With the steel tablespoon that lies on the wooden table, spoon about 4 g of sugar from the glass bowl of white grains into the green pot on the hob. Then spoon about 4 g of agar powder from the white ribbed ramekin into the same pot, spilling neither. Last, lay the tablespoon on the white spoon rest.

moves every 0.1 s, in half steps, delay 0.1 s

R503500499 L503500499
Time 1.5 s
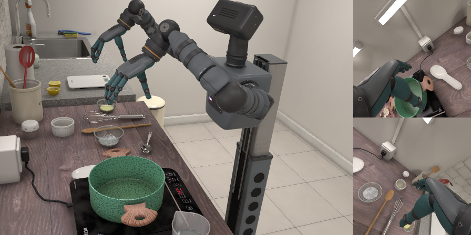C526 R443606591500600500406500466096t515488623i521606624m504606625r487607622l472604602e492597647 L473603493500600500594500534096t515512623i521394624m504394625r487393622l472396602e543585464

R490510494500504500500 L507500485500496500500
R471524487500510500500 L513500463500490500500
R451540477500516500500 L522500441500484500500
R438552471500522500500 L526500427500480500500
R434560471499524502500 L532498421500478500500
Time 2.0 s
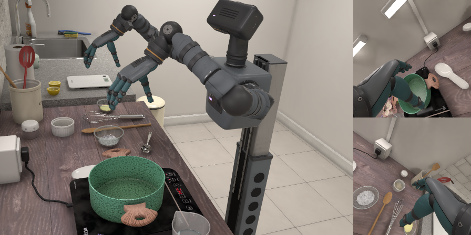C526 R431616586501600500402501479096t515488623i521606624m504606625r487607622l472604602e488598642 L478603479500600500589500546096t515512623i521394624m504394625r487393622l472396602e549587460

R434562471501526503500 L537500422500476500500
R434564473502528501500 L539498425499476502500
R434566473499528502500 L543498428500476500500
R438570475499530502500 L544500429500476500500e539506486
R440572475499532502500 L548500431500478500500
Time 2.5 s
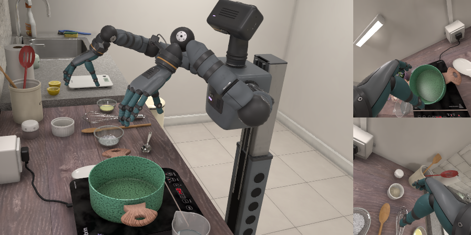C526 R412634578501600500400501506096t515488623i521606624m504606625r487607622l472604602e480603629 L489603459500600500576500565096t515512623i521394624m504394625r487393622l472396602e560590455

R444574477501534503500 L551498433500478500500
R449576480501536503500 L554500435500476500500
R457576483499536502500 L557500439498476499500
R465576485499536502500 L560498441498478499500
R473570490501526503500 L563498445500478500500
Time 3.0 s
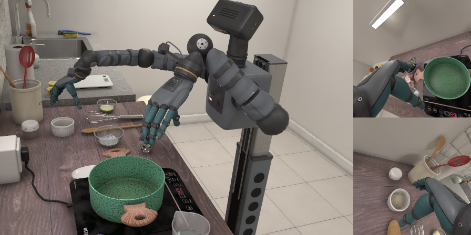C526 R400653573501600500406501535096t515488623i521606624m504606625r487607622l472604602e475610609 L502603443500600500562500579096t515512623i521394624m504394625r487393622l472396602e571594452

R482564496501514503500 L566498447500476500500
R491544499 L567498452498476499500
R501520503 L568498455498478499500
L564498462500480500500
L555500468500482500500
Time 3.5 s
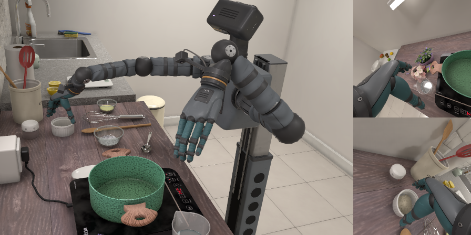C526 R397663572499600500409499541096t515488623i521606624m504606625r487607622l472604602e475614603 L520603429500600501544500590096t515512623i521394624m504394625r487393622l472396602e581599452

L536500480498488499500
hold
hold
L500498504500500500500
hold
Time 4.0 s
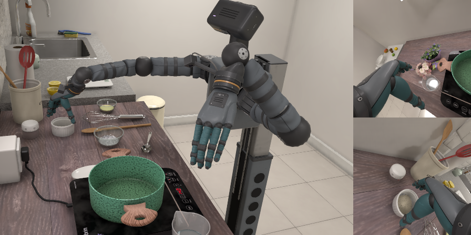C526 R397663572499600500409499541096t515488623i521606624m504606625r487607622l472604602e475614603 L524603426500600500538500592096t515512623i521394624m504394625r487393622l472396602e583600452

hold
R506498506
R506498506
hold
hold
R502516504499500497500
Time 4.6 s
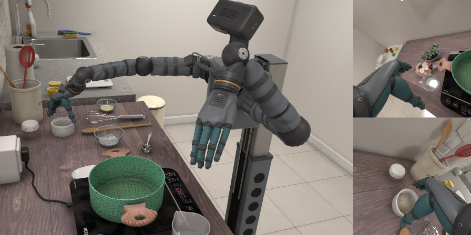C526 R398663572499600500409499541096t515488623i521606624m504606625r487607622l472604602e475614604 L524603426500600500539500592096t515512623i521394624m504394625r487393622l472396602e583600452

R504532505
R504542505
R502536504
R503522502
hold
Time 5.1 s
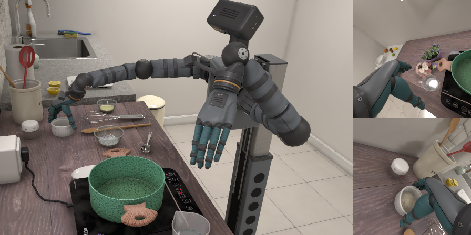C526 R398671572501600500409501541096t515488623i521606624m504606625r487607622l472604602e476618603 L524603426500600500539500592096t515512623i521394624m504394625r487393622l472396602e583600452

R504500505
hold
Rt500502501i500498501m500497500r500497500l500498501
Rt500505501i500495501m500495500r500495500l500497502
Rt500504501m500495500r500495500
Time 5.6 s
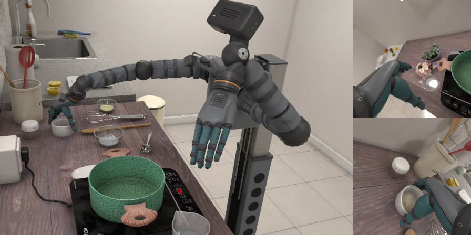C526 R398672573501600500409501541096t515490624i521604625m504604625r488604622l472603603e476618603 L524603426500600500539500592096t515512623i521394624m504394625r487393622l472396602e583600452

Rt500506501i500494501m500495500r500495500
Rt500506500i500494500m500495500r500495500l500497502
Rm500495500r500495500l500496502
Rt500499500i500501500m500495500r500495500
Rm500495500r500495500
Rt500506501i500497500m500499500r500495500l501496502
Rt500515501i500491501l501495502
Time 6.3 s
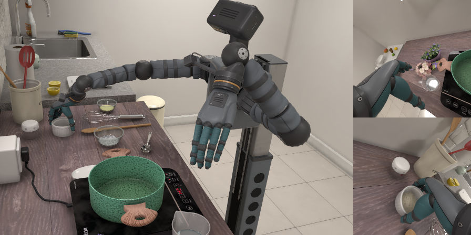C526 R398672573501600500409501541087t515495624i521598626m504596625r488593622l472597606e476618603 L524603426500600500539500592096t515512623i521394624m504394625r487393622l472396602e583600452

Rt500522501i500489501m500498500
Rt500520501i500490501m500494500r500497500
Rt500518501
hold
Ri499490501
Rr500497500
hold
R503496502
R506480506492500502500
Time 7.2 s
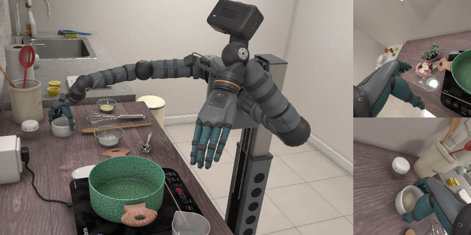C526 R398672572501600500409501541082t516499625i521595625m504596625r487591621l473593608e476618603 L524603426500600500539500592096t515512623i521394624m504394625r487393622l472396602e583600452

R506464509485500505500
R508458514475500506500
R509458515467500508500
R508464517466500509500
R509474515465500507500
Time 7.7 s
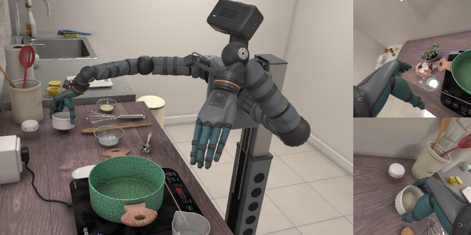C526 R399663574495598479409504540082t516499625i521595625m504596625r487591621l473593608e477616620 L524603426500600500539500592096t515512623i521394624m504394625r487393622l472396602e583600452

R508478514465500507500t499518500r501497500
R508480514465500507500
R509482515465500507500
R509484515465500507500
R508484514466500509500
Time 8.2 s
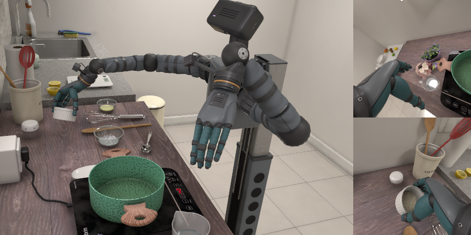C526 R400657577489584446408512537082t515499624i521595625m504596625r488591621l473593608e483619635 L524603426500600500539500592096t515512623i521394624m504394625r487393622l472396602e583600452

R508484514466500509500
R508486514465500507500
R509488512465500507500
R509488512467500508500
R509490512465500507500
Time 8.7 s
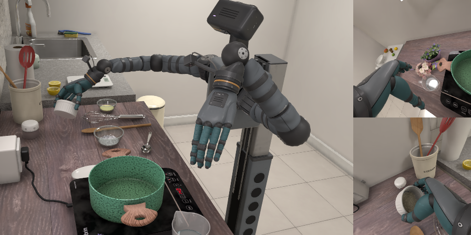C526 R402653579484564425407516533082t514499624i521595625m504596625r488591621l473593608e490623645 L524603426500600500539500592096t515512623i521394624m504394625r487393622l472396602e583600452

R510490511465500507500
R510490511467500508500
R508490510466500509500
R506492509464500508500
R508492510465500507500
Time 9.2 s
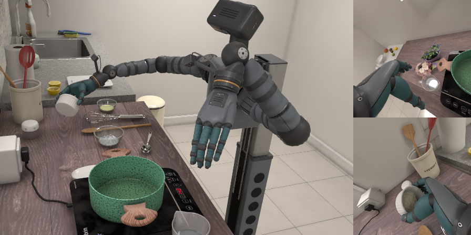C526 R403649581481535408406519527082t514499624i521595625m504596625r488592621l473593608e496627650 L524603426500600500539500592096t515512623i521394624m504394625r487393622l472396602e583600452

R506492509465500507500t502518501
R507492507465500507500
R507494507467500508500
R507494507470500507500
R506494506475500506500
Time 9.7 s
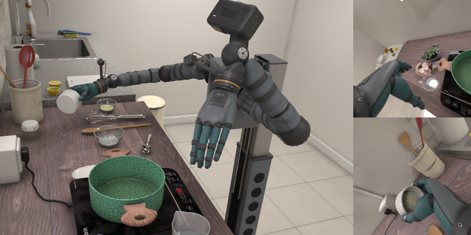C526 R404647583479504402405521521082t515499624i521595625m504596625r488591621l473593608e501642648 L524603426500600500539500592096t515512623i521394624m504394625r487393622l472396602e583600452

R502494504486500503500
hold
R503496499499500502500
hold
hold
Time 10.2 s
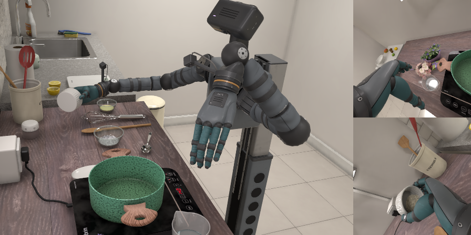C526 R405646583479495402404521519082t515499624i521595625m504596625r488591621l473593608e502645646 L524603426500600500539500592096t515512623i521394624m504394625r487393622l472396602e583600452

hold
R503498502
hold
hold
R503498499511500497500
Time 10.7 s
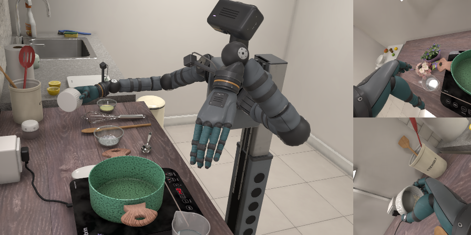C526 R405646583479495402404521519082t515499624i521595625m504596625r488591621l473593608e502645646 L524603426500600500539500592096t515512623i521394624m504394625r487393622l472396602e583600452

R502500497525500494500
R501500498533500492500
R503504499535500493500
R502504501535500493500
R501504498534500491500
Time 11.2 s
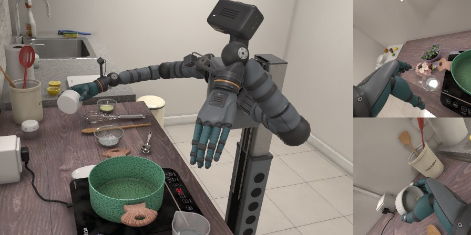C526 R405648582480521404405520524082t515499624i521595625m504596625r488591621l473593608e498628652 L524603426500600500539500592096t515512623i521394624m504394625r487393622l472396602e583600452

R501504498534500491500
R502504497535500493500
R500504496535500493500
R501506494535500493500
R501506494535500493500
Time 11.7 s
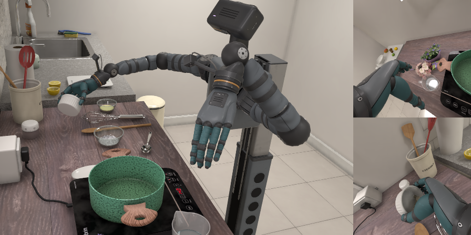C526 R405651582483552417407518531082t515499624i521595625m504596625r488591621l473593608e493621650 L524603426500600500539500592096t515512623i521394624m504394625r487393622l472396602e583600452

R501506494535500493500
R500508493533500492500
R500510493533500492500e472486466
R501510494535500493500e471486463
R501510494535500493500e472486462
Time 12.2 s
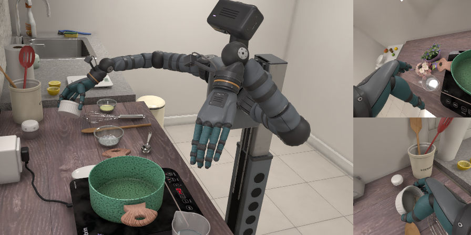C526 R404655581487578438408513536082t515499624i521595625m504596625r488591621l473593608e487617642 L524603426500600500539500592096t515512623i521394624m504394625r487393622l472396602e583600452

R500514493533500492500
R500514493533500492500
R501514491535500493500
R501516491535500493500
R501520494535500493500
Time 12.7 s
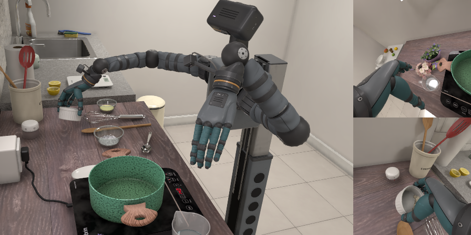C526 R404661579493595470409506540082t516499624i521595625m504596625r488591621l473593608e480614631 L524603426500600500539500592096t515512623i521394624m504394625r487393622l472396602e583600452

R501522494535500493500
R500530493533500492500
R500540493533500492500
R502534497522500495500
R503520499508498498500
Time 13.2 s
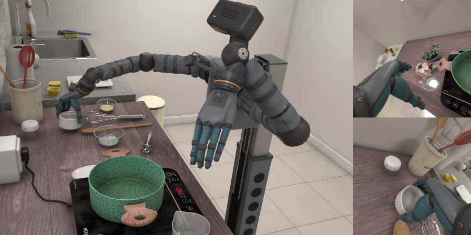C526 R404669578500600498409500541082t516499624i521595625m504596625r488591621l473593608e476615616 L524603426500600500539500592096t515512623i521394624m504394625r487393622l472396602e583600452

R502510504
R503506502
R503502502
R502500501t499517501i498490501m502495500
hold
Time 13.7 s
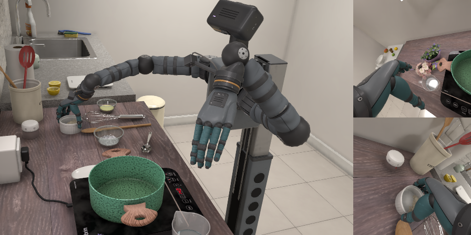C526 R404672578500600500408500540082t516499624i521595625m504596625r488591621l473593608e476616616 L524603426500600500539500592096t515512623i521394624m504394625r487393622l472396602e583600452

hold
hold
hold
hold
hold
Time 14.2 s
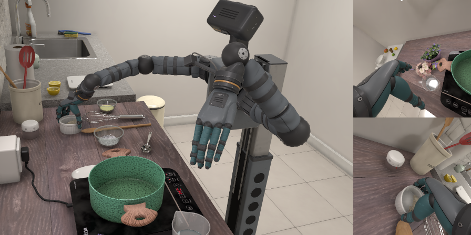C526 R404672578500600500408500540082t516499624i521595625m505596625r488591621l473593608e476616616 L524603426500600500539500592096t515512623i521394624m504394625r487393622l472396602e583600452

R502500504t499510501i500494501m500497500r500498500
Rt500501500i500499500m500499500r500499500
Rt500499500i500501500m500501500r500501500l500501500
Rt500499500i500502500m500502500r500502500l500502499
Rt500499500i500503500m500503500r500503500l500502499
Rt500498500m500503500r500503500l500503499
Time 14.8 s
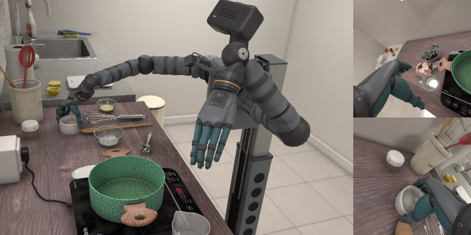C526 R404672578500600500408500540088t516496624i521598625m505599625r487593621l473592608e476616616 L524603426500600500539500592096t515512623i521394624m504394625r487393622l472396602e583600452

Rt500492499i500506500m500508500r500509500l500507497
Rt500492499i500507499r500512500l499512494
Rl499510495
Rr500506500l499506497
Rr500502500
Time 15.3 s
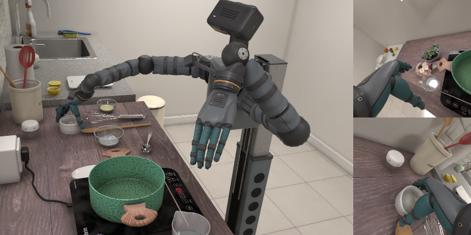C526 R404672578500600500408500540096t516488623i521606624m504606625r487607622l472605602e476616616 L524603426500600500539500592096t515512623i521394624m504394625r487393622l472396602e583600452

Rm499501500
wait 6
R501496503 L502496504e502492501
R501488503e499488490 L502486504e502482501
R502474501e498476492 L503472502e497470501
R503460502e500466493 L503460502e493462500
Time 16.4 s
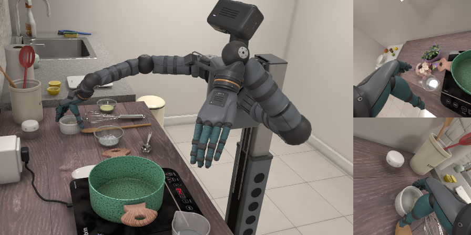C526 R403670578500600500408500540096t516488623i521606624m504607625r487607622l472605602e476613615 L524601426500600500539500592096t515512623i521394624m504394625r487393622l472396602e584597452

R502450504e499458494 L502448504e490454501
R502456504e499462494 L500456504e493458500
R502464504e500466493 L501462503e496462500
R502460504e500462493 L501460503e496460500
R502458501e498460492 L502458504e496458500
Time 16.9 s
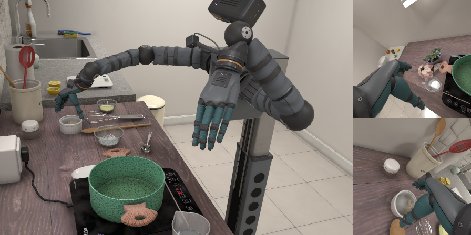C526 R404658578500600500408500540096t516488623i521606624m504607625r487607622l472605602e476602616 L524589426500600500539500592096t515512623i521394624m504394625r487393622l472396602e583585452

R503460502e498462492 L502458504e496458500
R503458502e500460493 L502458504e497456501
R502458504e500460493 L502458504e497456501
R502458504e498460492 L502458504e496458500
R502460504e498460492 L501458503e496458500
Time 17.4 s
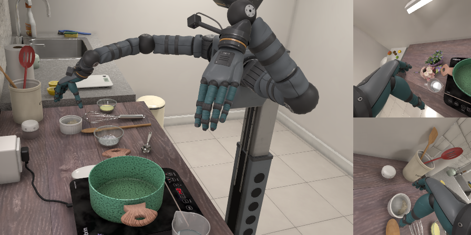C526 R404647578500600500408500540096t516488623i521606624m504607625r487607622l472605602e476591616 L525577426500600500539500592096t515512623i521394624m504394625r487393622l472396602e583574452

R502464504e498464492 L501464503e500460500
R503476502e499474490 L502476504e503470499
Re498486492 L502490504
hold
hold
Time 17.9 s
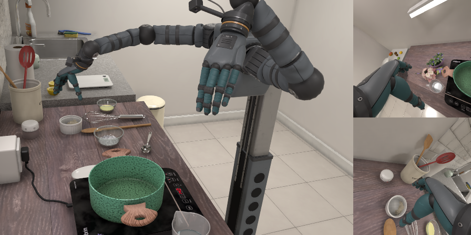C526 R404641578500600500408500540096t516488623i521606624m504607625r487607622l472605602e476584615 L525572426500600500538500592096t515512623i521394624m504394625r487393622l472396602e584569452

hold
hold
R529494502500494500500t499503501i500493501m500496500r500496500l500498501
R558490498499488497500t499509501i500488501m500491500r500491500l500493504
R580492496499486497500t500511501i500486501m500488500r500488500l500492504
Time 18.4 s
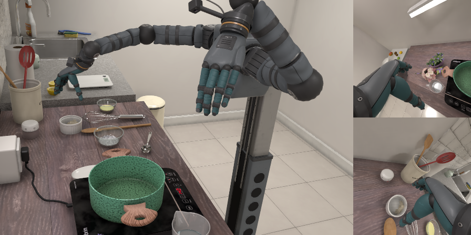C526 R409640578501600500407501536094t515491624i521598625m504602625r487602622l472602603e477584621 L524571426500600500539500592096t515512623i521394624m504394625r487393622l472396602e583569452

R593496494499486497500t500511500i500488500m500488500r500488500
R599504493499486494500t500512500i500488500m500488500r500488500l500492503
R598510490499486494500t500513500i500489500m500488500r500488500l500493503
R599516488499486494500t500514500i500488500m500488500r500488500l500489502
R599522488500486496500t500512500i500489500m500488500r500488500l501486501
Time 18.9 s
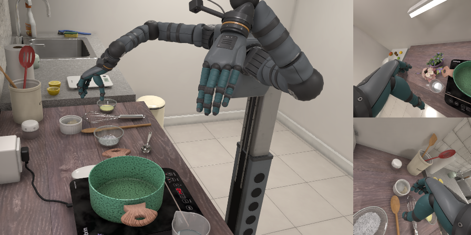C526 R433640575503600499403503525059t515509624i521581626m504585625r487585622l472591608e482584633 L525571426500600500539500592096t515512623i521394624m504394625r487393622l472396602e583569452

R596526489500488496500t500510500i500495500m500488500r500489500l500488500
R593530490499490494500t500507500i500496500m500495500r500495500l500495500
R593534490499490494500t500502500m500496500r500496500l500495500
R592538489499490497500t500502500
R590542488499490497500t500503499i500497499m500497499
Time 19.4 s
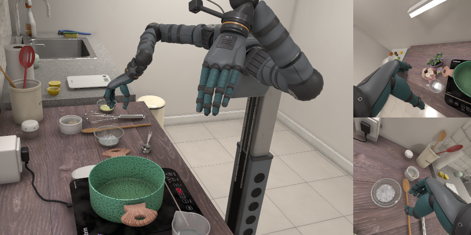C526 R461649571506600499401506513036t515521624i521572626m504572625r487572622l473575609e483588636 L525571426500600500539500592096t515512623i521394624m504394625r487393622l472396602e583569452

R587544488499490497500t500501500i500499500m500499500
R586546487499490497500t500501500i500501500
R583548488499492497500i500501500
R572544490499492497500
R556538493
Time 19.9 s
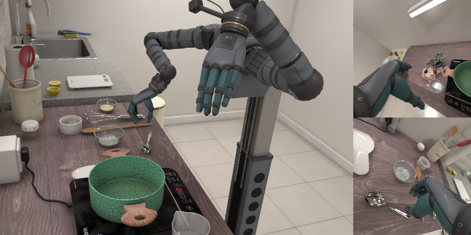C526 R483662568508600499400508505034t515522624i521571625m504571625r487572622l473574609e483599629 L525571426500600500539500592096t515512623i521394624m504394625r487393622l472396602e583568452

R532548498
R511556502501498498500
R502538504
hold
R502500501
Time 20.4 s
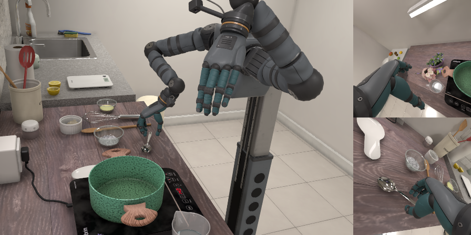C526 R487672567509600500400509503034t515522624i521571625m504571625r487571622l473574609e484605627 L524571426500600500539500592096t515512623i521394624m504394625r487393622l472396602e583568452

hold
R501500503
R501504503
R499506502
R500506500497502501500
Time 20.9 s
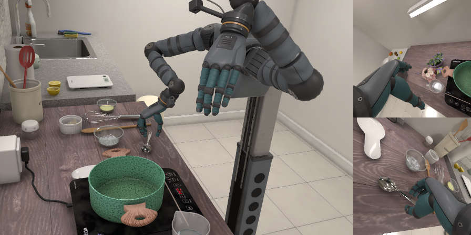C526 R487672567509600500400509504034t515522624i521571625m504571625r487571622l473574609e484605626 L524571426500600500539500592096t515512623i521394624m504394625r487393622l472396602e583568452

R500508500
R501508503
R502508501
R502508501
R501508503
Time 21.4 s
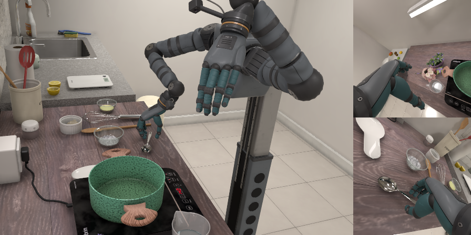C526 R487675566509600499400509504034t515522624i521571625m504571625r487571622l473574609e484606626 L524571426500600500539500592096t515512623i521394624m504394625r487393622l472396602e583568452

R502508504
R502508504
R501508503
R501508503
R502508501
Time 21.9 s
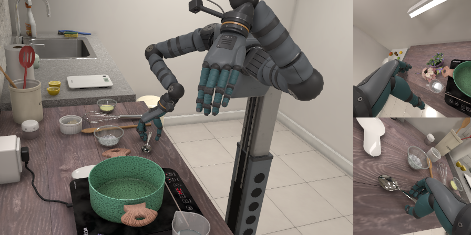C526 R487677567508600499400508504033t515522624i521570625m504570625r487571622l473574609e485607626 L525571426500600500539500592096t515512623i521394624m504394625r487393622l472396602e583568452

R502510501m500501500
R503500502i500502501
Rm500502501
R501500503i500502501
hold
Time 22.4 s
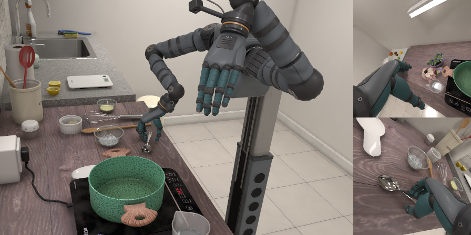C526 R487677567508600499400508504033t515522624i521570625m504571625r487571622l473574609e485607626 L524571426500600500539500592096t515512623i521394624m504394625r487393622l472396602e583568452

Ri501503501
hold
R502502501
R502504501
R502506501t500504500i500495500m500495500r500495500l500496500
Ri500494500l500495500
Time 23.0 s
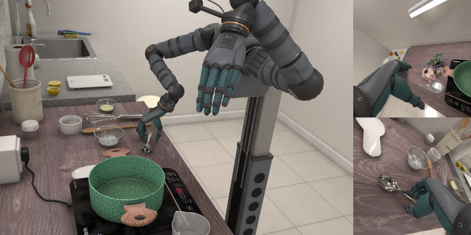C526 R487677567508600499400508505030t515524624i521568626m504569626r487569622l472572609e485607626 L525571426500600500539500592096t515512623i521394624m504394625r487393622l472396602e583568452

Rt500504500i500494500m500495500r500495500l500495500
Rt500504500i500493500m500494500r500495500l500495500
Rt500504500i500493500m500494500r500495500l500495500
Rt500504500i500493499m500494499r500495500l500495500
Rt500504500i500493499m500494499r500495500l500495500
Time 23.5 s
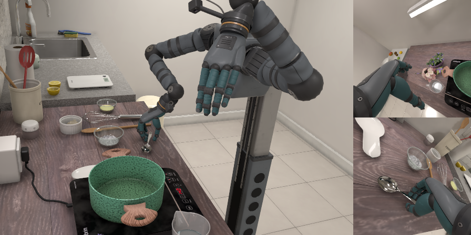C526 R486677566508600499400508505016t515530624i521561626m504561625r487562622l472565609e485607626 L524571426500600500539500592096t515512623i521394624m504394625r487393622l472396602e583568452

Rt500504500i500493500m500495500r500495500l500495500
Rt500504500m500496500r500495500l500495500
Rt500504500i500494500m500496500r500495500l500495500
Rt500504500i500495499m500495500r500495500l500495500
Rt500501500i500497499m500499500r500493500l500493500
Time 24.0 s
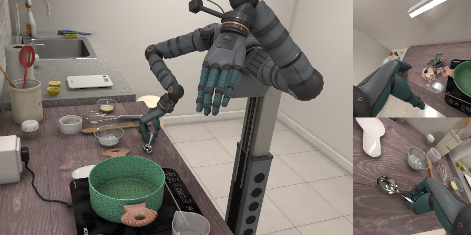C526 R487677566508600499400508504006t515534625i521553626m504555626r487554622l472557609e485607626 L524571426500600500539500592096t515512623i521394624m504394625r487393622l472396602e583568452

Rt500506498i500497498m500500499l500494500
Rt501510497i499496499m500500499r500498499
Ri499496499r501498499
Rt500510497i499495498m500498499l501498500
Ri500495498r500499500
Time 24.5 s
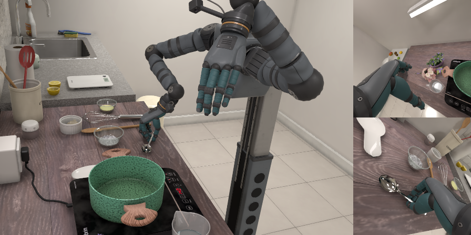C526 R487677566508600499400508504004t516535624i521553626m504555625r488551622l472551609e485607626 L525571426500600500539500592096t515512623i521394624m504394625r487393622l472396602e583568452

hold
hold
hold
R502494504r501498499
R502486504
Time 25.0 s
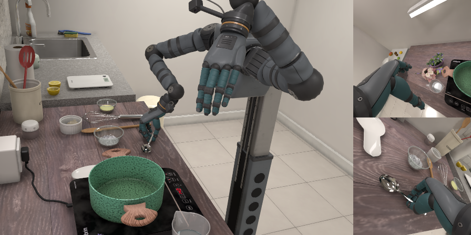C526 R487676567509600499400509504002t515536624i521553626m504554624r487550622l473550609e485607626 L524571426500600500539500592096t515512623i521394624m504394625r487393622l472396602e583568452

R501478503
R501472503t500506498i499494498
R503466502
R502462501
R501464503
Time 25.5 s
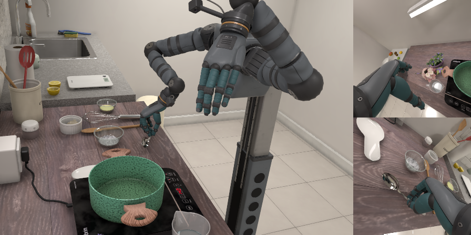C526 R487669567508600499400508504000t515538623i521552626m504553624r488550621l473550609e484603627 L524571426500600500539500592096t515512623i521394624m504394625r487393622l472396602e583568452

R501472503
R501484503
hold
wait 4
R500500500
hold
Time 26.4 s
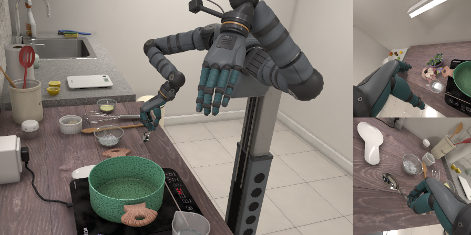C526 R487665567509600499400509504000t515538623i521552626m504553624r488550621l473550609e483602627 L524571426500600500539500592096t515512623i521394624m504394625r487393622l472396602e583568452

R501500503
hold
hold
R481488516499502497500t502510497i500492497m501498500
R459474531503504492500t502514495i499490496m501497499
R442460544504508486500i499490496
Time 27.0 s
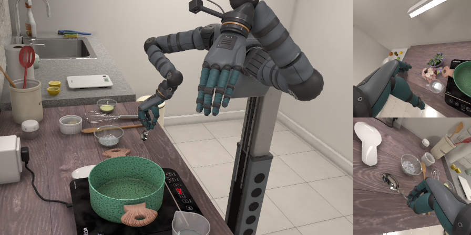C526 R483662570511599500401511506000t516539623i521552626m504553624r488550621l473550609e484598632 L525571426500600500539500592096t515512623i521394624m504394625r487393622l472396602e583568452

R434452549505512480500m500497499r500499499l500499500
R435448544507516474500i500489496
R444450538507518469500m500497499
R453456530507518469500i499489496
R463462522509516470500
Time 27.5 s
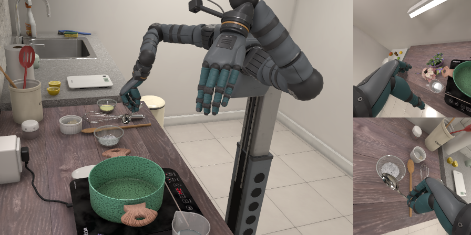C526 R466648581539592503410537523000t516539623i522551626m504552625r488549620l473549609e485586640 L524571426500600500539500592096t515512623i521394624m504394625r487393622l472396602e583568452

R471470513510516469500t502514495m500496498r500501501
R474476508508518468500
R480482502507518469500
R483488497507518469500
R484494492509518470500r500499500
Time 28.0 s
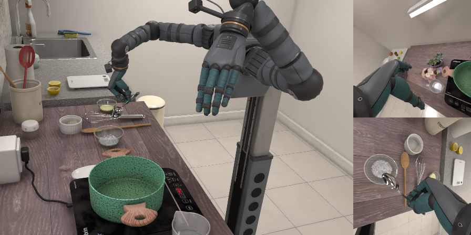C526 R460642581565576501430559541000t516539623i521551626m504552624r488550621l473549609e481584631 L524571426500600500539500592096t515512623i521394624m504394625r487393622l472396602e583569452

R486500489509518470500
R488508485507518469500e480500434
R489514484507516469500e482500426
R489514484509514475500e486506423
R492514486507512481500e493508432
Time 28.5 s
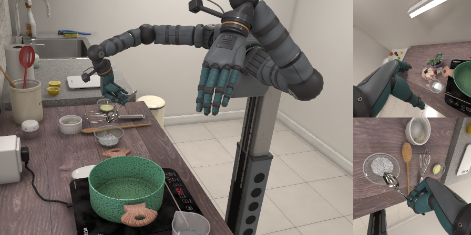C526 R457644575583556495456571555000t516539623i521551626m504552624r488549621l473549609e476585613 L524572426500600500539500592096t515512623i521394624m504394625r487393622l472396602e583569452

R497508493504508490500e496504457
hold
hold
hold
hold
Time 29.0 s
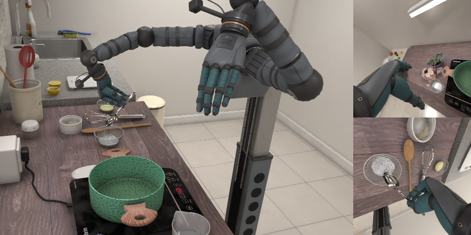C526 R457645575584554494459571557000t516539623i521551626m504552624r488549621l473549609e476585609 L525571426500600500539500592096t515512623i521394624m504394625r487393622l472396602e583569452

hold
R499508502505496503500
R496516502512494507500
R494524501517492511500
R494528501520488513500
R493532503520488513500
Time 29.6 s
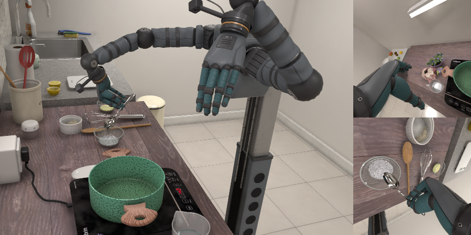C526 R455650575580559506450561562000t516539623i521551626m504552624r488549621l473549609e476587602 L524571426500600500539500592096t515512623i521394624m504394625r487393622l472396602e583569452

R495534504517488511500
R498530503511490509500
R501526503507492507500
R502522504506494506500
R502520504503496507500m500495498
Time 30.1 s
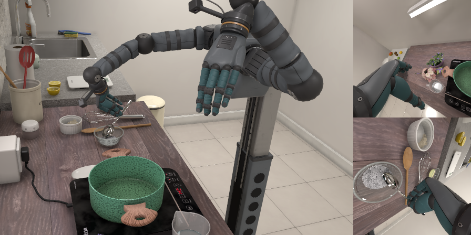C526 R454658575575564519441551563000t516539623i521551626m504552624r488549621l473549609e477590597 L524571426500600500539500592096t515512623i521394624m504394625r487393622l472396602e583569452

R506516499497498508500
R511512493493500507500
R515506491492500505500r500499499
R515502488493500503500
R514500485496500502500
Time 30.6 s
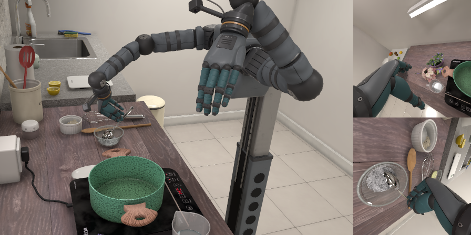C526 R456662573571568518437549561000t516538624i521551626m504551624r488549621l473549609e476590599 L524571426500600500539500592096t515512623i521394624m504394625r487393622l472396602e583569452

R516498486
R517498484500500500500
R514496485502500497500
R507488481509502489500
R500480477515504483500
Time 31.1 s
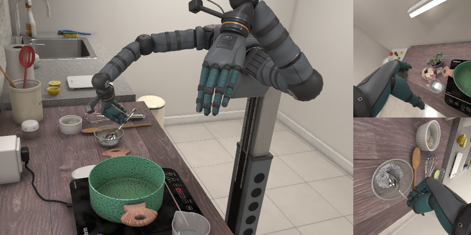C526 R459661568572567518438549561000t516538624i521551626m504551624r488548620l473549609e477591594 L524571426500600500539500592096t515512623i521394624m504394625r487393622l472396602e583569452

R503480480508508479500
R504484490497512479500
R504492505485518486500
R507502516476520490500
R508508521471520494500
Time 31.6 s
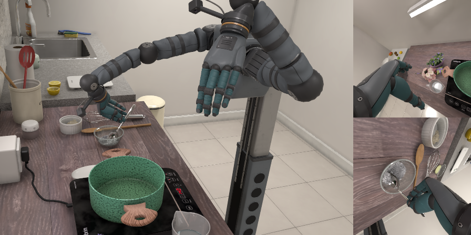C526 R459657564584554505456562565000t516538624i521551626m504550624r488548620l473549609e479594587 L525571426500600500539500592096t515512623i521394624m504394625r487393622l472396602e583569452

R510510518468518494500
R510508514468518494500
R510510511470516495500
R508512510469514497500
R507512511466512498500
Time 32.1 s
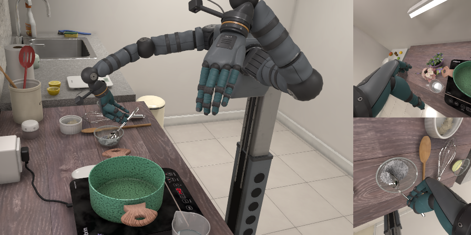C526 R461660566585548480468579552000t516538624i521551626m504550624r488548620l473549609e477596607 L524571426500600500539500592096t515512623i521394624m504394625r487393622l472396602e583569452

R503506514465512500500t501513495i499489495m501496497
R501502517468510499500
R500498519473506498500
R498494518477506500500
R498492518480504502500
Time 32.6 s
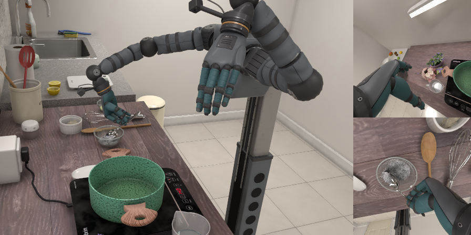C526 R461660569583536458474592528000t516538624i522551625m505550623r488548620l473549609e480598621 L524571426500600500539500592096t515512623i521394624m504394625r487393622l472396602e583569452

R500492519482502503500
R501492517479502508500
R501490517475502513500
R500490519473502516500
R501490517472500518500
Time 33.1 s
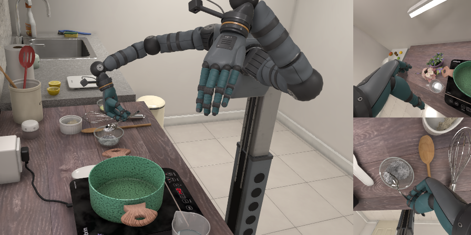C526 R460658573579534449466594509000t516538624i522551625m505550623r488548620l473549609e484598633 L524571426500600500539500592096t515512623i521394624m504394625r487393622l472396602e583569452

R500490512476500516500
R499492509480500513500
R501494506488500509500
hold
hold
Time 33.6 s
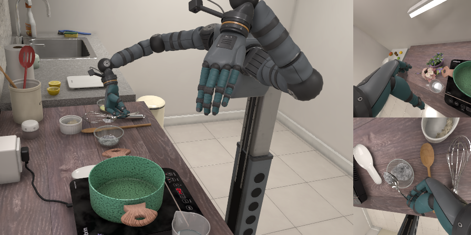C526 R459656575576534445456590495000t516538624i522551625m505550623r488548620l473549609e488599640 L524571426500600500539500592096t515512623i521394624m504394625r487393622l472396602e583569452

R502500501
hold
hold
R506484494496502500500
R511466483489504498500
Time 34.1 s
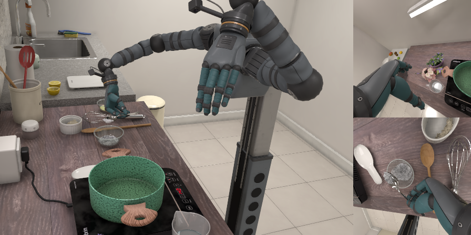C526 R460655574576533444457590494000t516538624i522551625m505550623r488548620l473549609e488598640 L524571426500600500539500592096t515512623i521394624m504394625r487393622l472396602e583569452

R517452468488506497500
R526448455488506497500
R532450437488506497500
R536456423490506496500
R538462415494506499500e485496479
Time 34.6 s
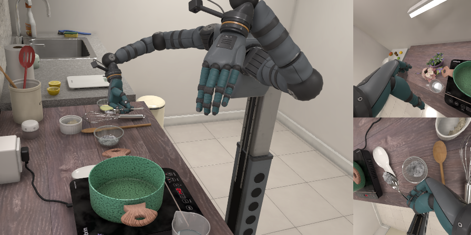C526 R467642559573524437459590487000t516538624i522551625m505550623r488548620l473549609e489597642 L525571426500600500539500592096t515512623i521394624m504394625r487393622l472396602e583569452

R539466414496506500500e481492474
R542472413498508499500
R543476411500508500500
R542480409500508500500
R540484409500508500500
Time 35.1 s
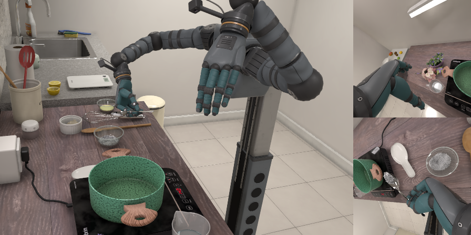C526 R476635537570523432458590488000t516538624i522551625m505550623r488548620l473549609e483596632 L524571426500600500539500592096t515512623i521394624m504394625r487393622l472396602e583569452

R542488409500508500500
R542490409500508500500
R541492410498508499500
R541492410498508499500e484492420
R542496409500508500500
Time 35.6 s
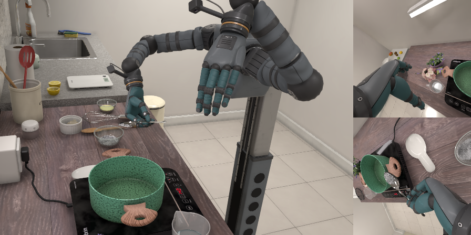C526 R488633510565523427458590491000t516538624i522551625m505550623r488548620l473549609e478595613 L524571426500600500539500592096t515512623i521394624m504394625r487393622l472396602e583568452

R541498410499508502500
R539500414499508502500
R537498422501508498500
R533492431501510491500
R532488440500512481500
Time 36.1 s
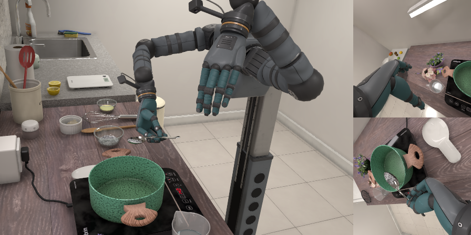C526 R499632484559522423460591495000t516538624i522551625m505550623r488548620l473549609e479595590 L525571426500600500538500592096t515512623i521394624m504394625r487393622l472396602e583568452

R529482450500516474500
R524478461500516469500
R519480474499516467500
R511484486499516467500
R506484490501518468500
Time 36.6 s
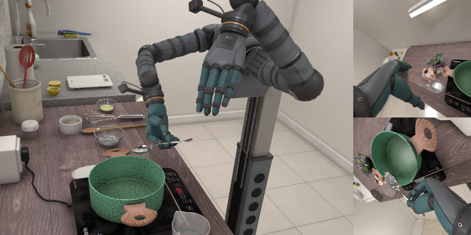C526 R504627473552508415484599499000t516538624i522551625m505550623r488548620l473549609e482597582 L525571426500600500539500592096t515512623i521394624m504394625r487393622l472396602e583568452

R506482490501516468500
R506482490499516467500
R502484489499516467500
R499484490501516468500
R498484492501516468500
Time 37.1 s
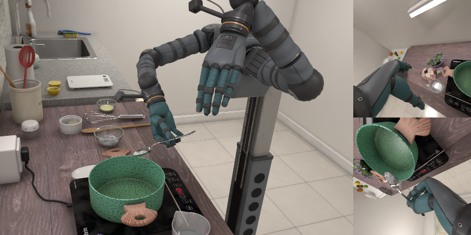C526 R504622469539494408516599501000t516538624i522551625m505550623r488548620l473549609e484601580 L524571426500600500539500592096t515512623i521394624m504394625r487393622l472396602e583568452

R496482491499518467500
R495484490499518467500
R492484490501516468500
R491486492501516468500
R489488491501516468500
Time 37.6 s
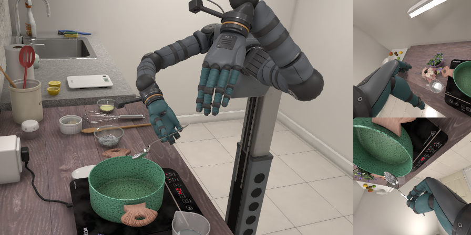C526 R501618466520486403545589497000t516538624i522551625m505550623r488548620l473549609e485604579 L524571426500600500539500592096t515512623i521394624m504394625r487393622l472396602e583568452

R486488492499516467500
R485488493499516467500
R484490492501516468500
R483492494500516469500
R480492495500518469500
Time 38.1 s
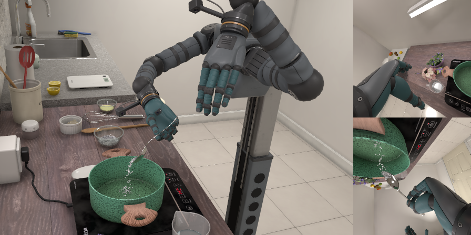C526 R496615462500484401570571489000t516538624i522551625m505550623r488548620l473549609e487607578 L524571426500600500539500592096t515512623i521394624m504394625r487393622l472396602e583568452

R479494496501518468500
R479496496499516467500e500496496
R479498496499516467500e499492494
R476498497501516468500e500494493
R478500498501516468500e503498492
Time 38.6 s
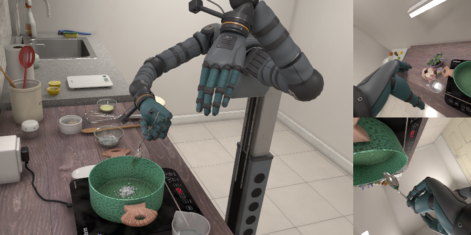C526 R489615460480489403586546477000t516538624i522551625m505550623r488548620l473549609e487606578 L524571426500600500539500592096t515512623i521394624m504394625r487393622l472396602e583568452

R477500500500516469500e501498494
R487500502500510481500t502514496m500497499e501498494
R495500504
hold
hold
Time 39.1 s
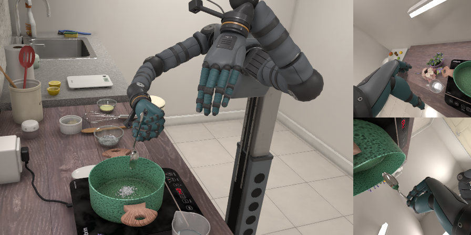C526 R484615459469494405590530469000t516538624i522551625m504551624r488548620l473549609e487606578 L524571426500600500539500592096t515512623i521394624m504394625r487393622l472396602e583568452

hold
hold
R504496505
hold
Rt502514495m500495497
hold
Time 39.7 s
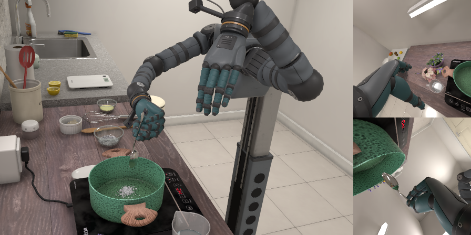C526 R484615459470494405590531469000t516538624i522551625m504551624r488548620l473549609e486606578 L524571426500600500539500592096t515512623i521394624m504394625r487393622l472396602e583568452

hold
R495474516503502499500
R485448528504504500500
R471436543506508501500
R459440555509510501500
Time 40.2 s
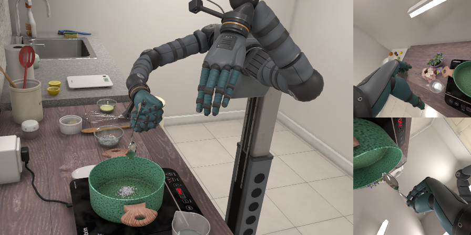C526 R480607464466497406589532467000t516538624i522551625m504551624r488548620l473549609e481596584 L524571426500600500539500592096t515512623i521394624m504394625r487393622l472396602e583568452

R452446562511510502500
R448456564511510502500
R445464567511510502500
R442470570509510501500
R441476572509510501500
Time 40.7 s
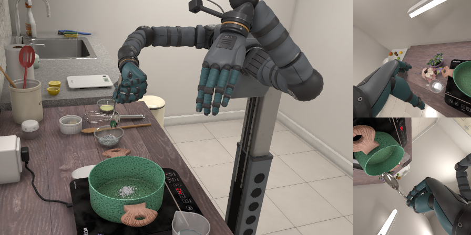C526 R465596482457505410585536462000t516538624i522551625m504551624r488548620l473549609e476580599 L524571426500600500539500592096t515512623i521394624m504394625r487393622l472396602e583568452

R440480574511510502500
R441484572511510502500
R440488574509512501500
R440490574509512501500
R440492574511510502500
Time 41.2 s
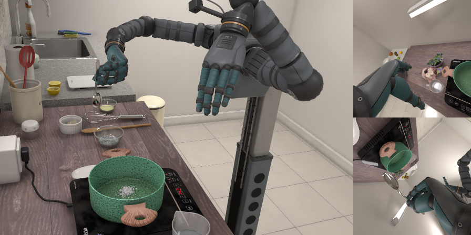C526 R447592501448513415580541457000t516538624i522551625m504551624r488548620l473549609e476575613 L524571426500600500539500592096t515512623i521394624m504394625r487393622l472396602e583569452

R440494574511510502500
R442498575511510502500
R442500575511512502500
R441502576511512502500
R441506576511512502500
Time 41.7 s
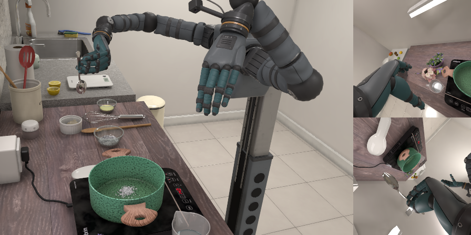C526 R428593524439521424575547453000t516538624i522551625m504551624r488548620l473549609e478573623 L524571426500600500539500592096t515512623i521394624m504394625r487393622l472396602e583569452

R444508576512512500500
R444510576512514500500
R445512577512514503500
R447516578515514502500
R448518576515516502500
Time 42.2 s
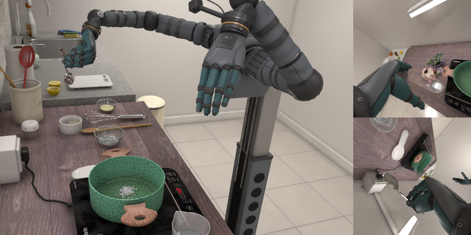C526 R412597544430529435568554451000t516538624i522551625m504551624r488548620l473549609e480572627 L524571426500600500539500592096t515512623i521394624m504394625r487393622l472396602e583569452

R454524575515518502500
R458532575518520502500
R471540569522522502500e507492511
R485546559524524503500e509488515
R505546538521524504500t501515494i498490496e509486515
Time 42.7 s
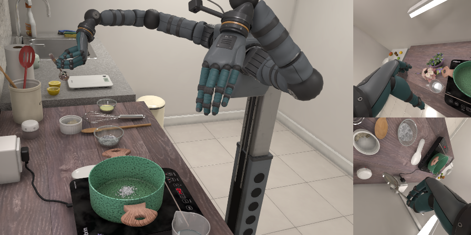C526 R403608563418537457556566450000t516538624i522551625m504551624r488548620l473549609e481571631 L524571426500600500539500592096t515512623i521394624m504394625r487393622l472396602e584568452

R517538518518520502500
R515520507
R508506503
R503502502500500500500
hold
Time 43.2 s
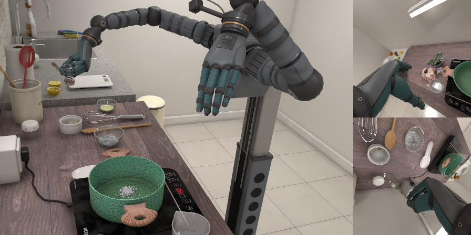C526 R405612564415539465552569450000t516539624i522551626m504551624r488548620l473549609e482569633 L524571426500600500539500592096t515512623i521394624m504394625r487393622l472396602e583569452

hold
R503506502e497508493 L502506504e496506500
R503520502e497520493 L502520504e496520500
R503534502e497536493 L503534502e496534500
R502544501e496546495 L502544501e497542501
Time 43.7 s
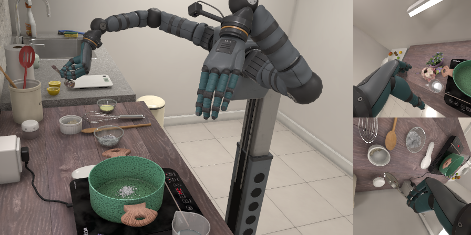C526 R405618564415539465553569450000t516539624i522551626m504551624r488548620l473549609e482573633 L525577426500600500539500592096t515512623i521394624m504394625r487393622l472396602e583573452

R502552501e496550495 L501552503e503546499
R502544504e496544495 L502544504e500540500
R504540505e498542496 L502540504e497540501
R503540502e497544493 L502540504e496542500
R503544502e497546493 L502542504e496544500
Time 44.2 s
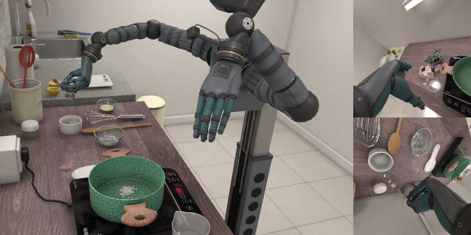C526 R405629564415539465553569450000t516539624i522551626m504551624r488548620l473549609e482585633 L524589426500600500539500592096t515512623i521394624m504394625r487393622l472396602e584585452

R502544501e497546493 L502542501e496542500
R501542503e496546495 L502542501e496542500
R502536504e498540496 L502536504e496538500
R502534504e498538496 L502536504e496536500
R503528502e499536494 L502530504e493532500
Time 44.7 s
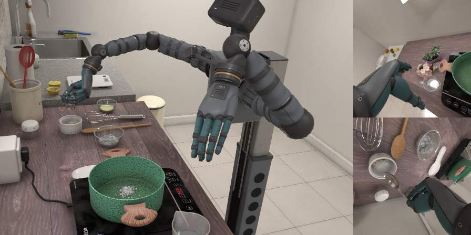C526 R405640564415539465553569450000t516539624i522551626m504551624r488548620l473549609e482596633 L524600426500600500539500592096t515512623i521394624m504394625r487393622l472396602e584597452

R503518502e499528494 L501518503e490524501
hold
hold
hold
hold
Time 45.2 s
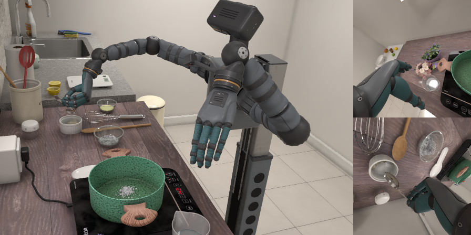C526 R405643564415539465553569450000t516539624i522551626m504551624r488548620l473549609e483600633 L524602426500600500539500592096t515512623i521394624m504394625r487393622l472396602e583600452

hold
R504510505497500501500
R507518507494498501500
R508526510490496501500t500514495i498489496
R510530511488494500500
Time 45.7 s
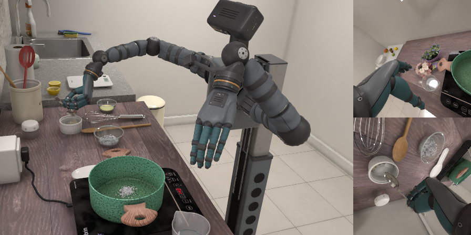C526 R406647565416537461553566447000t516539624i521552626m504551624r488548620l473549609e483603635 L524603426500600500539500592096t515512623i521394624m504394625r487393622l472396602e583600452

R511532509489492498500
R510530511490492496500
R508526510494488491500
R506522509496484488500
R509518505496486491500
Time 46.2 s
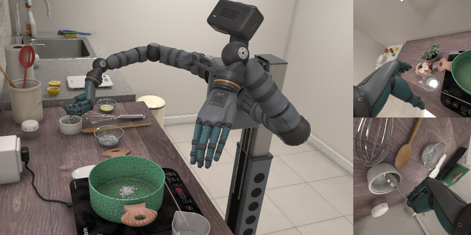C526 R408654567422539451562559449000t516538624i520551626m504550623r488548620l473549609e483610637 L524602426500600500539500592096t515512623i521394624m504394625r487393622l472396602e583600452

R509516505500492493500
R503514502510496495500
R499512497519500495500
R493512496525502494500
R489514495526500492500
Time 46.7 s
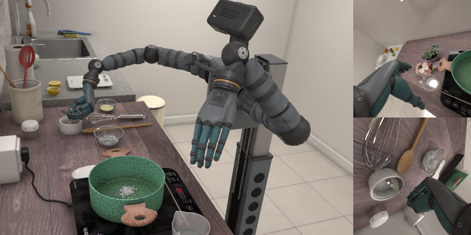C526 R408658566427549453567561458000t515538624i520551626m504550623r488548620l473549609e481609631 L524602426500600500539500592096t515512623i521394624m504394625r487393622l472396602e583600452

R489514498524500496500
R490512501520504498500
R489510503516506501500
R489508503512504503500 L504498505
R489506503510504506500
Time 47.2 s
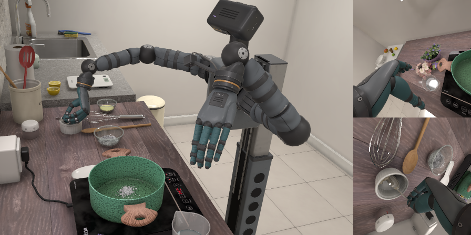C526 R404662566426558465567567468000t515538624i520551626m504550623r488548620l473549609e478607622 L524603426500600500539500592096t515512623i521394624m504394625r487393622l472396602e583600452

R489504503507506507500
R488504500506506509500m500497499
R488504500507508511500
R490506496511510516500
R495510492517514518500
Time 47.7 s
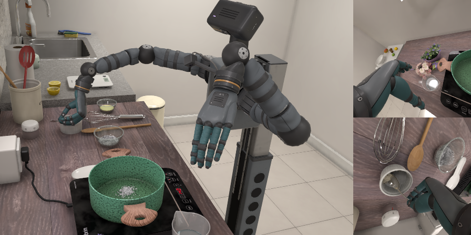C526 R400664566419552475558576470000t515538624i520551626m504550624r488548620l473549609e477605619 L525603426500600500539500592096t515512623i521394624m504394625r487393622l472396602e583600452

R500510488522514521500
R502508489524514522500
R504508490524514522500
R503508492524512522500e494498456
R503510492527508517500e496512457
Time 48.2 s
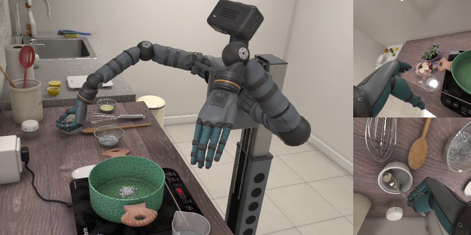C526 R399666563407537496538591482000t515538624i520551626m504550624r488548620l473549609e476600610 L525603426500600500539500592096t515512623i521394624m504394625r487393622l472396602e583600452

R503512495527506510500e495520455
R506508499524504508500e495520462
R509504501520504505500e499520476
R510498504515502507500
R508494503509502508500
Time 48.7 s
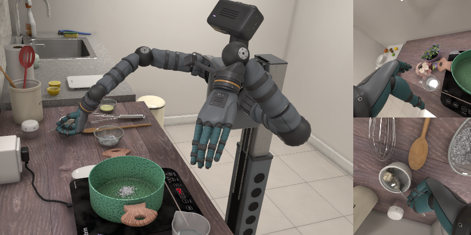C526 R400667563405529507529596501000t515538624i520551626m504550624r488548620l473549609e476604603 L525603426500600500539500592096t515512623i521394624m504394625r487393622l472396602e583600452

R508486495504502509500
R506480490500502512500
R506474490500502512500
R505474491501502510500
R504476490509502508500
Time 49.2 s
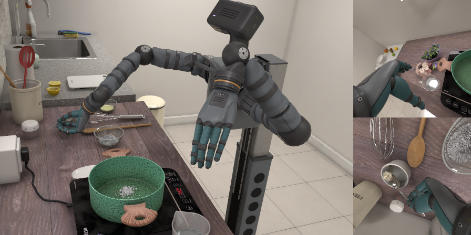C526 R401662560402520509520598502000t515538624i520551626m504550624r488548620l473549609e476601601 L525603426500600500539500592096t515512623i521394624m504394625r487393622l472396602e583600452

R504482490520502505500e500514465
R503488492529500502500e502522459
R505496496533500499500e502528452
R503498499531500500500
R503502502524500499500e505528470
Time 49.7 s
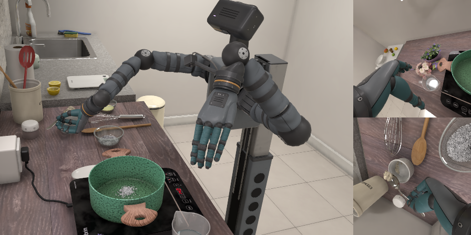C526 R401659557402514514518594529000t515538624i520551626m504550624r488548620l473549609e477605591 L525603426500600500539500592096t515512623i521394624m504394625r487393622l472396602e583600452

R504500505513500498500
hold
hold
hold
hold
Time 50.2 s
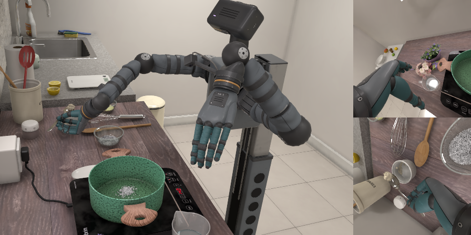C526 R401659558402515515519593532000t515538624i520551626m504550624r488548620l473549609e477607590 L525603426500600500539500592096t515512623i521394624m504394625r487393622l472396602e584600452

hold
R501500503
R501502503
hold
hold
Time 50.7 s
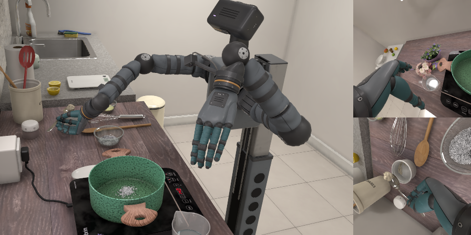C526 R401659558402515515519593532000t515538624i520551626m504550624r488548620l473549609e477607590 L525603426500600500539500592096t515512623i521394624m504394625r487393622l472396602e584600452

hold
hold
hold
R517482499503492499500
R533464492506480499500
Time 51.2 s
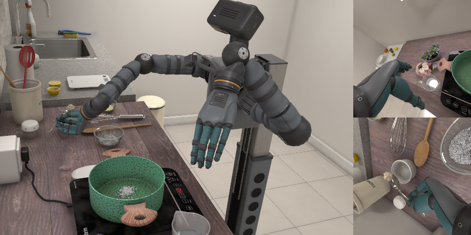C526 R402658557402515513518593533000t515538624i520551626m504550624r488548620l473549609e477606591 L524603426500600500539500592096t515512623i521394624m504394625r487393622l472396602e584600452

R547450485504472500500
R557444476504466500500
R567444464504464500500
R573450451504464500500
R574458442503464499500
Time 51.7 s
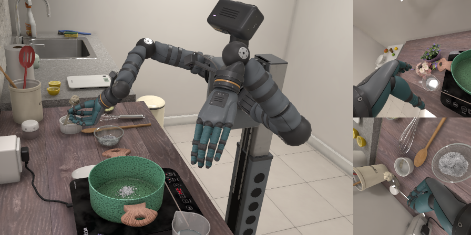C526 R418644547403515482506591541000t515538624i520551626m504550624r488548620l473549609e478592601 L525603426500600500539500592096t515512623i521394624m504394625r487393622l472396602e584600452

R573464439500464500500
R574470442500464500500
R574476442500464500500e510476492
R574482442500464500500e508480486
R572486444500462500500e506488487
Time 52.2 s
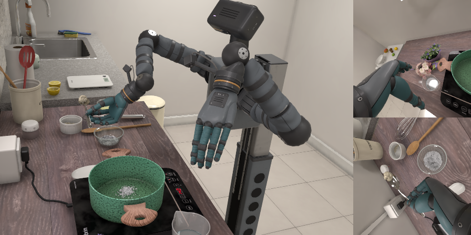C526 R441636527416515447491591541000t515538624i520551626m504550624r488548620l473549609e480585600 L525603426500600500539500592096t515512623i521394624m504394625r487393622l472396602e583600452

R571488445500462500500e505490489 L501498503
R570490447500464500500e505490484
R569490449500464500500t500514495e505494484
R567492452500464500500e504496486
R564494453498464499500e503496488
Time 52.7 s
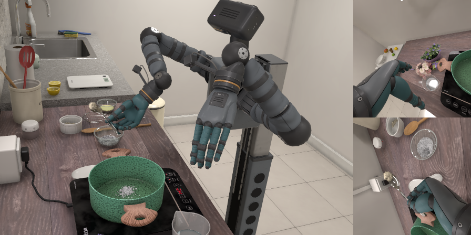C526 R459634513437516424479591536000t515538624i520551626m504550624r488548620l473549609e482583597 L525603426500600500538500592096t515512623i521394624m504394625r487393622l472396602e583600452

R564494453498462499500
R563496455499462502500
R561498455499462502500
R557498458500464500500
R554498458500464500500
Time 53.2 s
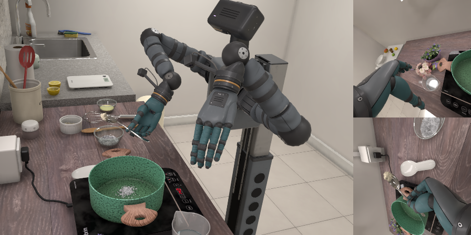C526 R479633498470515406467591525000t515538624i520551626m504550624r488548620l473549609e482583593 L524603426500600500539500592096t515512623i521394624m504394625r487393622l472396602e583599452

R552498457500464500500e502502482
R552498457500462500500e504500482
R550498458500462500500e503504480
R547500458500464500500e502506478
R544500459498464499500e505502477
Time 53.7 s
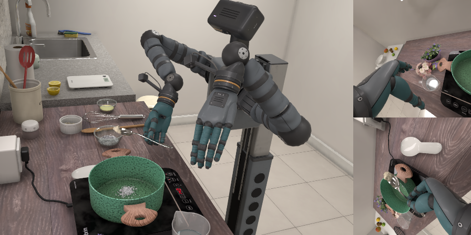C526 R494633485504515401460591512000t515538624i520551626m504550624r488548620l473549609e483584588 L524602426500600500539500592096t515512623i521394624m504394625r487393622l472396602e583599452

R541502460498464499500
R537502464500464500500
R532502468502462501500
R524500477499462502500
R518500483499464502500
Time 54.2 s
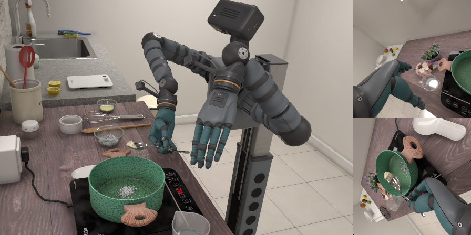C526 R503634476535515407459591500000t515538624i520551626m504550624r488548620l473549609e484585583 L525603426500600500539500592096t515512623i521394624m504394625r487393622l472396602e583599452

R512500488499470502500
R509500494500476500500
R506498499498486499500
hold
hold
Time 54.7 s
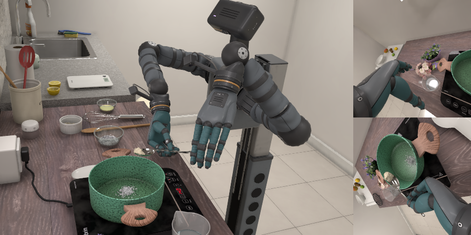C526 R505634474551514415460591492000t515538624i520551626m504550624r488548620l473549609e482593582 L524603426500600500539500592096t515512623i521394624m504394625r487393622l472396602e583599452

hold
R502500504
hold
R503498502
R507494500500504493500
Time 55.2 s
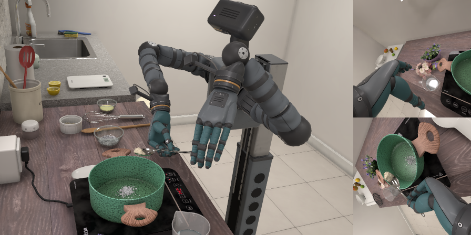C526 R505634474550514415461592492000t515538624i520551626m504550624r488548620l473549609e482593582 L524603426500600500539500592096t515512623i521394624m504394625r487393622l472396602e583599452

R510490499498506485500
R512488496496510476500
R511484493496512469500
R510482492495512466500
R507482493495512466500
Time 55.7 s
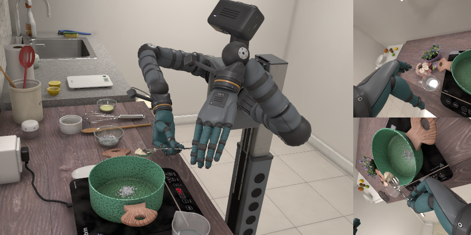C526 R507630471543499410485599492000t515538624i520551626m504550624r488548620l473549609e481596582 L524603426500600500539500592096t515512623i521394624m504394625r487393622l472396602e583599452

R504482493496512469500
R504482493496512469500
R504482493496512469500
R503482492497514467500
R500480493497514467500
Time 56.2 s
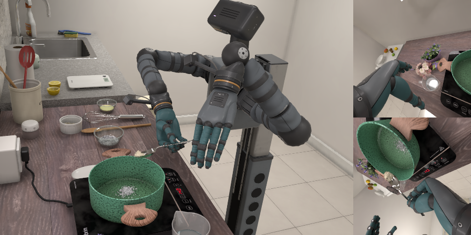C526 R507625468531486406512599489000t515538624i520551626m504550624r488548620l473549609e480600582 L524603426500600500539500592096t515512623i521394624m504394625r487393622l472396602e583599452

R497480493496512469500
R494482494494512468500
R493484496495512466500
R491482495497512467500
R491484495496512469500
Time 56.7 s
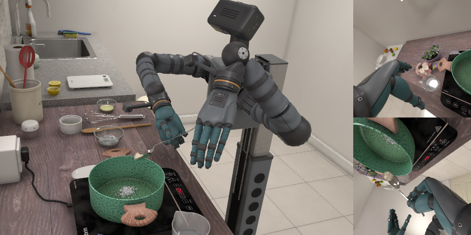C526 R504619465511475404542589482000t515538624i520551626m504550624r488548620l473549609e480604582 L524603426500600500539500592096t515512623i521394624m504394625r487393622l472396602e583599452

R489484495496512469500
R488486497496514469500
R485486498496514469500
R485486498497512467500
R482488498495512466500
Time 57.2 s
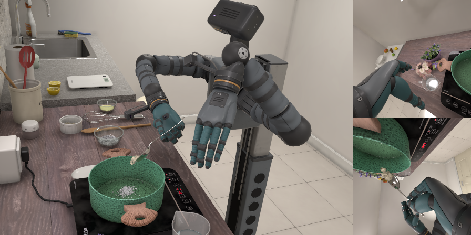C526 R499616464491472404565571473000t515538624i520551626m504550624r488548620l473549609e480606582 L524603426500600500539500592096t515512623i521394624m504394625r487393622l472396602e583599452

R482490498494512468500
R481492500496512469500
R479492499497514467500
R478494501497514467500
R480496502496512469500
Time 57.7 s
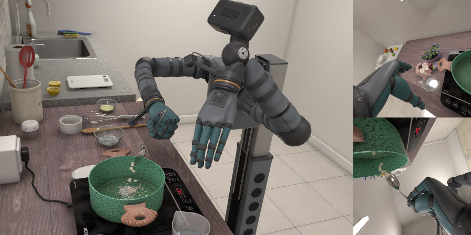C526 R492614463473474407578550463000t515538624i520551626m504550624r488548620l473549609e479608582 L524603426500600500539500592096t515512623i521394624m504394625r487393622l472396602e583599452

R477496502496512469500
R477498502497512467500
R476500504497512467500
R476502504496512469500
R479502503495512474500
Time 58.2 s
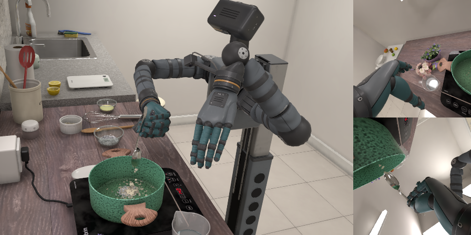C526 R485615463455482412585524452000t515538624i520551626m504551624r488548620l473549609e479611583 L524603426500600500539500592096t515512623i521394624m504394625r487393622l472396602e583599452

R486502503497508479500
R495500504499504490500
R500498504499502497500
hold
hold
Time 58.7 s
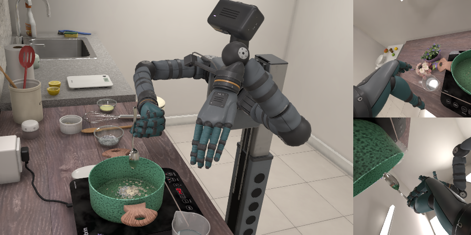C526 R482615463450486415584514448000t515538624i520551626m504551624r488548620l473549609e479612583 L524603426500600500539500592096t515512623i521394624m504394625r487393622l472396602e583599452

hold
R502496504499498502500
R505488503502494508500
R507478504506488513500
R509470508507480519500
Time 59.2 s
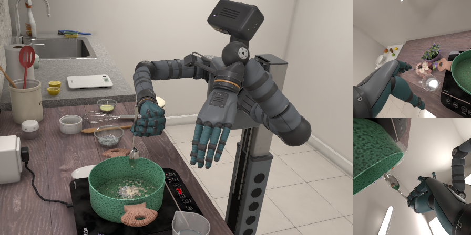C526 R483613463455485412586520453000t515538624i520551626m504551624r488548620l473549609e479611583 L524603426500600500539500592096t515512623i521394624m504394625r487393622l472396602e583599452

R507468511509476524500
R505470515508476526500
R506472518508476526500
R503476521509476527500
R500476523509476527500
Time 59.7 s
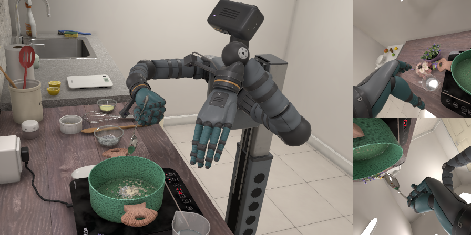C526 R485606466480485403586544475000t515538624i520551626m504551624r488548620l473549609e479610583 L524603426500600500539500592096t515512623i521394624m504394625r487393622l472396602e583599452

R498480527508474526500
R498486529508474526500
R496490533509476527500
R492492535509476527500
R489496538509476527500
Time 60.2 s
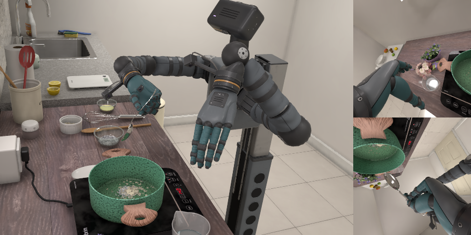C526 R484602474510492401574568502000t515538624i520551626m504551624r488548620l473549609e479605583 L524603426500600500539500592096t515512623i521394624m504394625r487393622l472396602e583599452

R487500539510476525500i500490496m501498499
R486504541509476524500
R485506543508476526500
R483510543509476527500
R482516545509476527500t501514495m500496498
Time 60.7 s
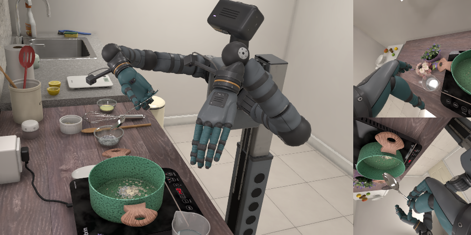C526 R479605485533505406552582523000t515538624i521551626m504551624r488548620l473549609e480600581 L524603426500600500539500592096t515512623i521394624m504394625r487393622l472396602e583599452

R482520545509476527500
R480522544509476527500
R478526543509476527500
R477530545509476527500
R478536543509476527500
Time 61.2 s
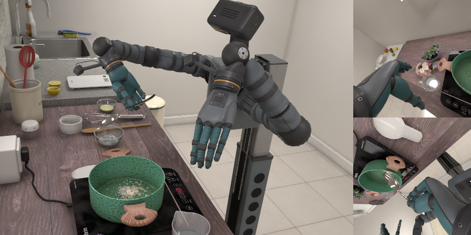C526 R474612496549522415526589538000t515538624i521551626m504551624r488548620l473549609e482596580 L524603426500600500539500592096t515512623i521394624m504394625r487393622l472396602e583599452

R476538542509476527500
R476542539509476527500
R477544537509476527500
R476550535508476526500
R476554535508476526500
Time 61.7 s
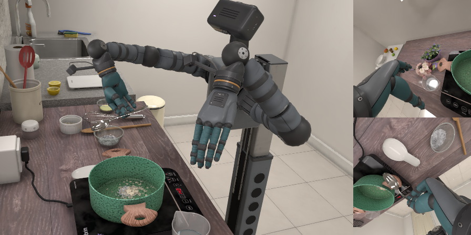C526 R467625506559541431494588547000t515538624i521551626m504551624r488548620l473549609e482597579 L524603426500600500539500592096t515512623i521394624m504394625r487393622l472396602e583600452

R477558530509476527500
R477560526509476527500
R477564521509476527500
R478568520509476527500t502514494i500491496m500497498
R480572513509476527500
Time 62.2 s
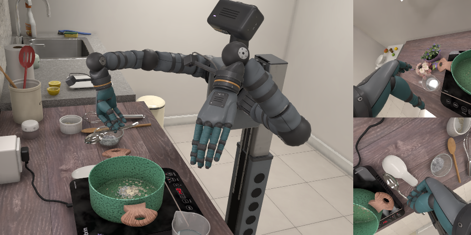C526 R459643513560562449461578549000t515538624i521551626m504551624r488548620l473549609e481601579 L524603426500600500539500592096t515512623i521394624m504394625r487393622l472396602e583600452

R480574509508478526500
R486568503507480523500
R490554501506484518500t501514495i498492497m500497499
R496530502503492511500
R500508504501498506500
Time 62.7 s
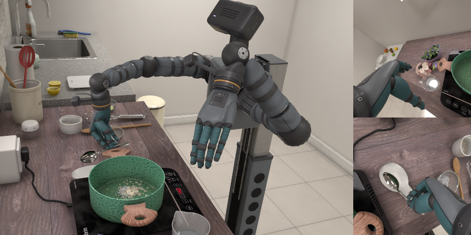C526 R455660513555575463440566545000t516539623i521552626m504551624r488548620l473549609e481606578 L524603426500600500539500592096t515512623i521394624m504394625r487393622l472396602e583600452

Rt501513496i499489496
hold
hold
Ri498491497
hold
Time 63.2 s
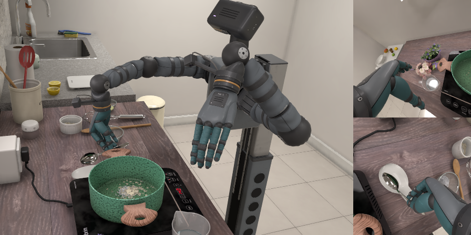C526 R455659513555575463440566545000t516539624i522552626m504551624r488548620l473549609e481606578 L524603426500600500539500592096t515512623i521394624m504394625r487393622l472396602e583600452

hold
hold
R507520504503502507500
R509542505509504512500
R506546506508504510500
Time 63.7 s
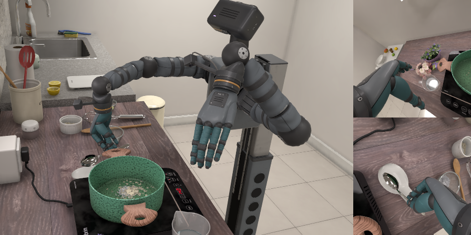C526 R455664514551579465437562548000t516539624i522551626m504551624r488548620l473549609e481607578 L524603426500600500539500592096t515512623i521394624m504394625r487393622l472396602e583600452

R503538502504502505500
R502528504
R502520504
R502512504
hold
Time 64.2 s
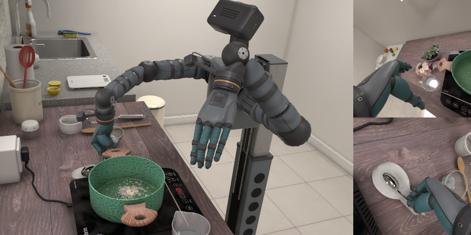C526 R455672514549580466437559550000t516539624i521551626m504551624r488548620l473549609e481611577 L524603426500600500539500592096t515512623i521394624m504394625r487393622l472396602e583600452

hold
hold
Rt501507497i499495498m500498499
Rt499500500i500501500m500499500
Rt500499500m500501500r500501500l500501500
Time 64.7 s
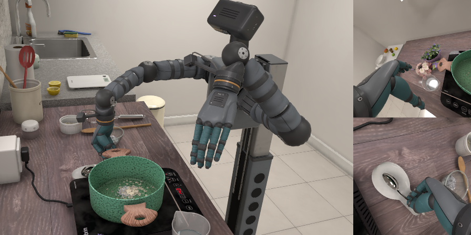C526 R455672514549580466437559550000t515536624i521550626m504551624r488548620l473549609e481611577 L524603426500600500539500592096t515512623i521394624m504394625r487393622l472396602e583600452

Rt500499500i500503501m500503500r500502500l500502500
Ri500504501m500504500r500503500l500503500
Rt500499499i501508501m500504500r500504500l500504500
Rt500492500i500513499m500509501r500511501l499511500
Rt500490500i500518498m500510501r500510500l499513500
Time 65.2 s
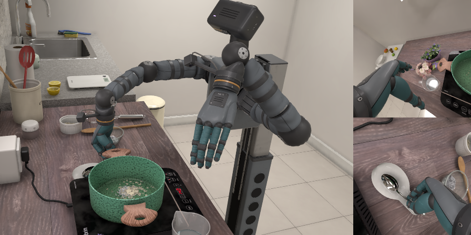C526 R455672514549580466437559550008t515534624i521556627m504557624r488554621l473554609e481611577 L524603426500600500539500592096t515512623i521394624m504394625r487393622l472396602e583600452

Rt500493500i500513499r500510501l500509500
Rt500499500i500504499r500507501l500508500
Ri500498500m500502500
hold
R504498505
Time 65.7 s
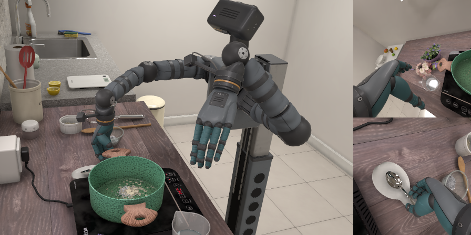C526 R455672514549580466437559550022t515528624i521566625m504565625r488565622l472567609e481611577 L524603426500600500539500592096t515512623i521394624m504394625r487393622l472396602e583600452

hold
R502496504
hold
R502494504
R502494504
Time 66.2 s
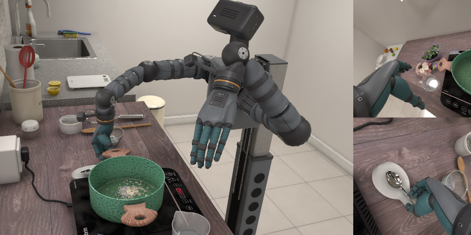C526 R455671514549580466437559550022t515528624i521566625m504565625r488566622l472568609e481610578 L524603426500600500539500592096t515512623i521394624m504394625r487393622l472396602e583600452

R502494504
R502494504
R499490506
R493480512
R488474516
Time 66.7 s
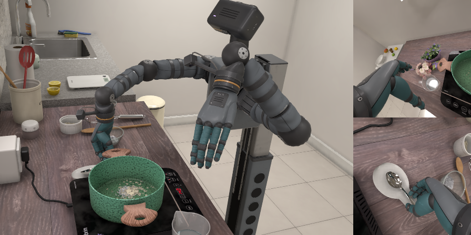C526 R454667515549580466437559550022t515528624i521566625m504565625r488566622l472568609e481609578 L524603426500600500539500592096t515512623i521394624m504394625r487393622l472396602e583600452

R486472515
R489460517t500494500i500506500m500506500r500506500l500506500
R500438519t500488500i500511500m500512500r500511500l500512500
R506424528t500484500i500516500m501516500r500512500l501513500
R511426540t500486500i500513500m501513500r500512500l501511500e494454536
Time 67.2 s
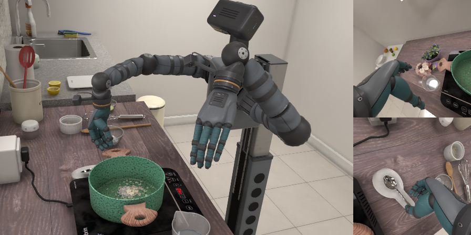C526 R452652520548581466437559550049t515515624i521579625m504579625r488577622l472580609e480602582 L524603426500600500539500592096t515512623i521394624m504394625r487393622l472396602e583600452

R513432551t500499500i499500500m501500500r500502500l500501500
R515436556t500498500i500501500m500501500r500504500l500503500
R515442559t500494500i500506500m500506500r500508500l500508499
R516450566t500486500i500514500m500514500r500514500l501511499
R514456572t500483500i500517500m500517500r500516500l500511497
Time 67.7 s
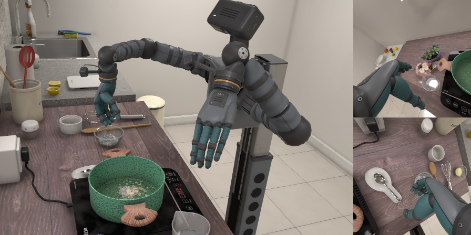C526 R455638534548581466437559550066t515507625i521587625m504587625r488588622l472590609e478592599 L524603426500600500539500592096t515512623i521394624m504394625r487393622l472396602e583599452

R515458575t500483499i500514500m500517500r500514499l500512495
R513468560t500487498i500510499m500514500r500513499l500509496
R508486529i500507499r500509500l499508496
Rr500505500
hold
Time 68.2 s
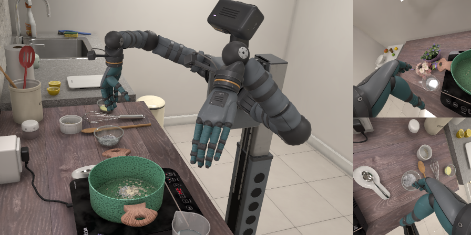C526 R458632545549580466437559550096t515488623i521606624m504607625r488607622l472604603e479589610 L524603426500600500539500592096t515512623i521394624m504394625r487393622l472396602e583599452

hold
hold
hold
R500500504
hold
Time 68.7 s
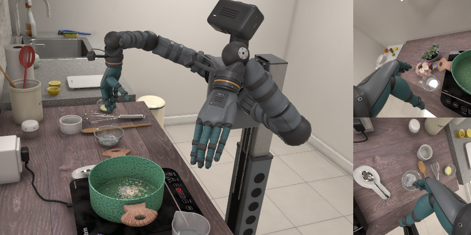C526 R457632545549580466437559550096t515488623i521606624m504607625r488607622l472604602e479589610 L525603426500600500539500592096t515512623i521394624m504394625r487393622l472396602e583599452

hold
hold
hold
hold
hold
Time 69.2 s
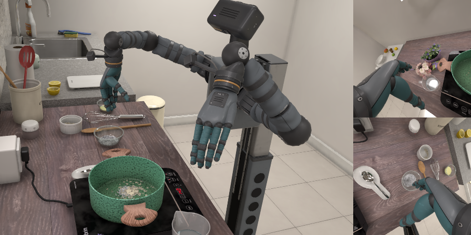C526 R457632545549580466437559550096t515488623i521606624m504607625r488607622l472604602e479589610 L524603426500600500539500592096t515512623i521394624m504394625r487393622l472396602e583599452

hold
hold
hold
hold
hold
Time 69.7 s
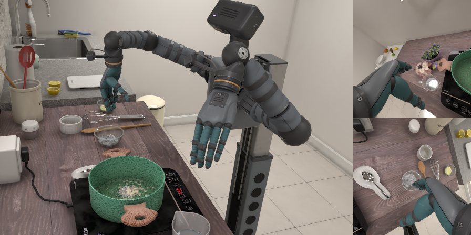C526 R457632545549580466437559550096t515488623i521606624m504607625r488607622l472604602e479589610 L524603426500600500539500592096t515512623i521394624m504394625r487393622l472396602e583599452

done
